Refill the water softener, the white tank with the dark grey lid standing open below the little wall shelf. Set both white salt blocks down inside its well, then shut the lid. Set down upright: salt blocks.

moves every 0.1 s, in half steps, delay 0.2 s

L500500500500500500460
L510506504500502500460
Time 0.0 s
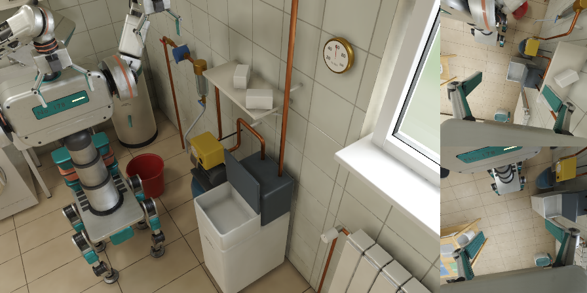C543 R362662488500600500585500553144e287628466 L434648554500600500584500554144e411627621

L524516509500508500460
L547534517502514500471
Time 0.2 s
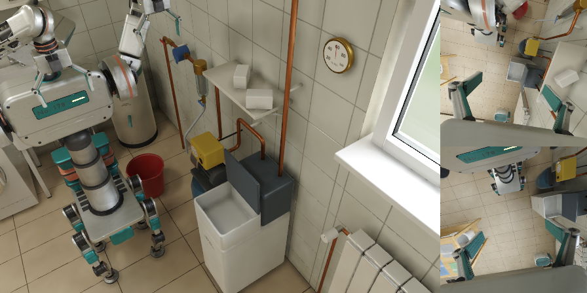C543 R362662488500600500585500553144e287628466 L434648554500600500585500553124e412627622

L571550526502520502500
L589564533504522502500
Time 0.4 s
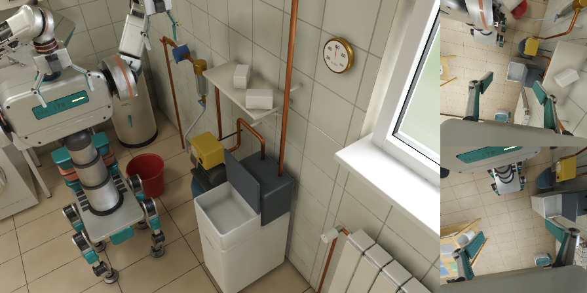C543 R362662488500600500585500553144e287628466 L437650555500600500586500551095e413628623

L603572537504524502500
L607576539504524500500
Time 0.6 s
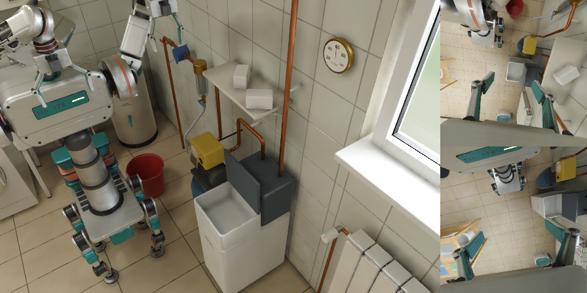C543 R362662488500600500585500553144e287628466 L444654557499600501589501546096e417631624

L611578539506522500500
L611578539506520500500e550542512
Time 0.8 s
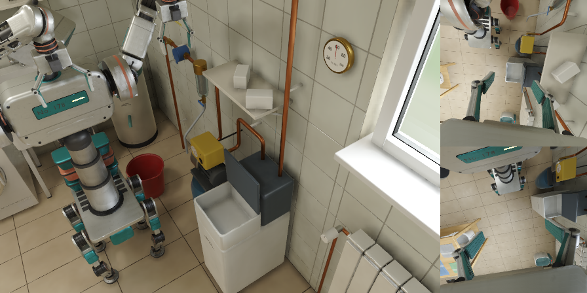C543 R362662488500600500585500553144e287628466 L452660560498600502592501540096e421634626

L611578539508518502500e548538505
L613576541510518502500e546532497
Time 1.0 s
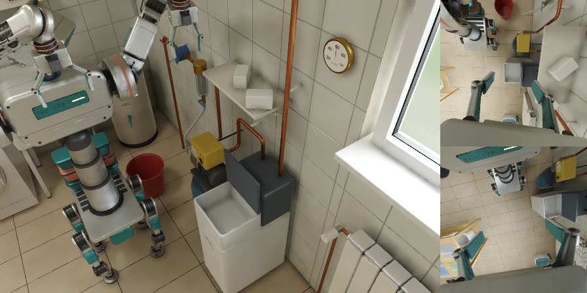C543 R362662488500600500585500553144e287628466 L461666563498600504594501534096e424637627

L613576543514520502500
L613574545522526503500
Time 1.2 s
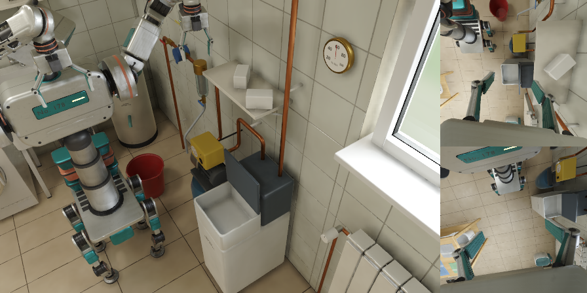C543 R362662488500600500585500553144e287628466 L470672567497600506596501529096e428640627

L613572547534536503500
L615570550544542503500
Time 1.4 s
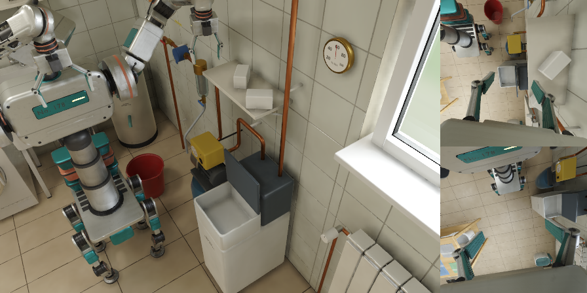C543 R362662488500600500585500553144e287628466 L479678570496599510597501524096e431641626

L615568550548546501500
L609564547548544499500
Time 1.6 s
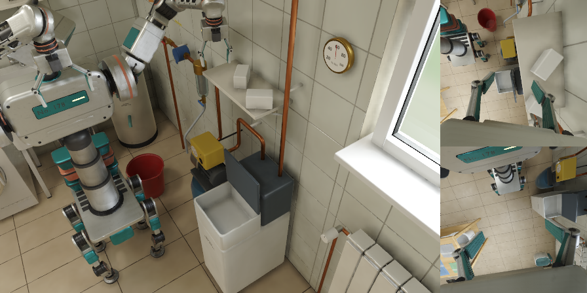C543 R362662488500600500585500553144e287628466 L488684574497598521599501513096e433640620

L599556543542542497500
L581544535534536495500e529512461
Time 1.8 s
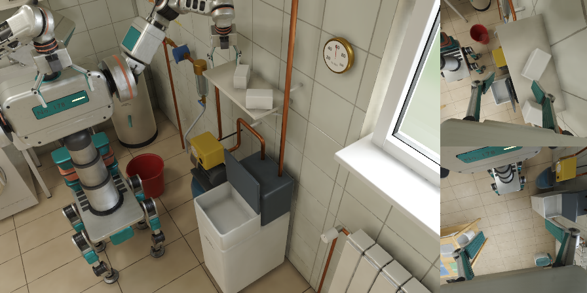C543 R362662488500600500585500553144e287628466 L496690578499594534600501501096e436639613

L563532526526530495500e523514479
L540520515516520496500
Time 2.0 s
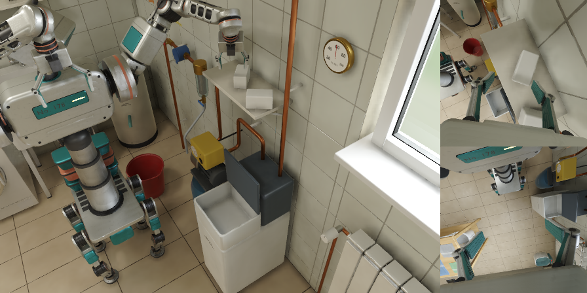C543 R362662488500600500585500553144e287628466 L504694581504590543600501490096e439639609

L522510507
L510504502504506498500
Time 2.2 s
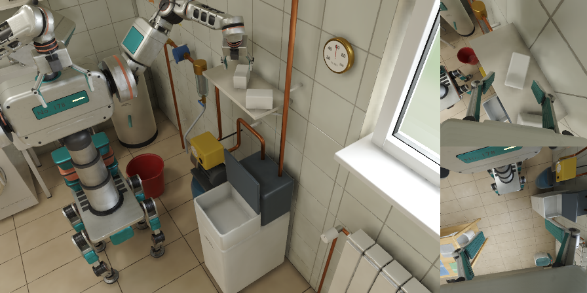C543 R362662488500600500585500553144e287628466 L508696583508587548599501484096e440641608

hold
hold
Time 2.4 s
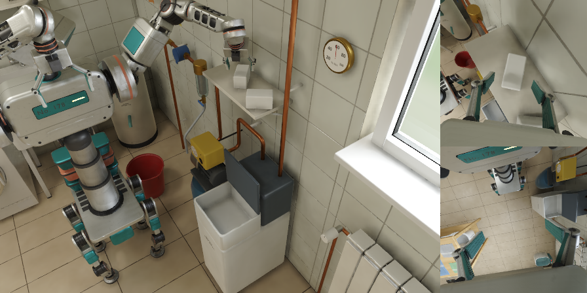C543 R362662488500600500585500553144e287628466 L509696583509587549598500482096e441641608

L500502500
L502512508
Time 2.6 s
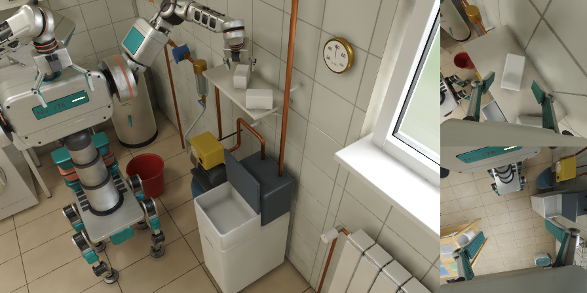C543 R362662488500600500585500553144e287628466 L509696583509586549598500481096e441641608

L504526516
L507544526500502500500
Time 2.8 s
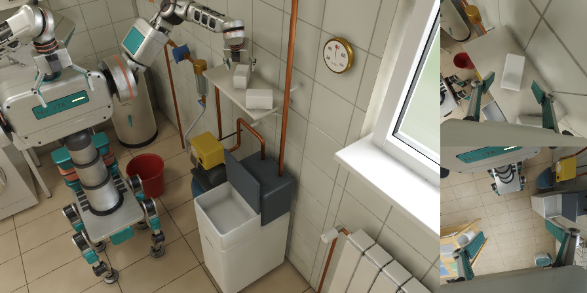C543 R362662488500600500585500553144e287628466 L509697583510586549598500481096e441641608

L509560534
L511566538
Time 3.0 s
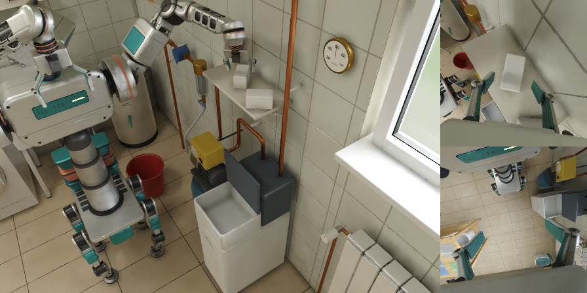C543 R362662488500600500585500553144e287628466 L509699585510587549598500481096e441643610

L509564536
L507554530
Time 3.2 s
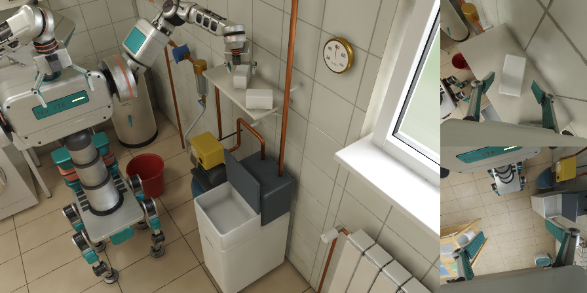C543 R362662488500600500585500553144e287628466 L510705588510586549598500480096e442645614

L503540522
L502524512
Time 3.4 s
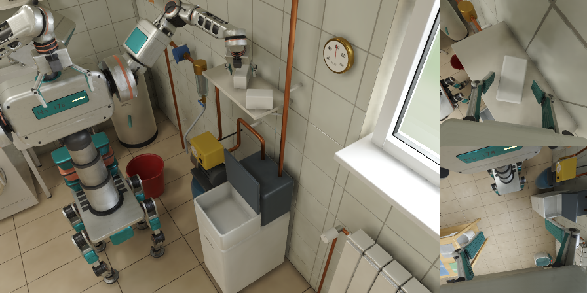C543 R362662488500600500585500553144e287628466 L511710591510587549598500480096e443648617

L500512506
hold
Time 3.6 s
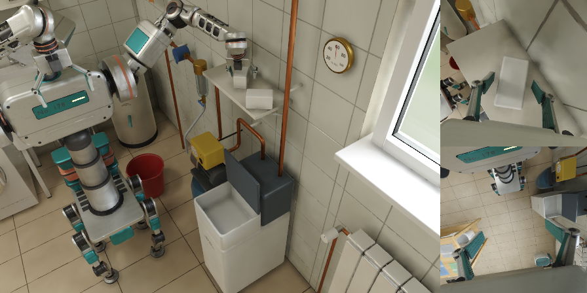C543 R362662488500600500585500553144e287628466 L511712592510587549598500480096e444649618

hold
hold
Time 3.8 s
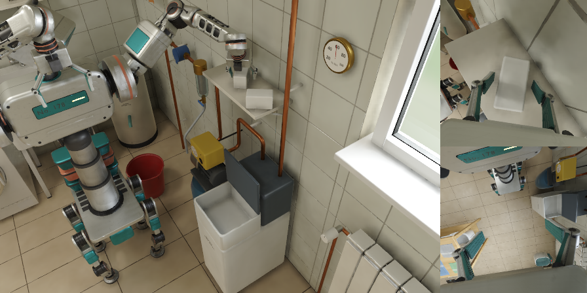C543 R362662488500600500585500553144e287628466 L511713592510586549598500480096e444650619

L500500500500500500460
L500500500500500500460
L500500500500500500460
L500500500500500500460
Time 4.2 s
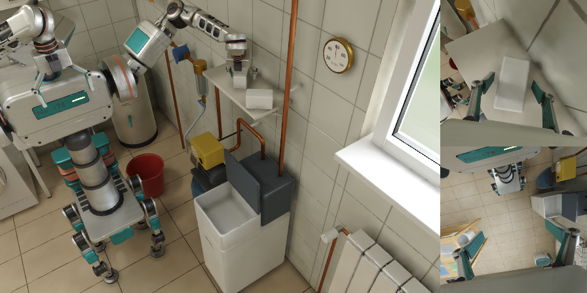C543 R362662488500600500585500553144e287628466 L511713592510586549598500480095e444650619

L500500500500500500460
L502500500500500498490
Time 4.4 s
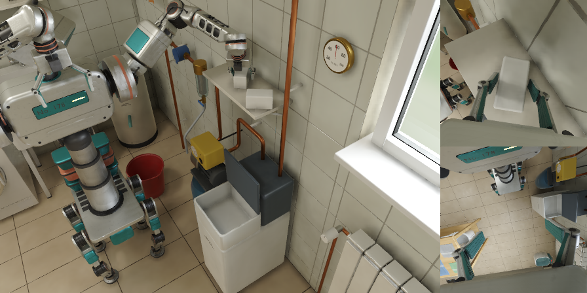C543 R362662488500600500585500553144e287628466 L511713592510587549598500480059e444650619

L502500500500500498490
L502500500500500500490
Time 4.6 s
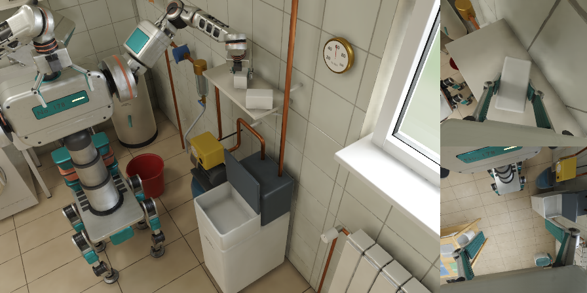C543 R362662488500600500585500553144e287628466 L511713592510587549598500480059e444650619

hold
hold
hold
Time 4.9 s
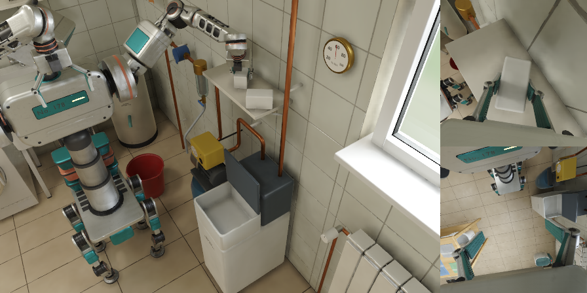C543 R362662488500600500585500553144e287628466 L511713592510587549598500480059e444650618

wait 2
L496488498
L486476494
L472468495498492498500
L454462501494484498500
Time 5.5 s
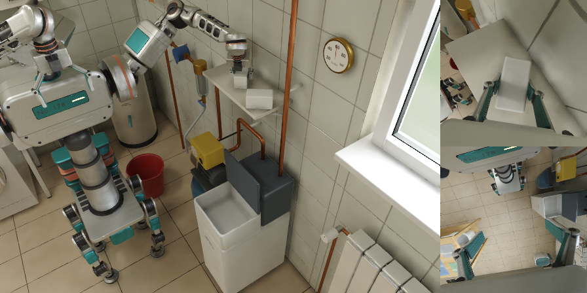C543 R362662488500600500585500553144e287628466 L511713592510586549598501480059e444649618

L438460508492472498500e473486527
L427464518490462498500e469490537
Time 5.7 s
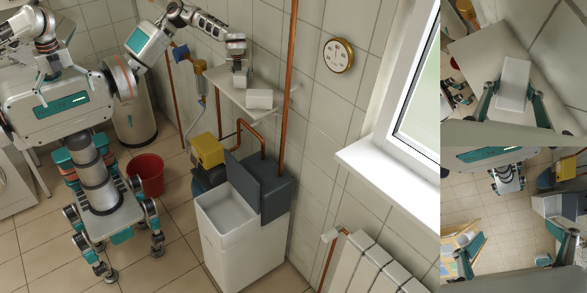C543 R363662488500600500585500553144e287628466 L509710592509587549598500482059e442648619

L421470524490456500500e465492541
L415474523488452500500e461492545
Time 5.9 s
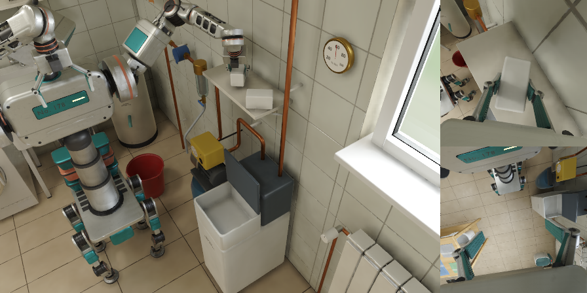C543 R362662488500600500585500553144e287628466 L504708593506588547599499489059e440647622

L409478521488450500500e459494547
L407480519488448500500
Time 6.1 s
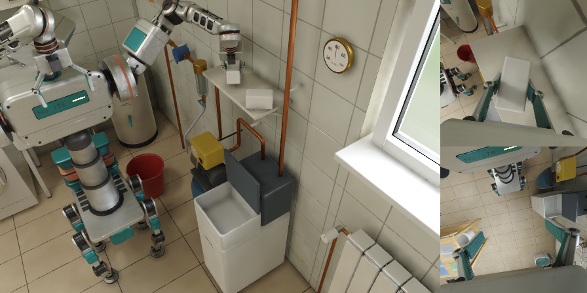C543 R363662488500600500585500553144e287628466 L498706595501589545600498501059e437647626

L403484517488448500500
L402488513488448502500
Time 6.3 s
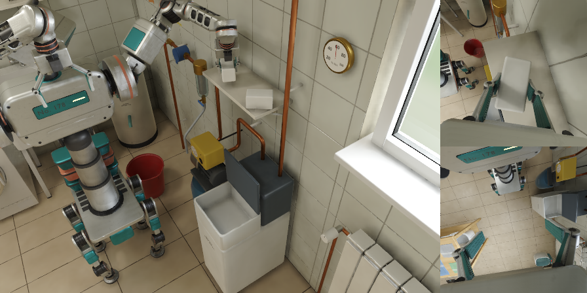C543 R362662488500600500585500553144e287628466 L491704596496591541599498515059e433647630

L398490507488450502500
L394492503488450502500
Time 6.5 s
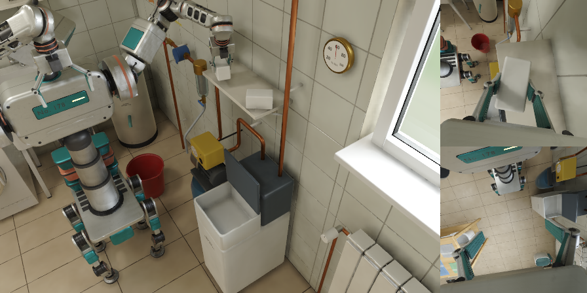C543 R362662488500600500585500553144e287628466 L484704598490592537596499529059e430648635

L388496495486450502500e454526565
L382502488486450502500e456538569
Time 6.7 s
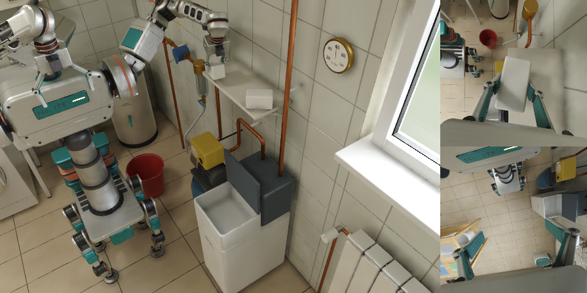C543 R362662488500600500585500553144e287628466 L476703598485594532591500541059e427649640

L375510476484450504500e460550569
L369520464484454504500e470566567
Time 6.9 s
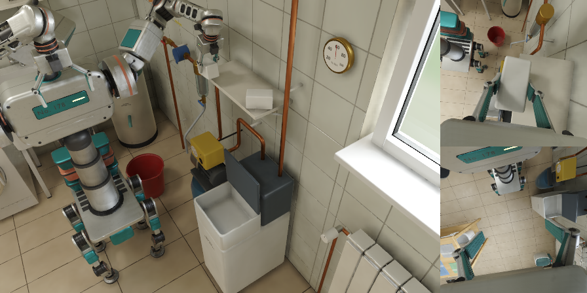C543 R362662488500600500585500553144e287628466 L467703598482595526585502553059e423652645

L370532448484460506500e496588560
L376542434484468508500e529610545
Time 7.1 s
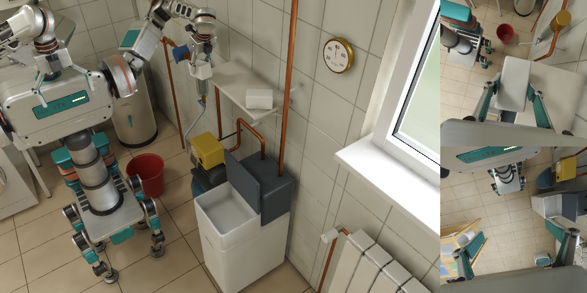C543 R362662488500600500585500553144e287628466 L458705597479596520577504564059e420657651

L390554421486480510500e565622520
L409562411488492510500e588620493
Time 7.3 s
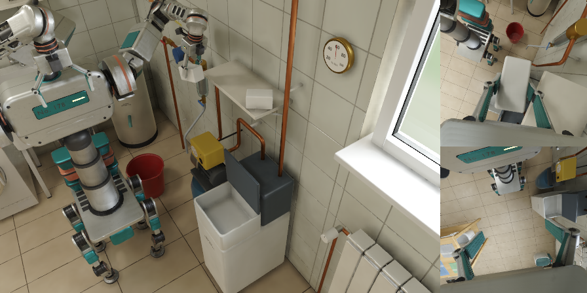C543 R362662488500600500585500553144e287628466 L447708593476596513569508572059e421665656

L434556420492502508500
L458546435494508506500
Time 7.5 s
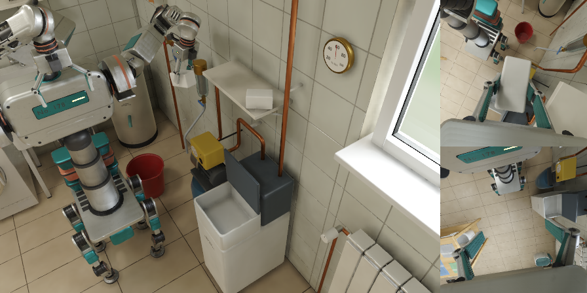C543 R362662489500600500585500553144e287628466 L439712587474596507565512575059e427675656

L476536449496510506500e567560462
L483532455496510506500e569570456
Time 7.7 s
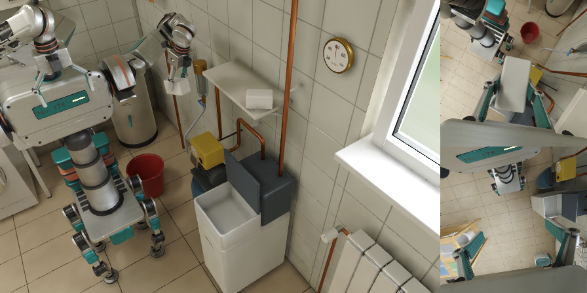C543 R362662488500600500584500553144e287628466 L434717580472596506565514574059e434681654

L487532458498510506500e578588444
L494542446500516504500e584588429
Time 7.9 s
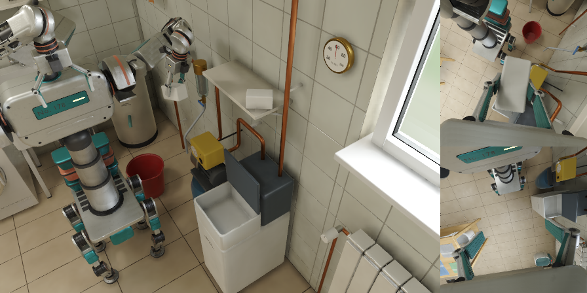C543 R362662488500600500585500553144e287628466 L432721576471595506567517572059e439686651

Re500500502 L498560426502528504500e589578407
L507576410502538504500e587550395
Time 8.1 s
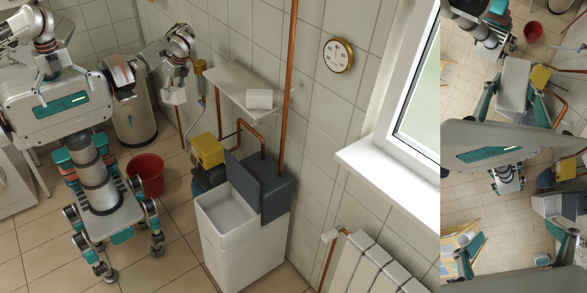C543 R362662488500600500585500553144e287628466 L431724573469595506569518570059e445694646

L519586403504546504500
L531590405504548504500
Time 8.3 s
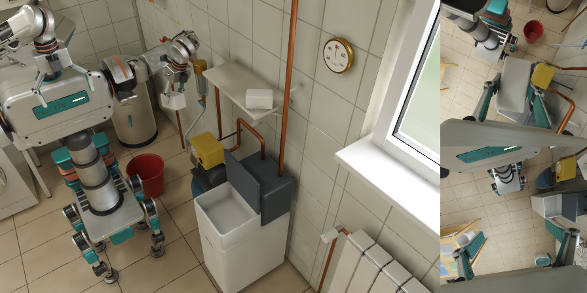C543 R362662489500600500585500553144e287628466 L431729568469595508574519565059e452699638

L539590411506550504500
Re498500500 L545588417506550502500e551520388
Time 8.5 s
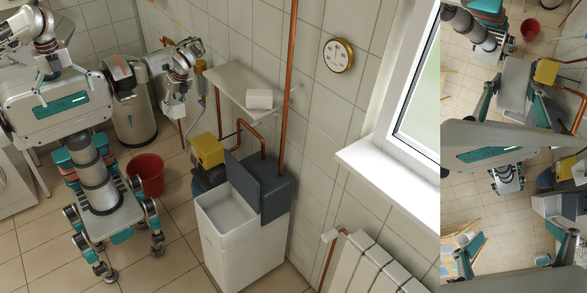C543 R362662488500600500585500553144e287628466 L433736560469594514581519556059e458700629

L550586422506552500500
L554584426506552498500
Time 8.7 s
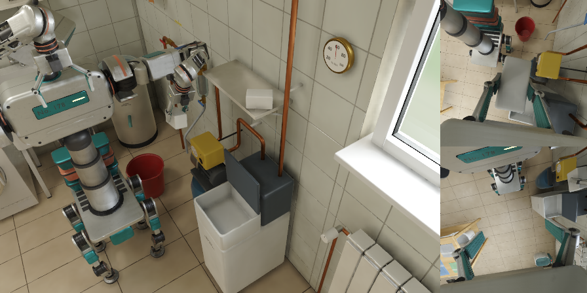C543 R362662488500600500585500553144e287628466 L436743553470593520588519545059e463702620

L558582430506552496500
L562582434508552496500
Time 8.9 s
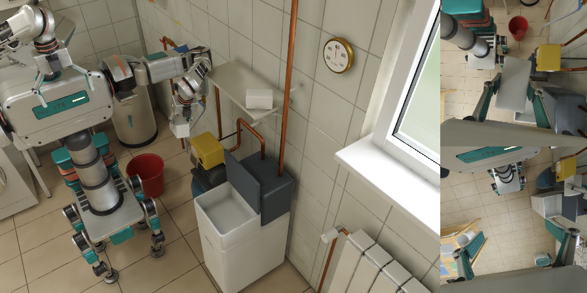C543 R362662488500600500585500553144e287628466 L440751547473593525593518532059e466704611

L564580436506550496500e519504403
L568580438506550494500
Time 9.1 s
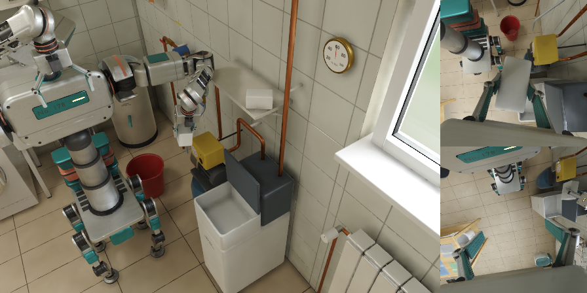C543 R362662488500600500585500553144e287628466 L444757541477592531597517519059e468705603

L570580440506550494500
L572580444504552492500
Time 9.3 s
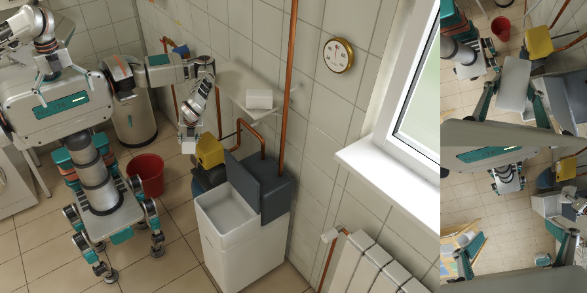C543 R362662488500600500585500553144e287628466 L449764536483592536598516506059e469706595

L574582446504552492500
L574582446504552490500
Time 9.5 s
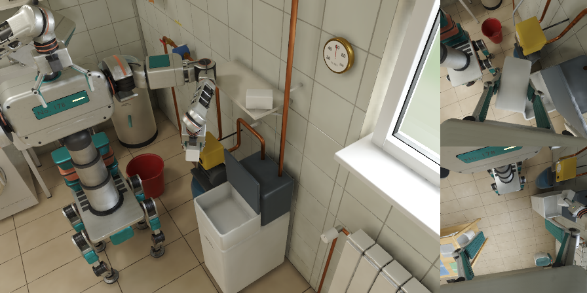C543 R362662488500600500585500553144e287628466 L455771532489591540599515493059e469706588

L576584448504552490500
L576586448504552490500
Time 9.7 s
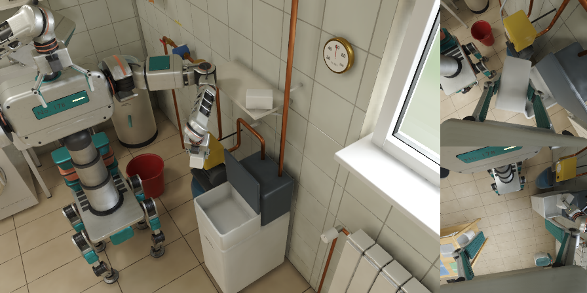C543 R362662488500600500585500553144e287628466 L461778527497591542597513479059e469708582

L578588450502550490500
L579592452500550490500
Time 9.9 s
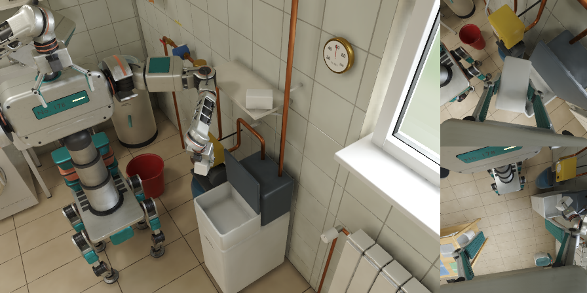C543 R362662488500600500585500553144e287628466 L467785523505590543593511466059e469709576

L581594454500550490500
L581600456500552490500
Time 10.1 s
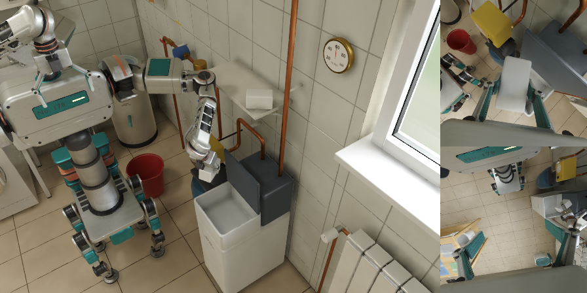C543 R362662488500600500585500553144e287628466 L473792520513589543588509454059e468712572

L581606456498552488500
L577612460498550488500
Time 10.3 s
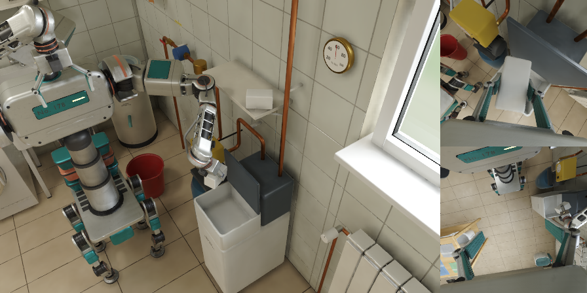C543 R362662488500600500585500553144e287628466 L479800516521589541581507442059e467716568

L573618464496546490500e483556471
L563618470496538492500
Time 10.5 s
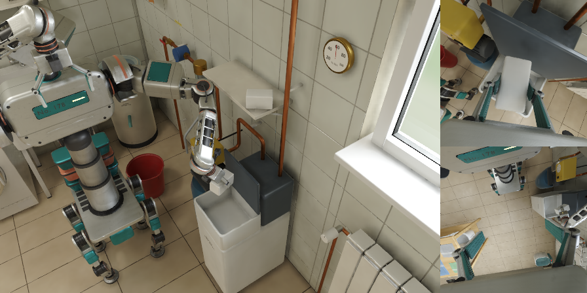C543 R362662488500600500585500553144e287628466 L486809513530588537573505431059e466720566

L551612478496530494500e481550469
L534596485498520494500e479544471
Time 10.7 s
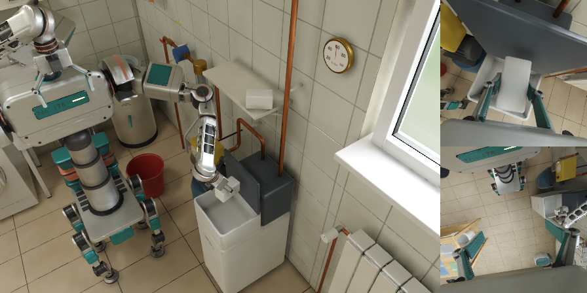C543 R362662488500600500585500553144e287628466 L492818510536587533564503423059e464725563

L520574493498512496500e483536477
L508548496e488524486
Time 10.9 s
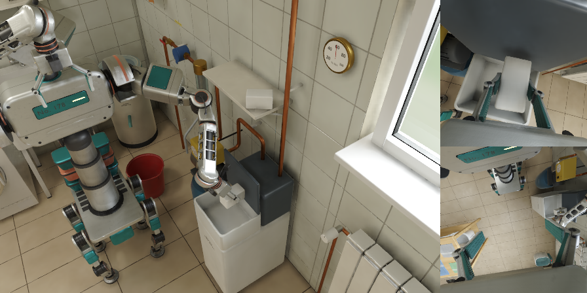C543 R362662488500600500585500553144e287628466 L496828508540587529557501418059e463729560

hold
L500508500498502500500
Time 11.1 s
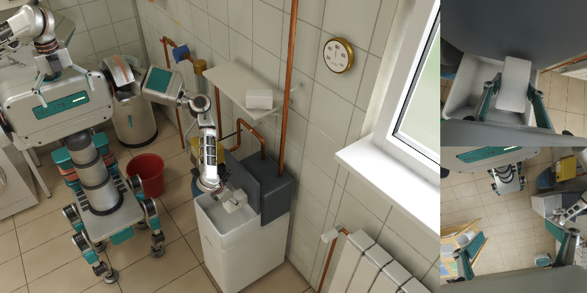C543 R362662488500600500585500553144e287628466 L497834507542586528555501416059e461731559

hold
hold
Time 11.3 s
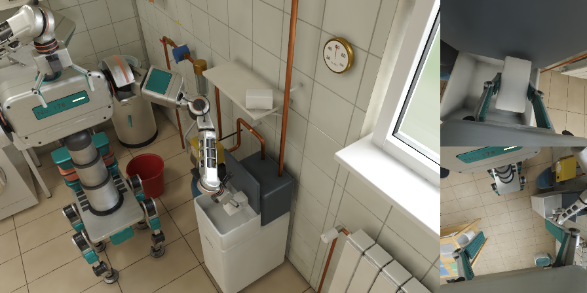C543 R362662488500600500585500553144e287628466 L498836507542586527554500416059e461732559

hold
hold
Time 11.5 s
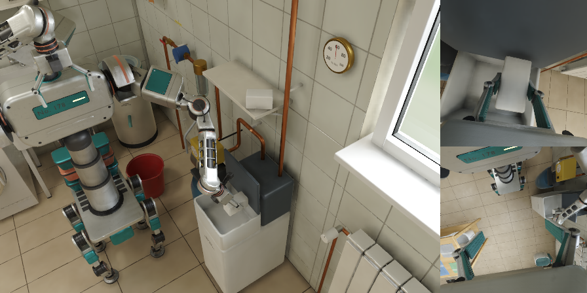C543 R362662488500600500585500553144e287628466 L498837507542587527554500416059e461732559

L496516500
L496540502
L494578502
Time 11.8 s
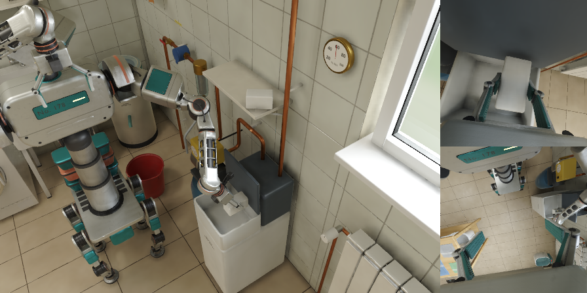C543 R362662488500600500585500553144e287628466 L498837507542587527554500416059e461732559

L496606502
L494626500
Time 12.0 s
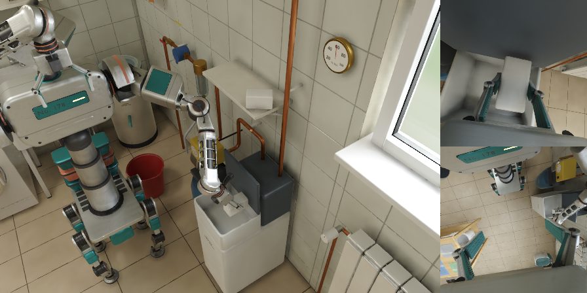C543 R362662488500600500585500553144e287628466 L498840507542587527554500416059e459736557

L496632502
L496618500
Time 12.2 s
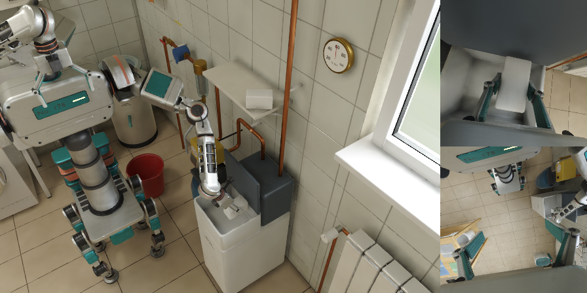C543 R362662488500600500585500553144e287628466 L498849507542587527554500416059e455743554

L498596502
L498568500
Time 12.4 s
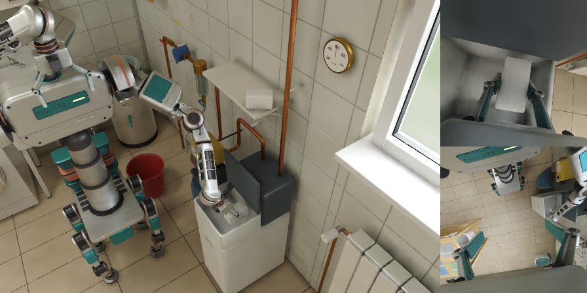C543 R362662488500600500585500553144e287628466 L497860507542587527554500416059e448751550

L498544500
hold
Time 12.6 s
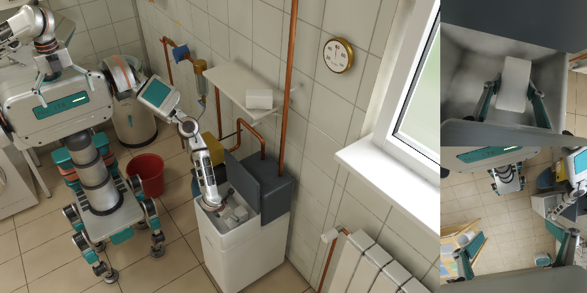C543 R362662488500600500585500553144e287628466 L497868508542587527554500416059e442756546

L498508500
hold
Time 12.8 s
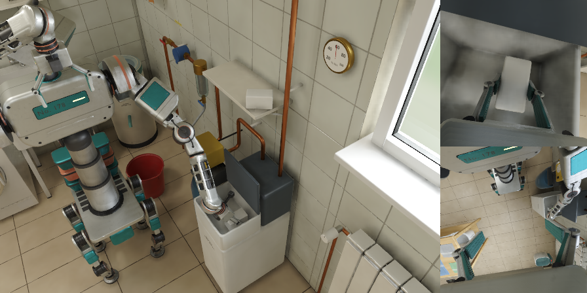C543 R362662488500600500585500553144e287628466 L497872508542587527554500416059e439758545

hold
hold
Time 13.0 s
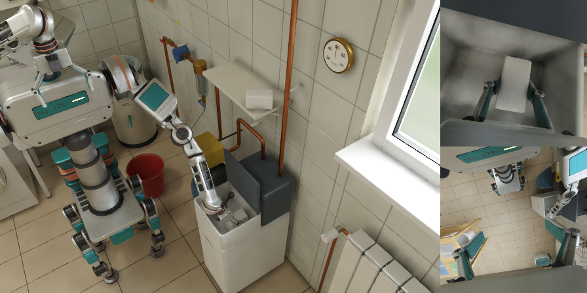C543 R362662488500600500585500553144e287628466 L497872508542587527554500416059e439758544

L500496500500500500500
hold
hold
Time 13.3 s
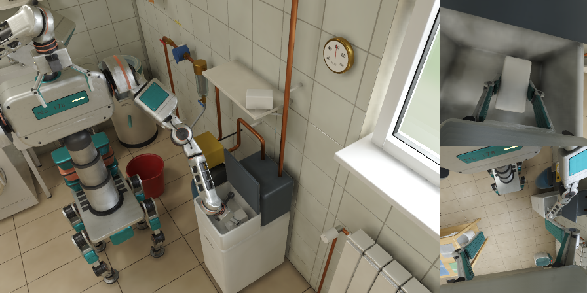C543 R362662488500600500585500553144e287628466 L497872507542587527554500416059e439758544

hold
L498494500
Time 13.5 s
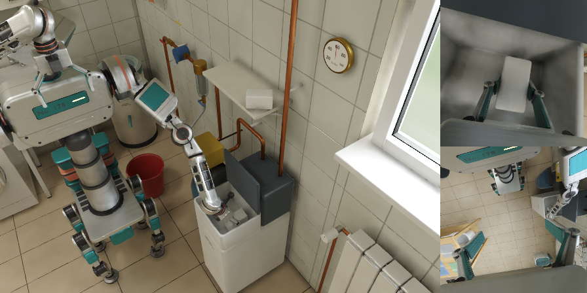C543 R362662488500600500585500553144e287628466 L497872508542587527554500416059e440758545

hold
hold
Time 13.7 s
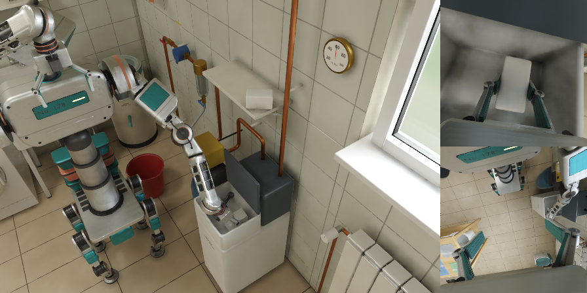C543 R362662488500600500585500553144e287628466 L497872508542587527554500416059e440758545

hold
L500494498500500500537
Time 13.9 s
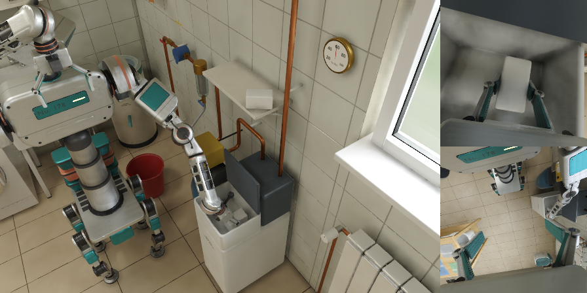C543 R362662488500600500585500553144e287628466 L497872508542587527554500416059e440758545

L502500498
hold
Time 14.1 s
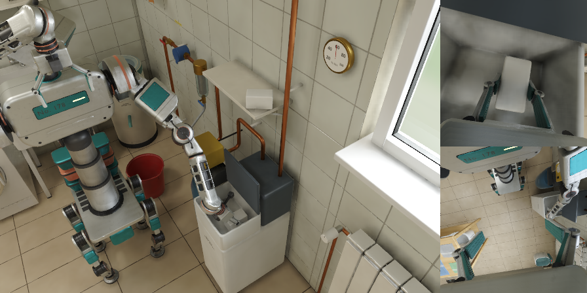C543 R362662488500600500585500553144e287628466 L497872508542587527554500416061e440758545

L498506502
hold
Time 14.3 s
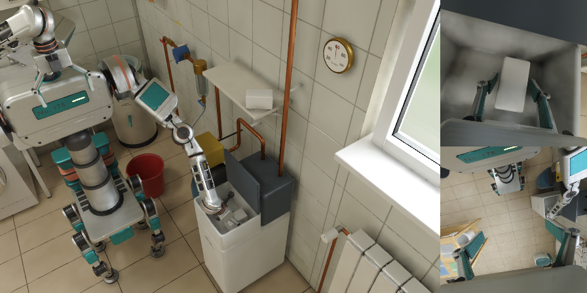C543 R362662488500600500585500553144e287628466 L497871507542587527554500416097e440758545

L500490500
L500474500
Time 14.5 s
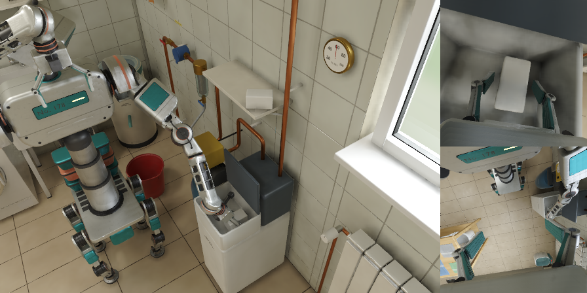C543 R362662488500600500585500553144e287628466 L497872507542587527554500416097e440758545

L502442498
L500408500
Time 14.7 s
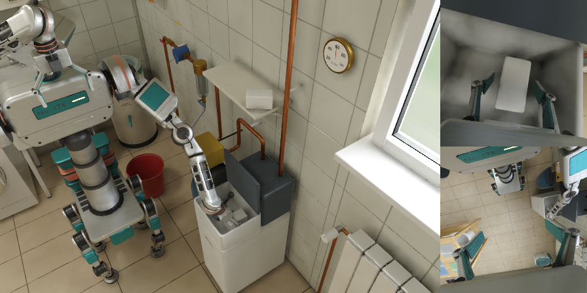C543 R362662488500600500585500553144e287628466 L497870507542587527554500416097e441757546

L502378500
L500360502
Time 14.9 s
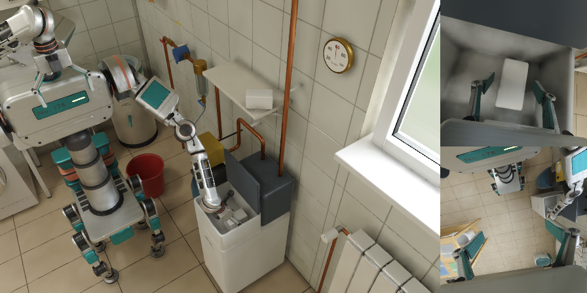C543 R362662488500600500585500553144e287628466 L497865507543586527553500415097e447752549

L502352500
L502348500502502502500
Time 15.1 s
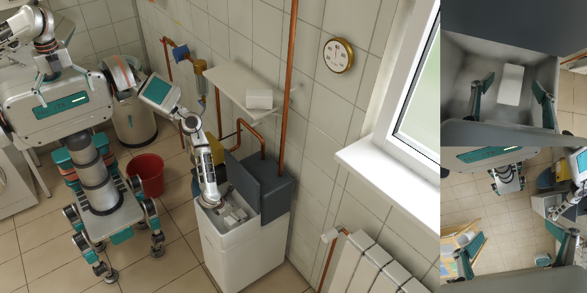C543 R362662488500600500585500553144e287628466 L497854507543586526553499415097e454744554

L502346500502506502500
L500346504504512502500
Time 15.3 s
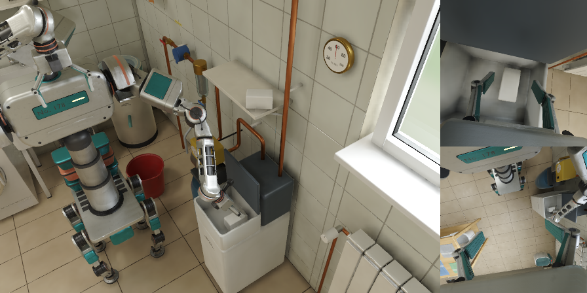C543 R362662488500600500585500553144e287628466 L498842507543587526553499415097e459736558

L498346508504516502500
L498346510504518502500
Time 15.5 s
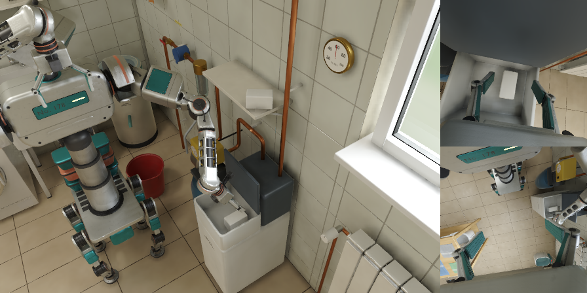C543 R362662488500600500585500553144e287628466 L498830507543587525551500414097e463729562

L498348512504520502500
L496348516504520502500
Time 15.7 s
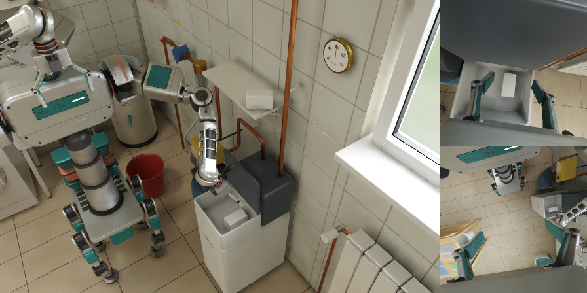C543 R362662488500600500585500553144e287628466 L498818508544587523546500411097e466721567

L493348520502520502500
Re502500500 L493348522502520502500e512416566
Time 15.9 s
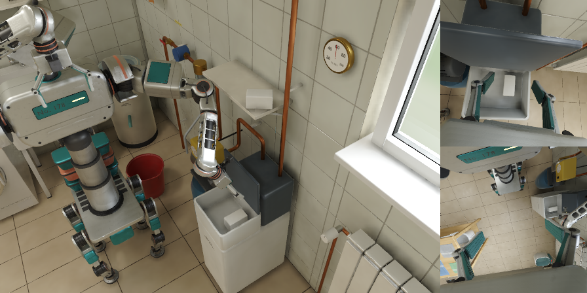C543 R362662488500600500585500553144e287628466 L497806509545587521541501409097e468714572

L495350526502520502500
L495350528504520502500
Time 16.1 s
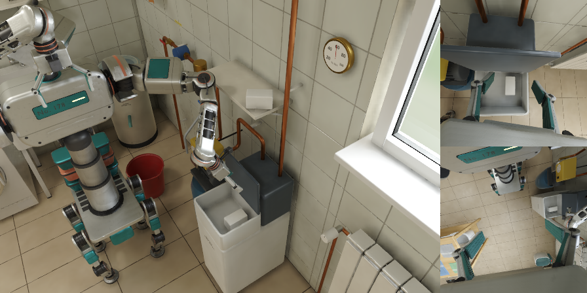C543 R362662488500600500585500553144e287628466 L497794511546587519536501407097e469708577

L495350530502518502500
L495350532502516502500
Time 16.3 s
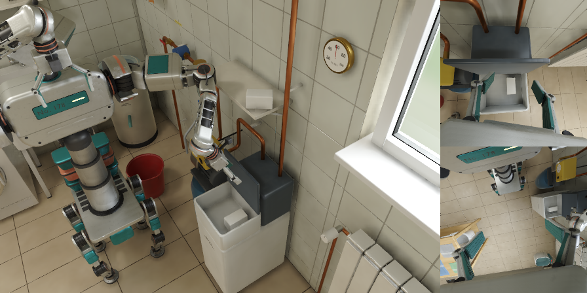C543 R362662488500600500585500553144e287628466 L496782513546587516531502405097e469702583

L497352534502514502500
L499352536502514502500
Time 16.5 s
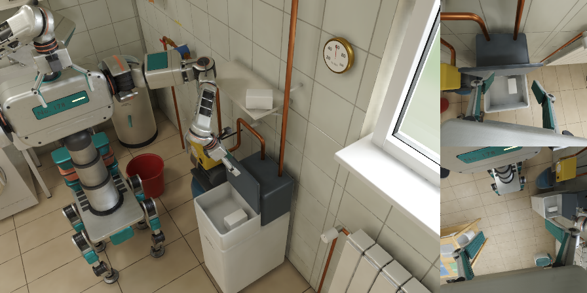C543 R362662488500600500585500553144e287628466 L496770515547587514526502403097e469697589

L501354536502514502500
L503354538502512502500
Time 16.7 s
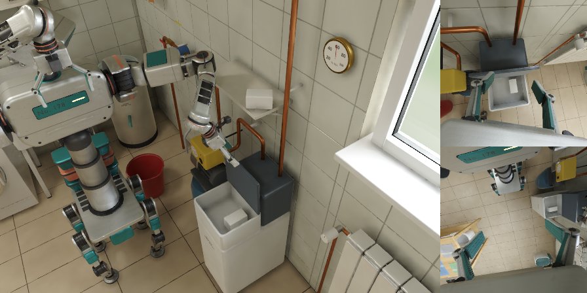C543 R362662488500600500585500553144e287628466 L496759518547587512522502402097e468693594

L507354542502512502500
L511354544500512502500
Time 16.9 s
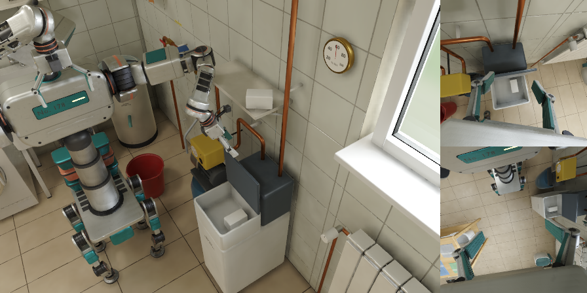C543 R362662488500600500585500553144e287628466 L496747521547588511518502402097e467690598

L515356546500512502500e483458543
L519358549500512500500e481456541
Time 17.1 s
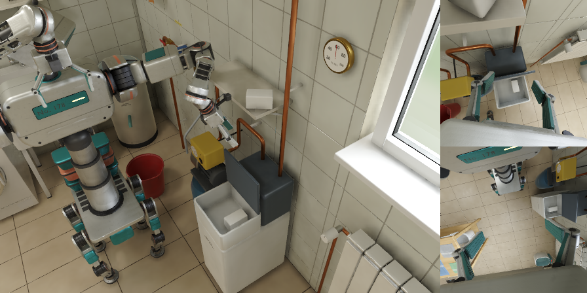C543 R362662488500600500585500553144e287628466 L497736524547588509515502401097e466687602

L526362553500512500500
L534364557500514500500
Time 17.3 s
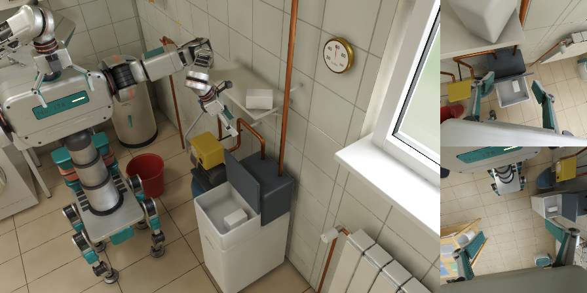C543 R362662488500600500585500553144e287628466 L498724528546588507511502401097e465684606

L546374563500516498500
L556388568498518498500
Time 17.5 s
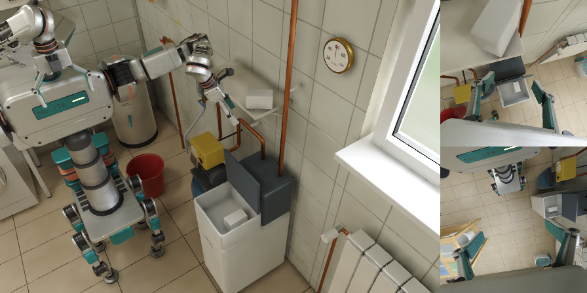C543 R362662488500600500585500553144e287628466 L501711533547588504506502400097e463681609

L566414568498520496500
L574440564498522494500
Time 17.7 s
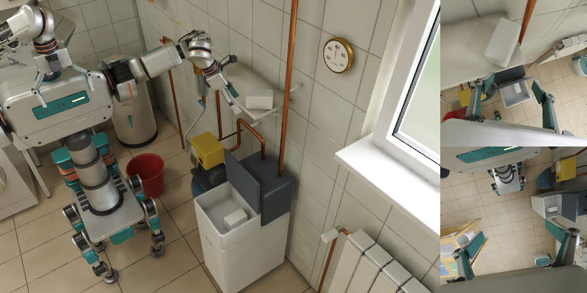C543 R362662488500600500585500553144e287628466 L504704537547588502503501400097e462680612

L570468554500522494500
L561490542500518494500
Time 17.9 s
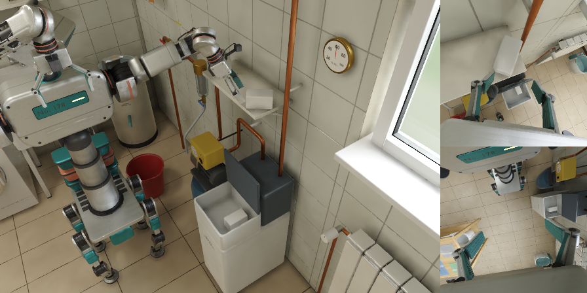C543 R362662488500600500585500553144e287628466 L510698542548588498497500400097e461681616

L543500527500512496500
L524502515
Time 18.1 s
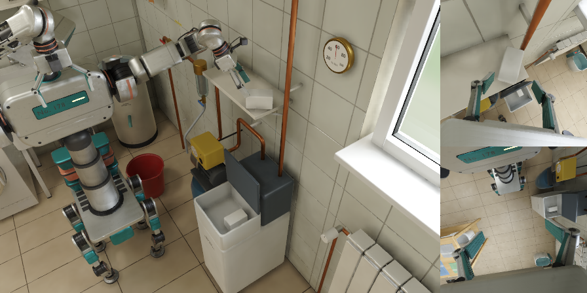C543 R362662488500600500585500553144e287628466 L515696546549587495491500400097e461683618

hold
L504500502500502498500
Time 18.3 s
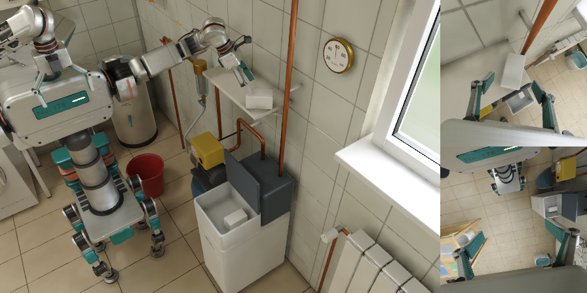C543 R362662488500600500585500553144e287628466 L518697548549587494488500401097e461684619

hold
hold
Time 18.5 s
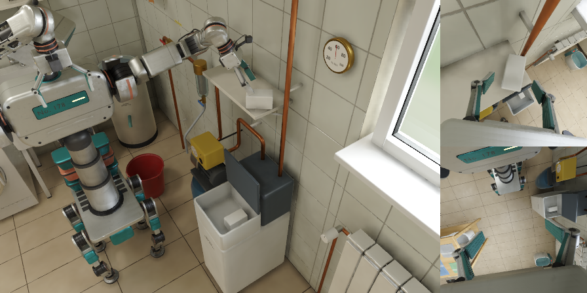C543 R362662488500600500585500553144e287628466 L518697548549587494488500401097e461684619

L500502500
L506512498
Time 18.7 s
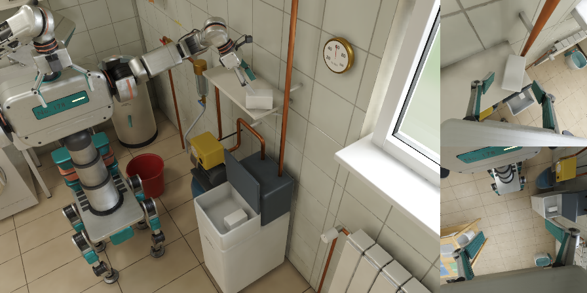C543 R362662488500600500585500553144e287628466 L518697548550587494487500401097e461685619

L512526498
L524546497
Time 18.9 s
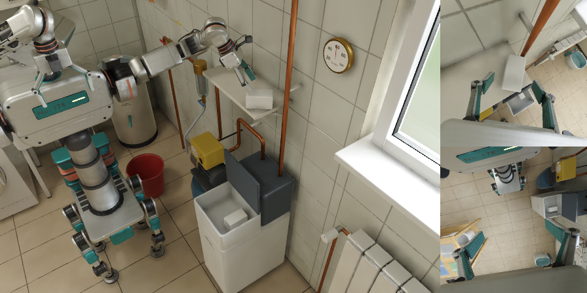C543 R362662488500600500585500553144e287628466 L519697548550586494487500401097e461685619

L532560497
L536566497
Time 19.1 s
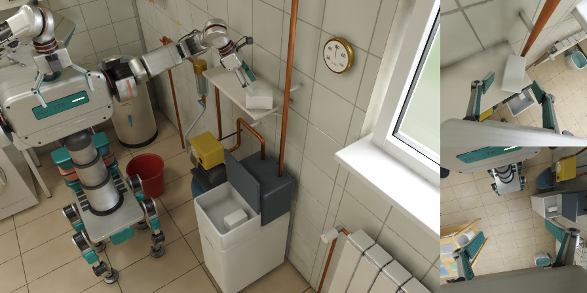C543 R362662488500600500585500553144e287628466 L520700548550586494487500401097e461686620

L534562497
L528550497
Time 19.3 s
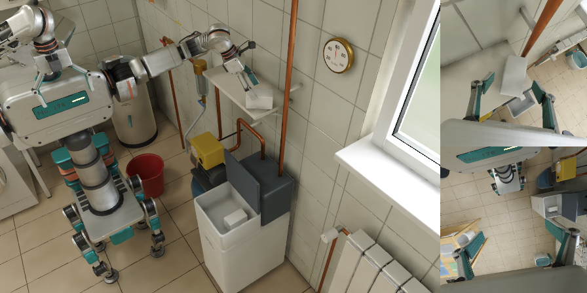C543 R362662488500600500585500553144e287628466 L523705548550587494488500401097e461688620

L522538497
hold
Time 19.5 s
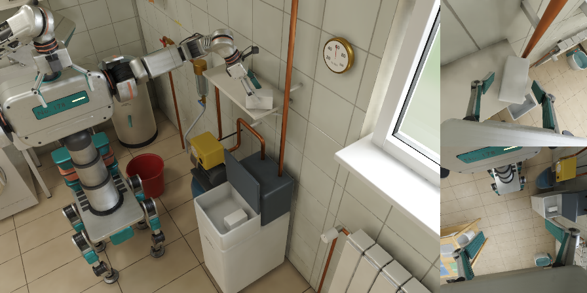C543 R362662488500600500585500553144e287628466 L525710547550587494487500401097e461690620

L506512498
L502504500
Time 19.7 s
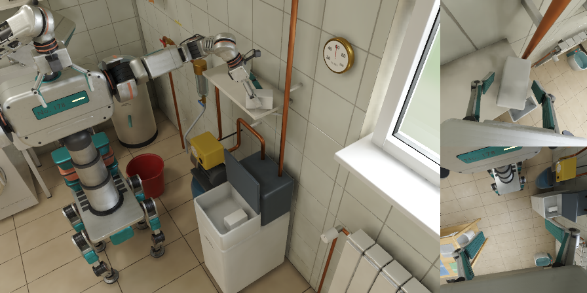C543 R362662488500600500585500553144e287628466 L527712547550587494487500401097e461691620

hold
hold
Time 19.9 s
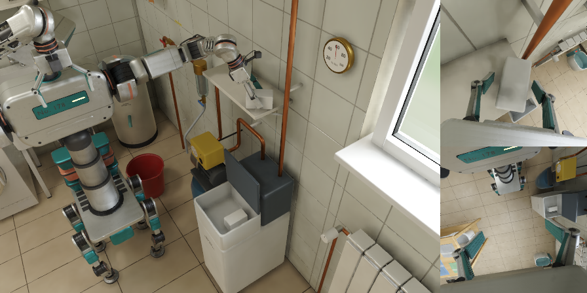C543 R362662488500600500585500553144e287628466 L527712547550587494487500401097e461691620

L500500500500500500460
L500500500500500500460
L500500500500500500460
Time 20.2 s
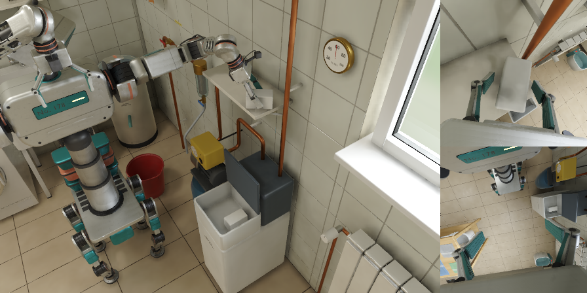C543 R362662488500600500585500553144e287628466 L527713547550587494487500401097e461691620

L500500500500500500460
L500500500500500500460
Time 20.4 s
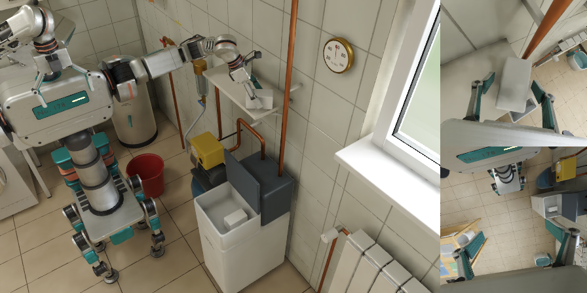C543 R362662488500600500585500553144e287628466 L527713547550587494487500401076e461691620

L500500500500500500490
L500500500500500500490
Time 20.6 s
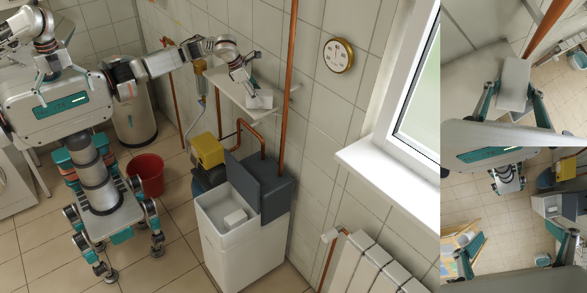C543 R362662488500600500585500553144e287628466 L527712547550587494487500401059e461691620

L500500500500500500490
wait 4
L494488496
L484474490
L465460479
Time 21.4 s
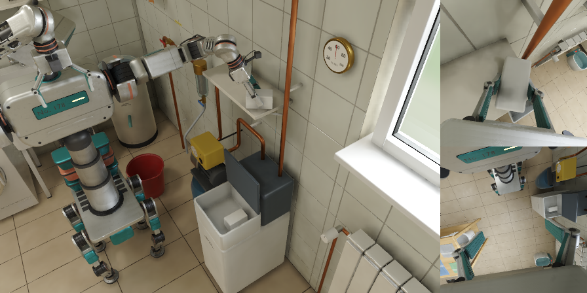C543 R362662488500600500585500553144e287628466 L527712547550586494487500401059e461691620

L443446470
L411438465498502500500
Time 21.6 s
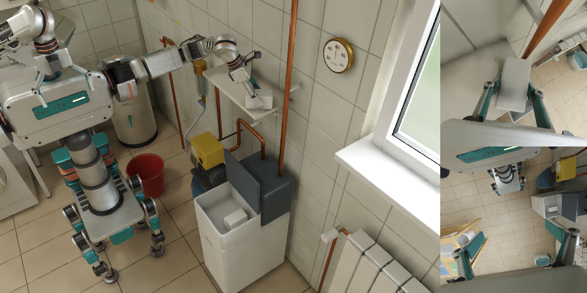C543 R363662488500600500585500553144e287628466 L526712547549587494487500401059e461690620

L389440467e496468494
L379454476496502502500e494478506
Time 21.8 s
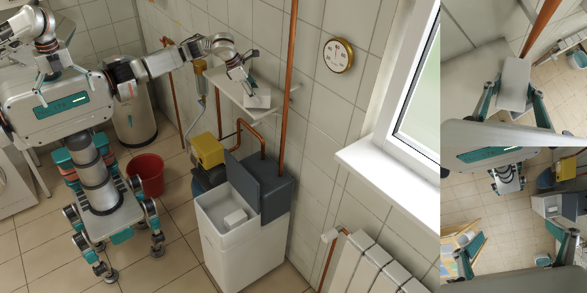C543 R362662488500600500585500553144e287628466 L522708544549587494487500401059e462688618

L378476488496502504500e494494514
L382504498494502506500e493512522
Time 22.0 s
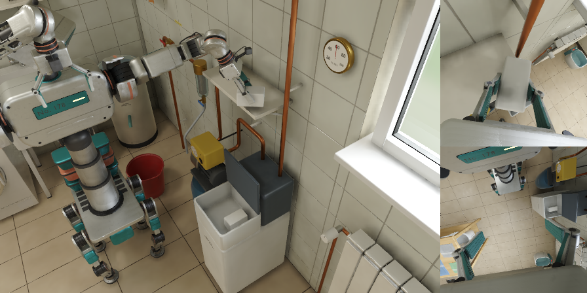C543 R362662488500600500585500553144e287628466 L513703541549587493487499401059e461686618

L390532505494502508500e493528530
L402566507496500508500
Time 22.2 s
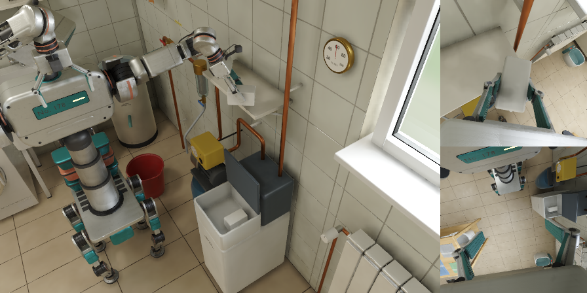C543 R362662488500600500585500553144e287628466 L503702540549587491486498401059e461686620

L412592505496498508500
L426614500498496508500
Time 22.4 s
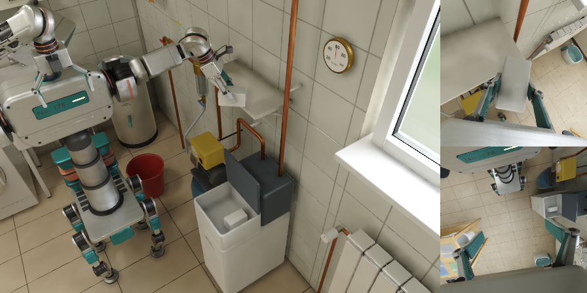C543 R362662488500600500585500553144e287628466 L495705541547588489486496401059e460689622

L438626492498494510500
L450634484498492510500
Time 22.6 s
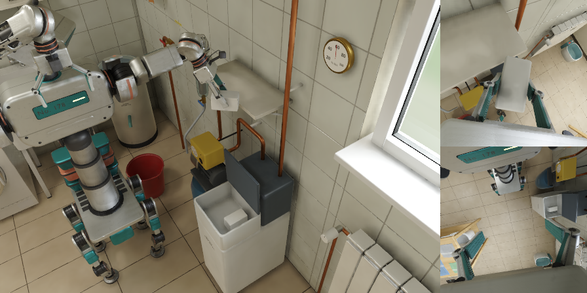C543 R362662488500600500585500553144e287628466 L488713541546588489486495401059e460694624

L461636479500490508500
L469638473500488508500
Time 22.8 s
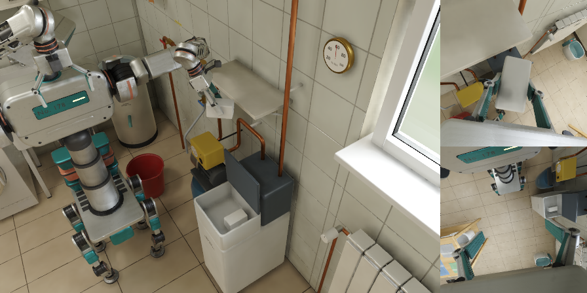C543 R362662488500600500585500553144e287628466 L484723540544589489488494401059e460697625

L477638469500488506500
L481638465500486506500
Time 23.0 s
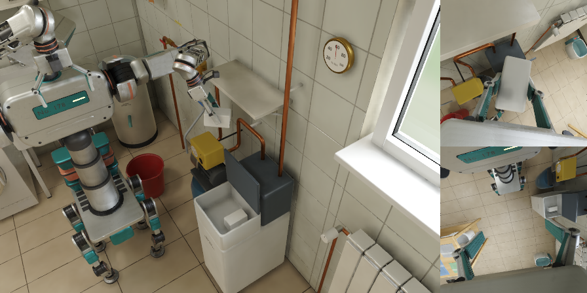C543 R362662488500600500585500553144e287628466 L480737538542590491492494400059e460699625

L485638462502486504500
L489638460502484504500
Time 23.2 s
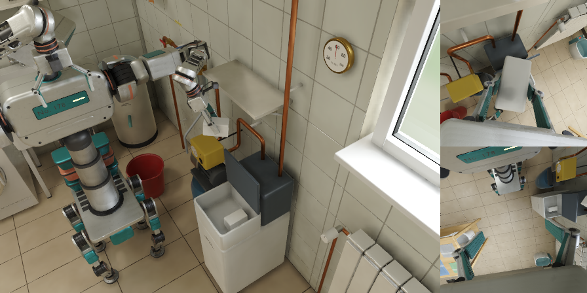C543 R362662488500600500585500553144e287628466 L479748535541591493496494400059e461699623

L493638458502482504500
L497638456502480504500e529486413
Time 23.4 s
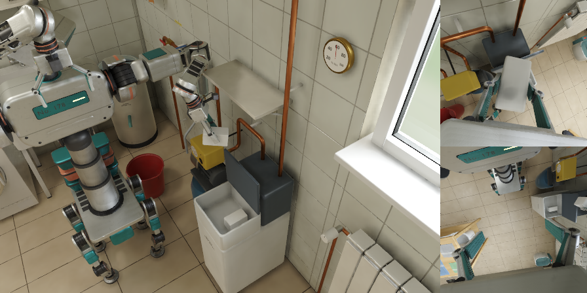C543 R362662488500600500585500553144e287628466 L478757533541591495499495400059e463698619

L499638456502480502500e527494397
L503638458502478502500e525502391
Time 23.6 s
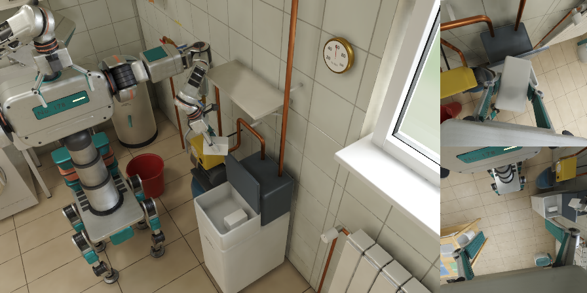C543 R362662488500600500585500553144e287628466 L478768530540592498504496400059e465697612

L505638460504478500500
L507638462504474500500
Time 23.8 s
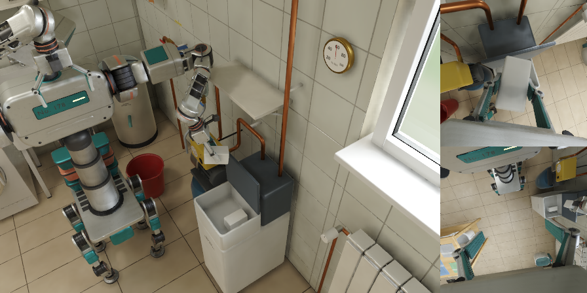C543 R362662488500600500584500554144e287628467 L478779526539592501510497401059e467696604

L509638466504472498500
L511640472504470496500
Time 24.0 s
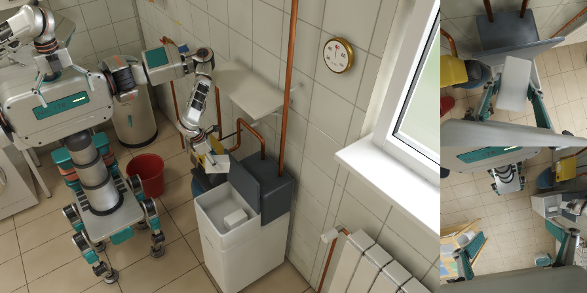C543 R362662488500600500585500553144e287628466 L479790523539592504516498401059e469698594

L513640482504466494500e497566394
L514636500504464492500e493570410
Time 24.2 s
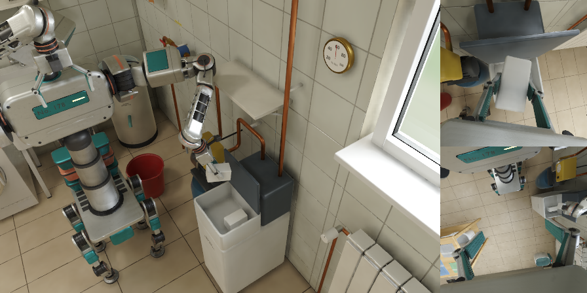C543 R362662488500600500585500553144e287628466 L480802521539592509524499403059e469702585

L515626518506462490500e488572426
L515608538506464488500e488568450
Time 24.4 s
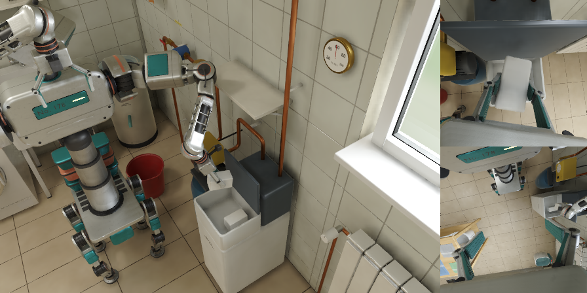C543 R362662488500600500585500553144e287628466 L481813519539591514533500406059e469708577

L514590552504468486500e489558470
L509568548502478488500
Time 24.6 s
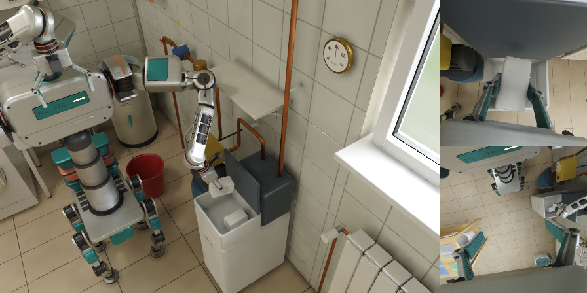C543 R362662488500600500584500554144e287628466 L482823521540590520542501409059e468714572

L505550538502486492500
L501528520
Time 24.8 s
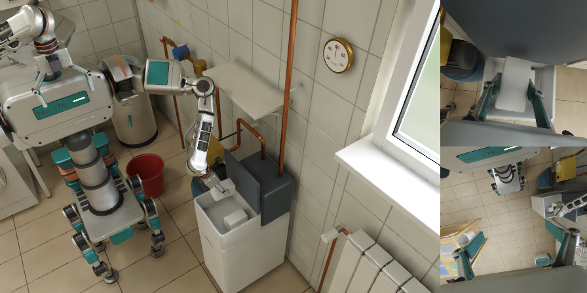C543 R362662488500600500585500553144e287628466 L483831525541588525550501414059e467718570

hold
hold
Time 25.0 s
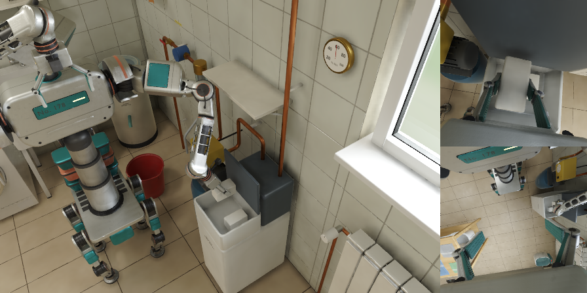C543 R362662488500600500585500553144e287628466 L484835528542587526553500415059e467720570

hold
hold
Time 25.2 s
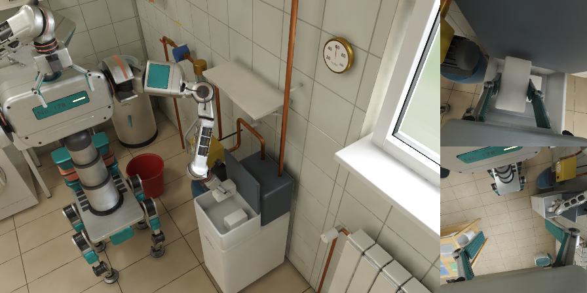C543 R362662488500600500585500553144e287628466 L484837528542587527554500416059e467721570

L498514500
L498540500
L498576502
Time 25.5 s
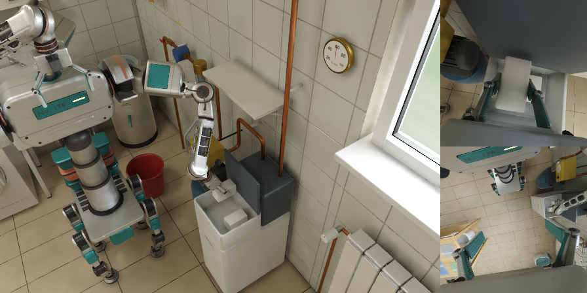C543 R362662488500600500585500553144e287628466 L484837528542587527554500416059e467721570

L496606500
L498624502
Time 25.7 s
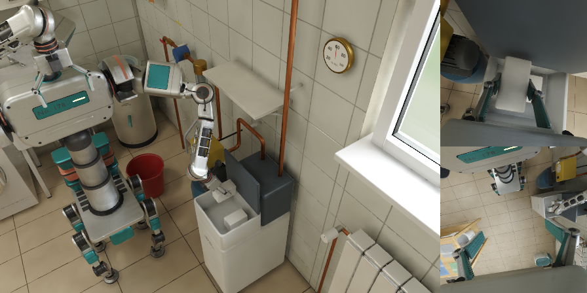C543 R362662488500600500585500553144e287628466 L484840529542587527554500416059e466724568

L496630500e457592457
L498616500
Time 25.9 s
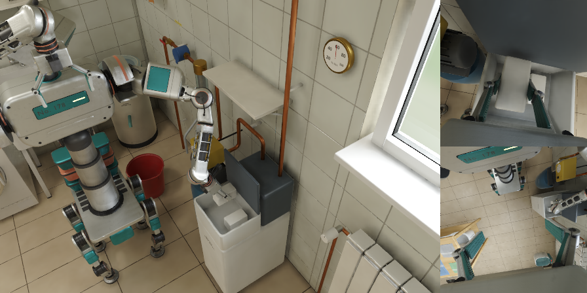C543 R362662488500600500585500553144e287628466 L484849528542587527554500416059e463731565

L496596500
L498566500
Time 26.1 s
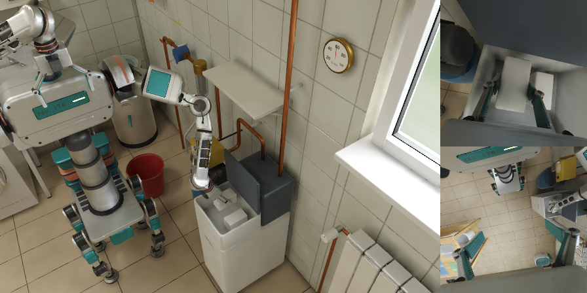C543 R362662488500600500585500553144e287628466 L484860529542587528554501416059e459739562

L498542500
L498520500
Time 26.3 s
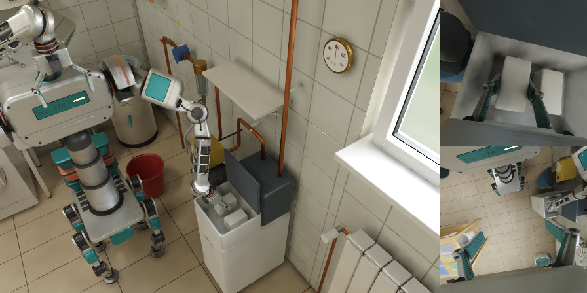C543 R362662488500600500585500553144e287628466 L484868529542587527554500416059e456744560

L498508500
hold
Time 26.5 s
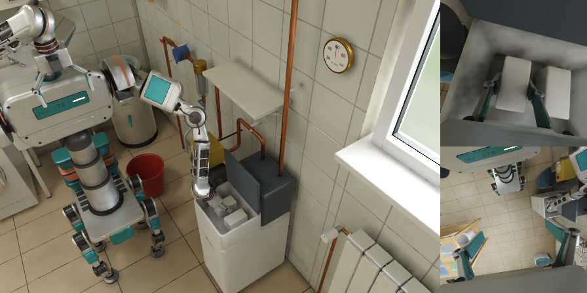C543 R362662488500600500585500553144e287628466 L484872528542587527554500416059e455746559

hold
hold
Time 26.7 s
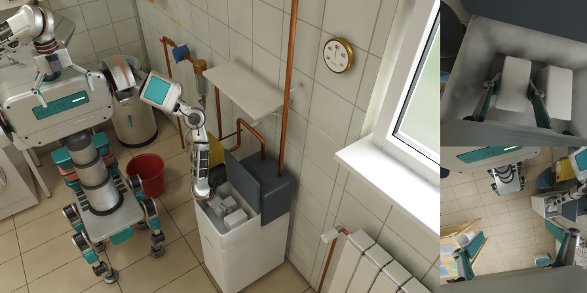C543 R362662488500600500585500553144e287628466 L484872528542586527554500416059e455746559

hold
L500496500500500500500
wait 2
L500496500
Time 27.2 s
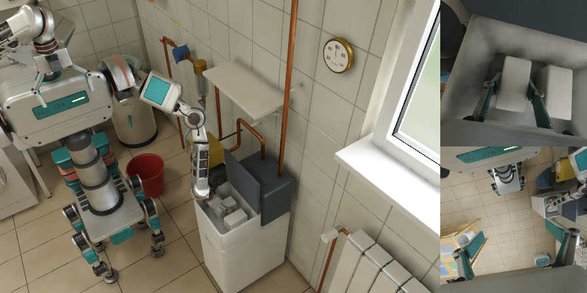C543 R362662488500600500585500553144e287628466 L483872528542586527554500416059e455746559

L498494500
hold
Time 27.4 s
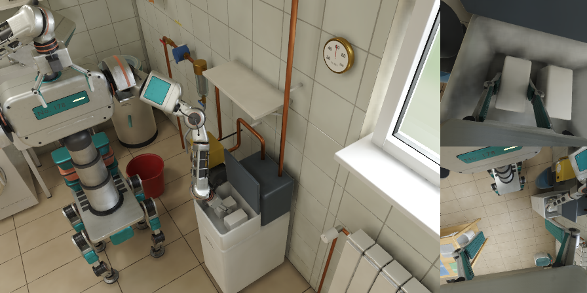C543 R362662488500600500585500553144e287628466 L483872529542586527554500416059e455746559

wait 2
L500494498500500500516
L502500500
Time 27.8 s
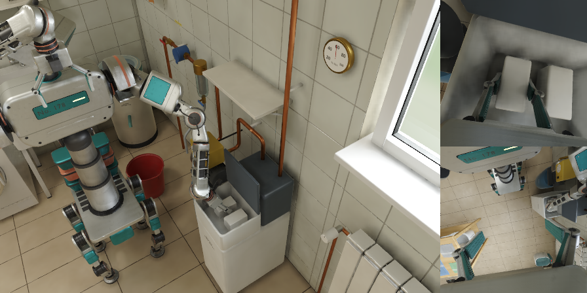C543 R362662488500600500585500553144e287628466 L483872529542586527554500416059e455746559

hold
L498504502
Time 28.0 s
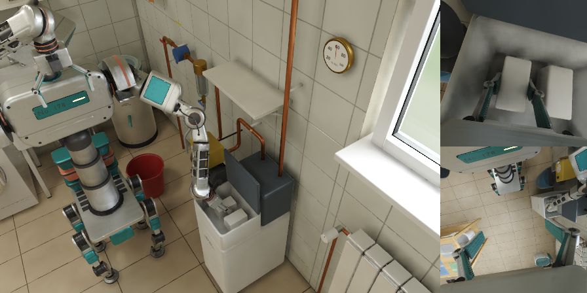C543 R362662488500600500585500553144e287628466 L484871528543586527554500416075e455746559

hold
L498490500
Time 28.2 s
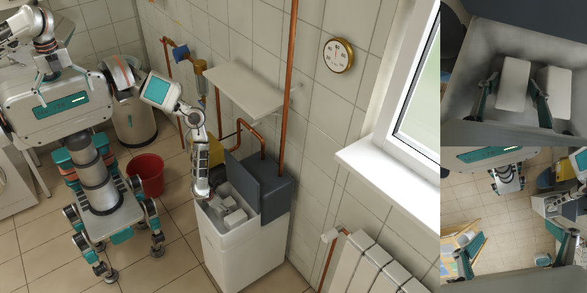C543 R362662488500600500585500553144e287628466 L484872529542586527554500416076e455746559

L500474500
L502450502
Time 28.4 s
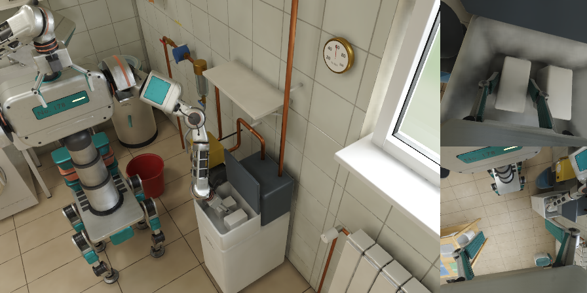C543 R362662488500600500585500553144e287628466 L483871528542586527554500416076e455746559

L502430502
L502414496500494500500
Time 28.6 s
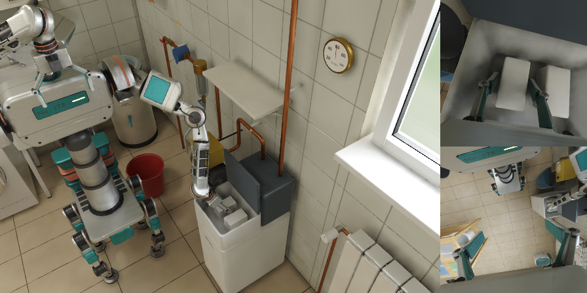C543 R362662488500600500585500553144e287628466 L484868529543586527554500416076e457743560

L502402490500488500500
L507390480500476500500
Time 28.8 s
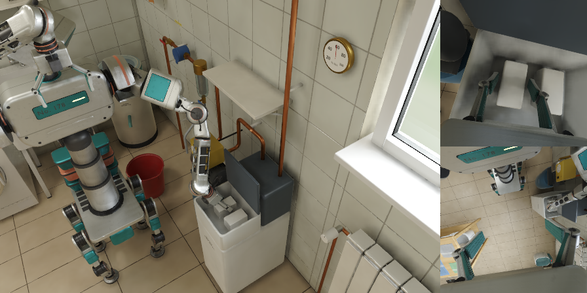C543 R362662488500600500585500553144e287628466 L484862529542586527554500416076e460739562

L511378472500464502500
L515368468500454502500e520426491
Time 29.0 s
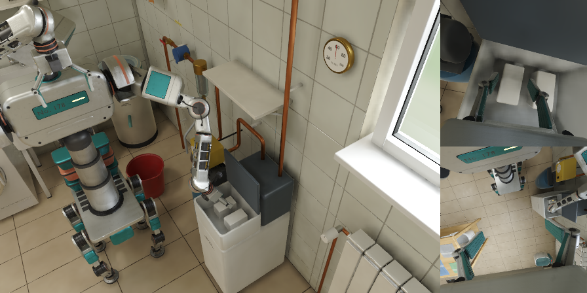C543 R362662488500600500585500553144e287628466 L484854527541586529558499418076e462733564

L515362466502450502500e515426480
L513360466502448500500
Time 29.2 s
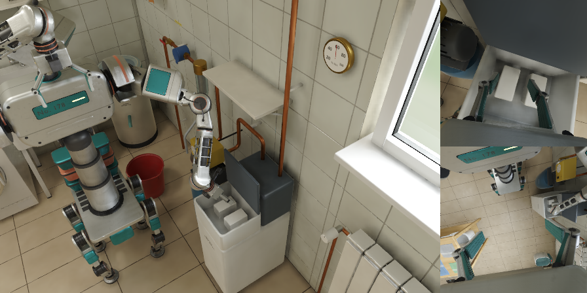C543 R362662488500600500585500553144e287628466 L485844525537587533567499426076e464728564

L511358466502448500500
L509356468502448500500
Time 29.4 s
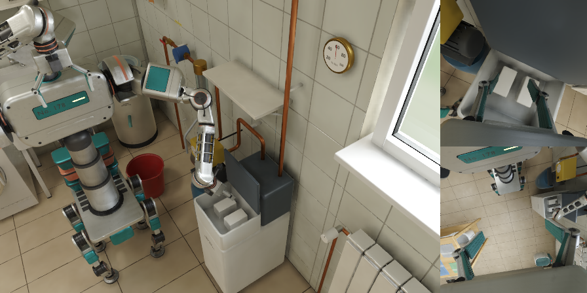C543 R362662488500600500585500553144e287628466 L486833522532587538576499436076e465722562

L507354470502448502500
L507352472502448502500
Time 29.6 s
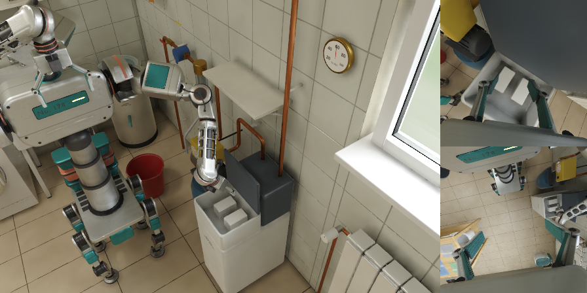C543 R362662488500600500585500553144e287628466 L487821520527587542585499447076e466716561

L509352474502448502500
L519358481502448500500
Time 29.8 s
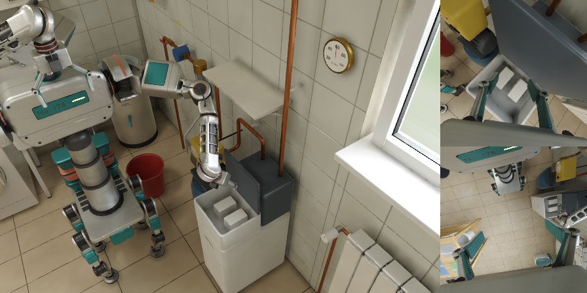C543 R362662488500600500585500553144e287628466 L488810517520587545592500460076e466711560

L530368489502450500500
L544392501500456500500
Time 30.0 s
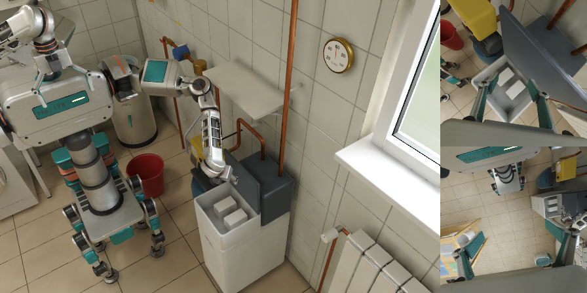C543 R362662488500600500585500553144e287628466 L489798515513587548596500473076e466706559

L554420512500466500500
L561450524500478500500
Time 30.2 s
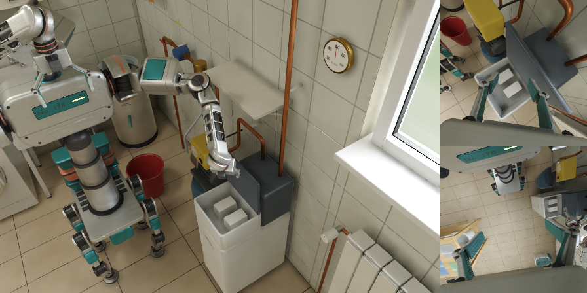C543 R362662488500600500585500553144e287628466 L492788515507587549599500486076e466701559

L567470534
L565490538
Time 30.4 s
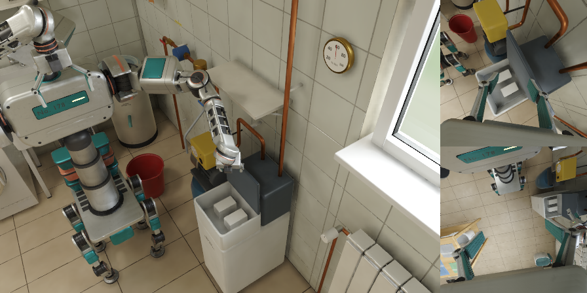C543 R362662488500600500585500553144e287628466 L496783516503587549600500494076e466699559

L555508534
L537534525
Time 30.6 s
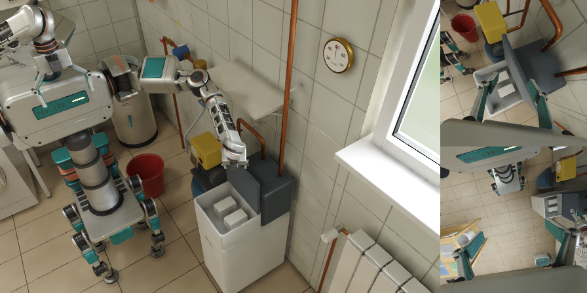C543 R362662488500600500585500553144e287628466 L502782519502587549600501496076e466699559

L520556513
L500564500
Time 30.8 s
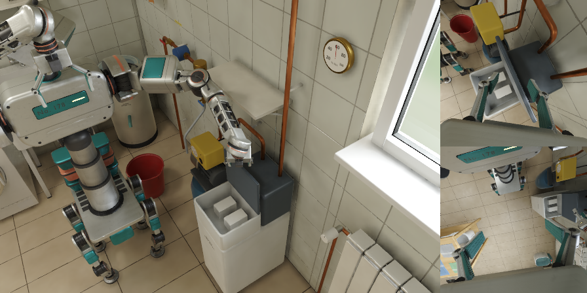C543 R362662488500600500585500553144e287628466 L505783522502587549600501496076e466700560

L482556487
L459540473
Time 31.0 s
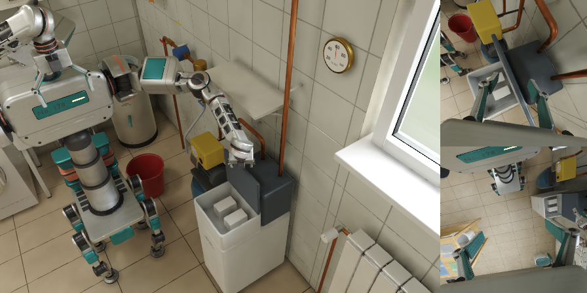C543 R362662488500600500585500553144e287628466 L506788522502587550600501496076e466703559

L433524458
L410520443
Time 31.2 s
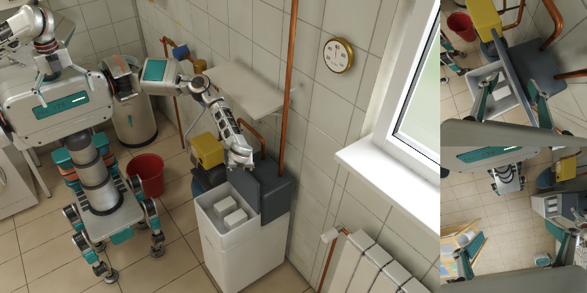C543 R362662488500600500585500553144e287628466 L504792521502587550600500496076e465705558

L394526431
L386540426
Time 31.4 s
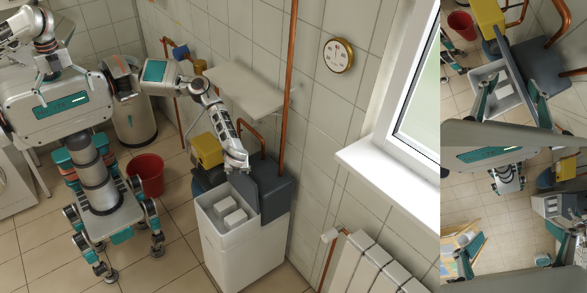C543 R362662488500600500585500553144e287628466 L498794517502587550600500496076e465706556

L384556426
L388570429
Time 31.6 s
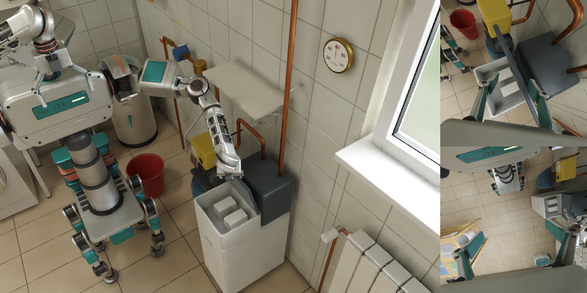C543 R362662488500600500585500553144e287628466 L489796511503587550600500496076e464707553

L394584435
L402598439
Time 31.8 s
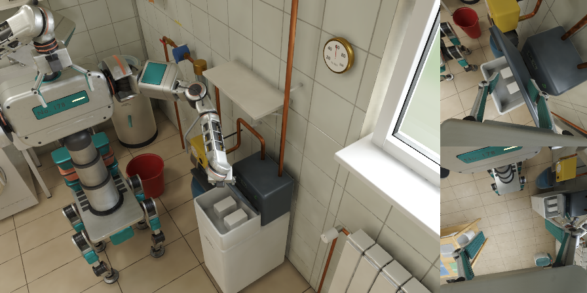C543 R362662488500600500585500553144e287628466 L480801505503587550600499496076e461711548

L412610445
L425616454
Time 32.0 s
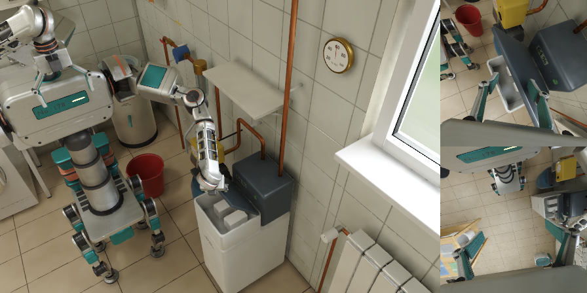C543 R362662488500600500585500553144e287628466 L472808500503586550600500495076e458716543

L439620462
L453612471
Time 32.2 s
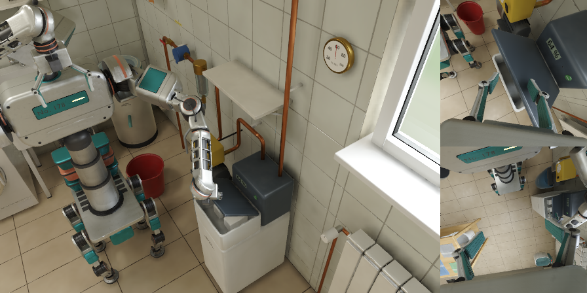C543 R362662488500600500585500553144e287628466 L466817496502586550600500496076e454722538

L465600479
L478584485
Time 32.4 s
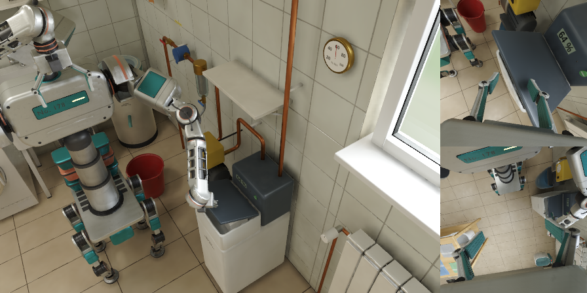C543 R362662488500600500585500553144e287628466 L461827493502586550600500496076e449729533

L486570492
L492554496
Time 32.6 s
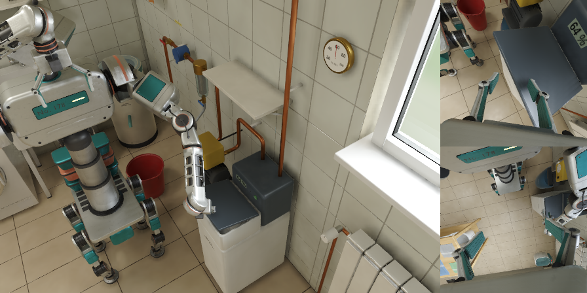C543 R362662488500600500585500553144e287628466 L459834492502586550600500496076e445734531

L494542498
L498530498
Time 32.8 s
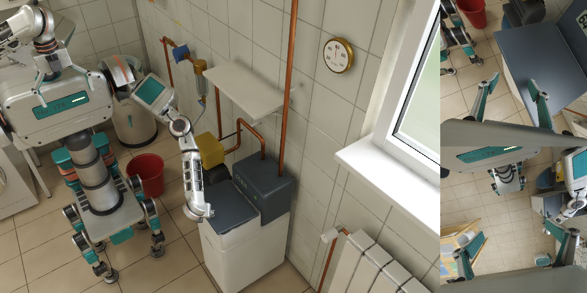C543 R362662488500600500585500553144e287628466 L458839492502587550600500496076e442738529

L498524498500500500500
L500516498
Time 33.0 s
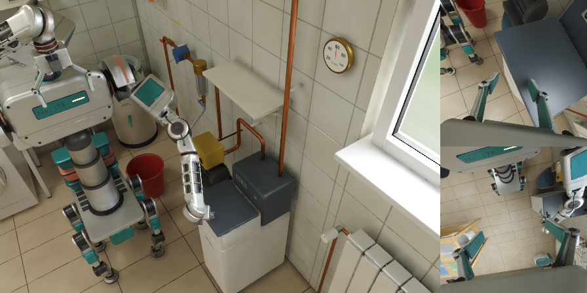C543 R362662488500600500585500553144e287628466 L458842492502587550600500496076e440740528

L500512500
L500510500
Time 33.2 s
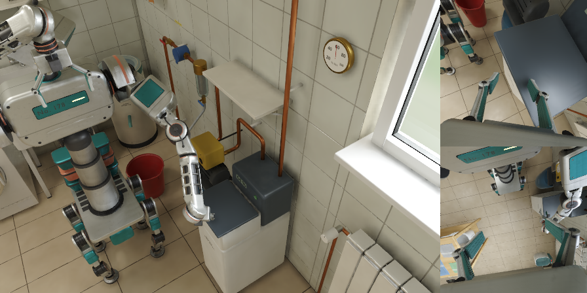C543 R362662488500600500585500553144e287628466 L458843491502587550600500496076e439741527

L500508500
L500510500
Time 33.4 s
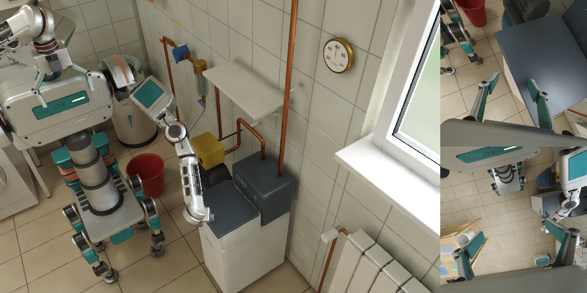C543 R362662488500600500585500553144e287628466 L458844491502587550600500496076e438741527

L500512500
L498514500
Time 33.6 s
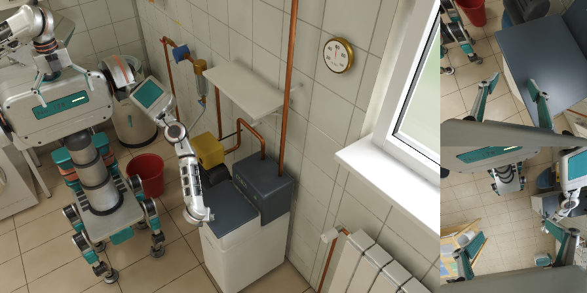C543 R362662489500600500585500553144e287628466 L458844491502587550600499496075e438742527

hold
L496512500
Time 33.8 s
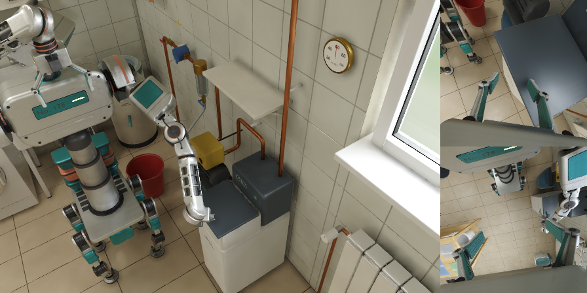C543 R362662489500600500585500553144e287628466 L458844491503586550600499496075e437742527

hold
hold
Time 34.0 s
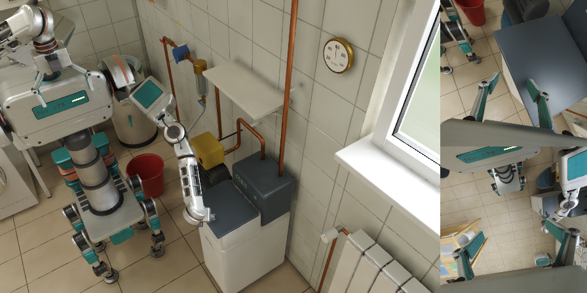C543 R362662489500600500585500553144e287628466 L459844491503586550600498497075e437742526

L494506500500502504540
L492490498500502506540
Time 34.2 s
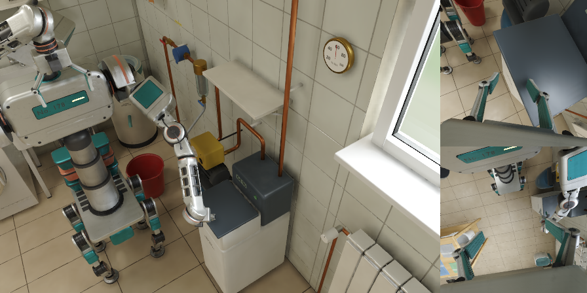C543 R362662489500600500585500553144e287628466 L459844491504586550600498497075e437742526

L492466494498502506540
L493430478498500504540
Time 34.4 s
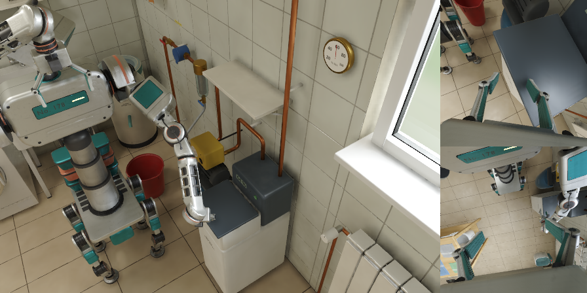C543 R362662489500600500585500553144e287628466 L458844491503586551600498496092e437742526

L487402464498500502527
L479394451
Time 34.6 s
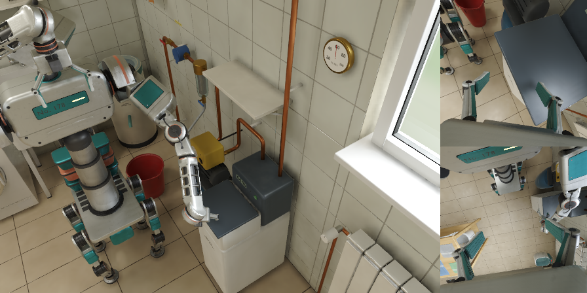C543 R362662488500600500585500553144e287628466 L458840490502587550600500496133e440739528

L480402447
L481422453
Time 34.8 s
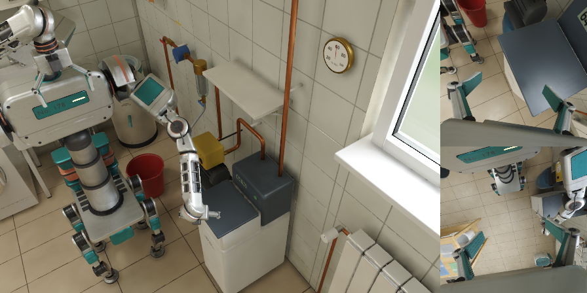C543 R362662489500600500585500553144e287628466 L456832487503587549600500496144e442733527

L485442464
L491466478
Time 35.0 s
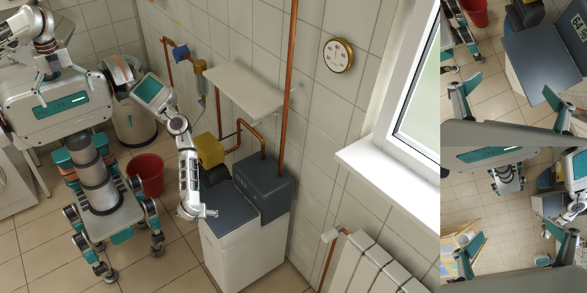C543 R362662488500600500585500553144e287628466 L455825482502587549600500496144e442729525

hold
L498494496502500500500
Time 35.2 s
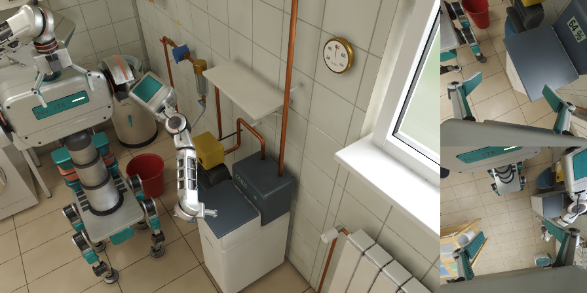C543 R362662488500600500585500553144e287628466 L454821480502587549600500496144e441727523

hold
hold
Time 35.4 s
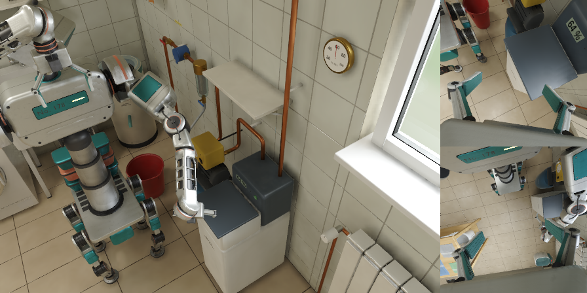C543 R362662488500600500585500553144e287628466 L454820480502587550600500496144e441727522

hold
hold
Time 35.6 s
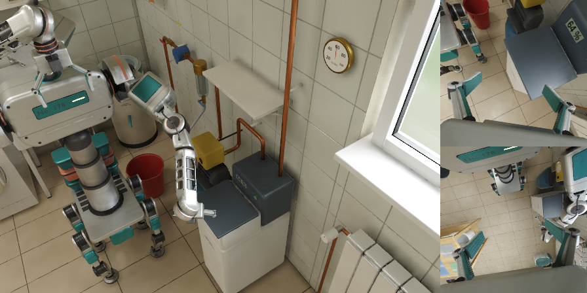C543 R362662488500600500585500553144e287628466 L453820480502587550600500496144e440727522

hold
hold
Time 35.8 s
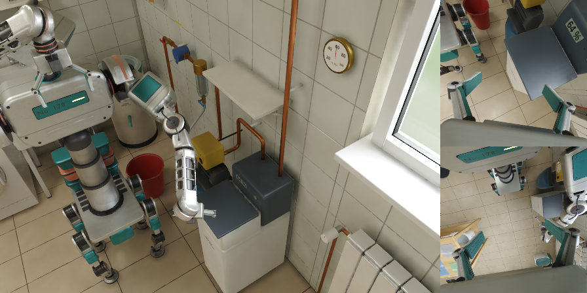C543 R362662488500600500585500553144e287628466 L453820480502587550600500496144e440727522

hold
hold
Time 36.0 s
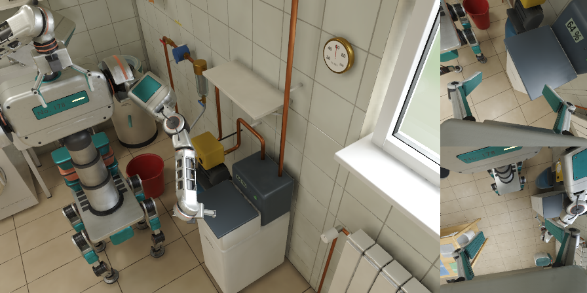C543 R362662488500600500585500553144e287628466 L453820480502587550600500496144e440727522

hold
hold
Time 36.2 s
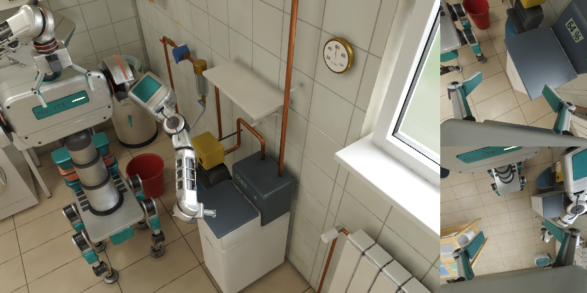C543 R362662488500600500585500553144e287628466 L453820480502587550600500496144e440727522

hold
hold
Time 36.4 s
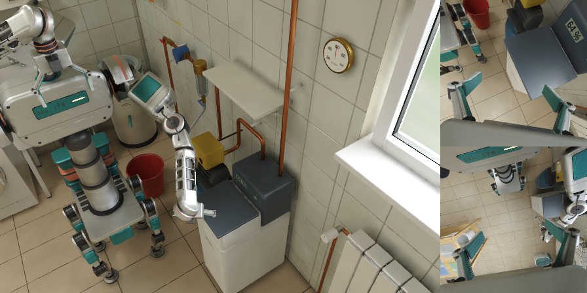C543 R362662488500600500585500553144e287628466 L453820480502587550600500496144e440727522

done
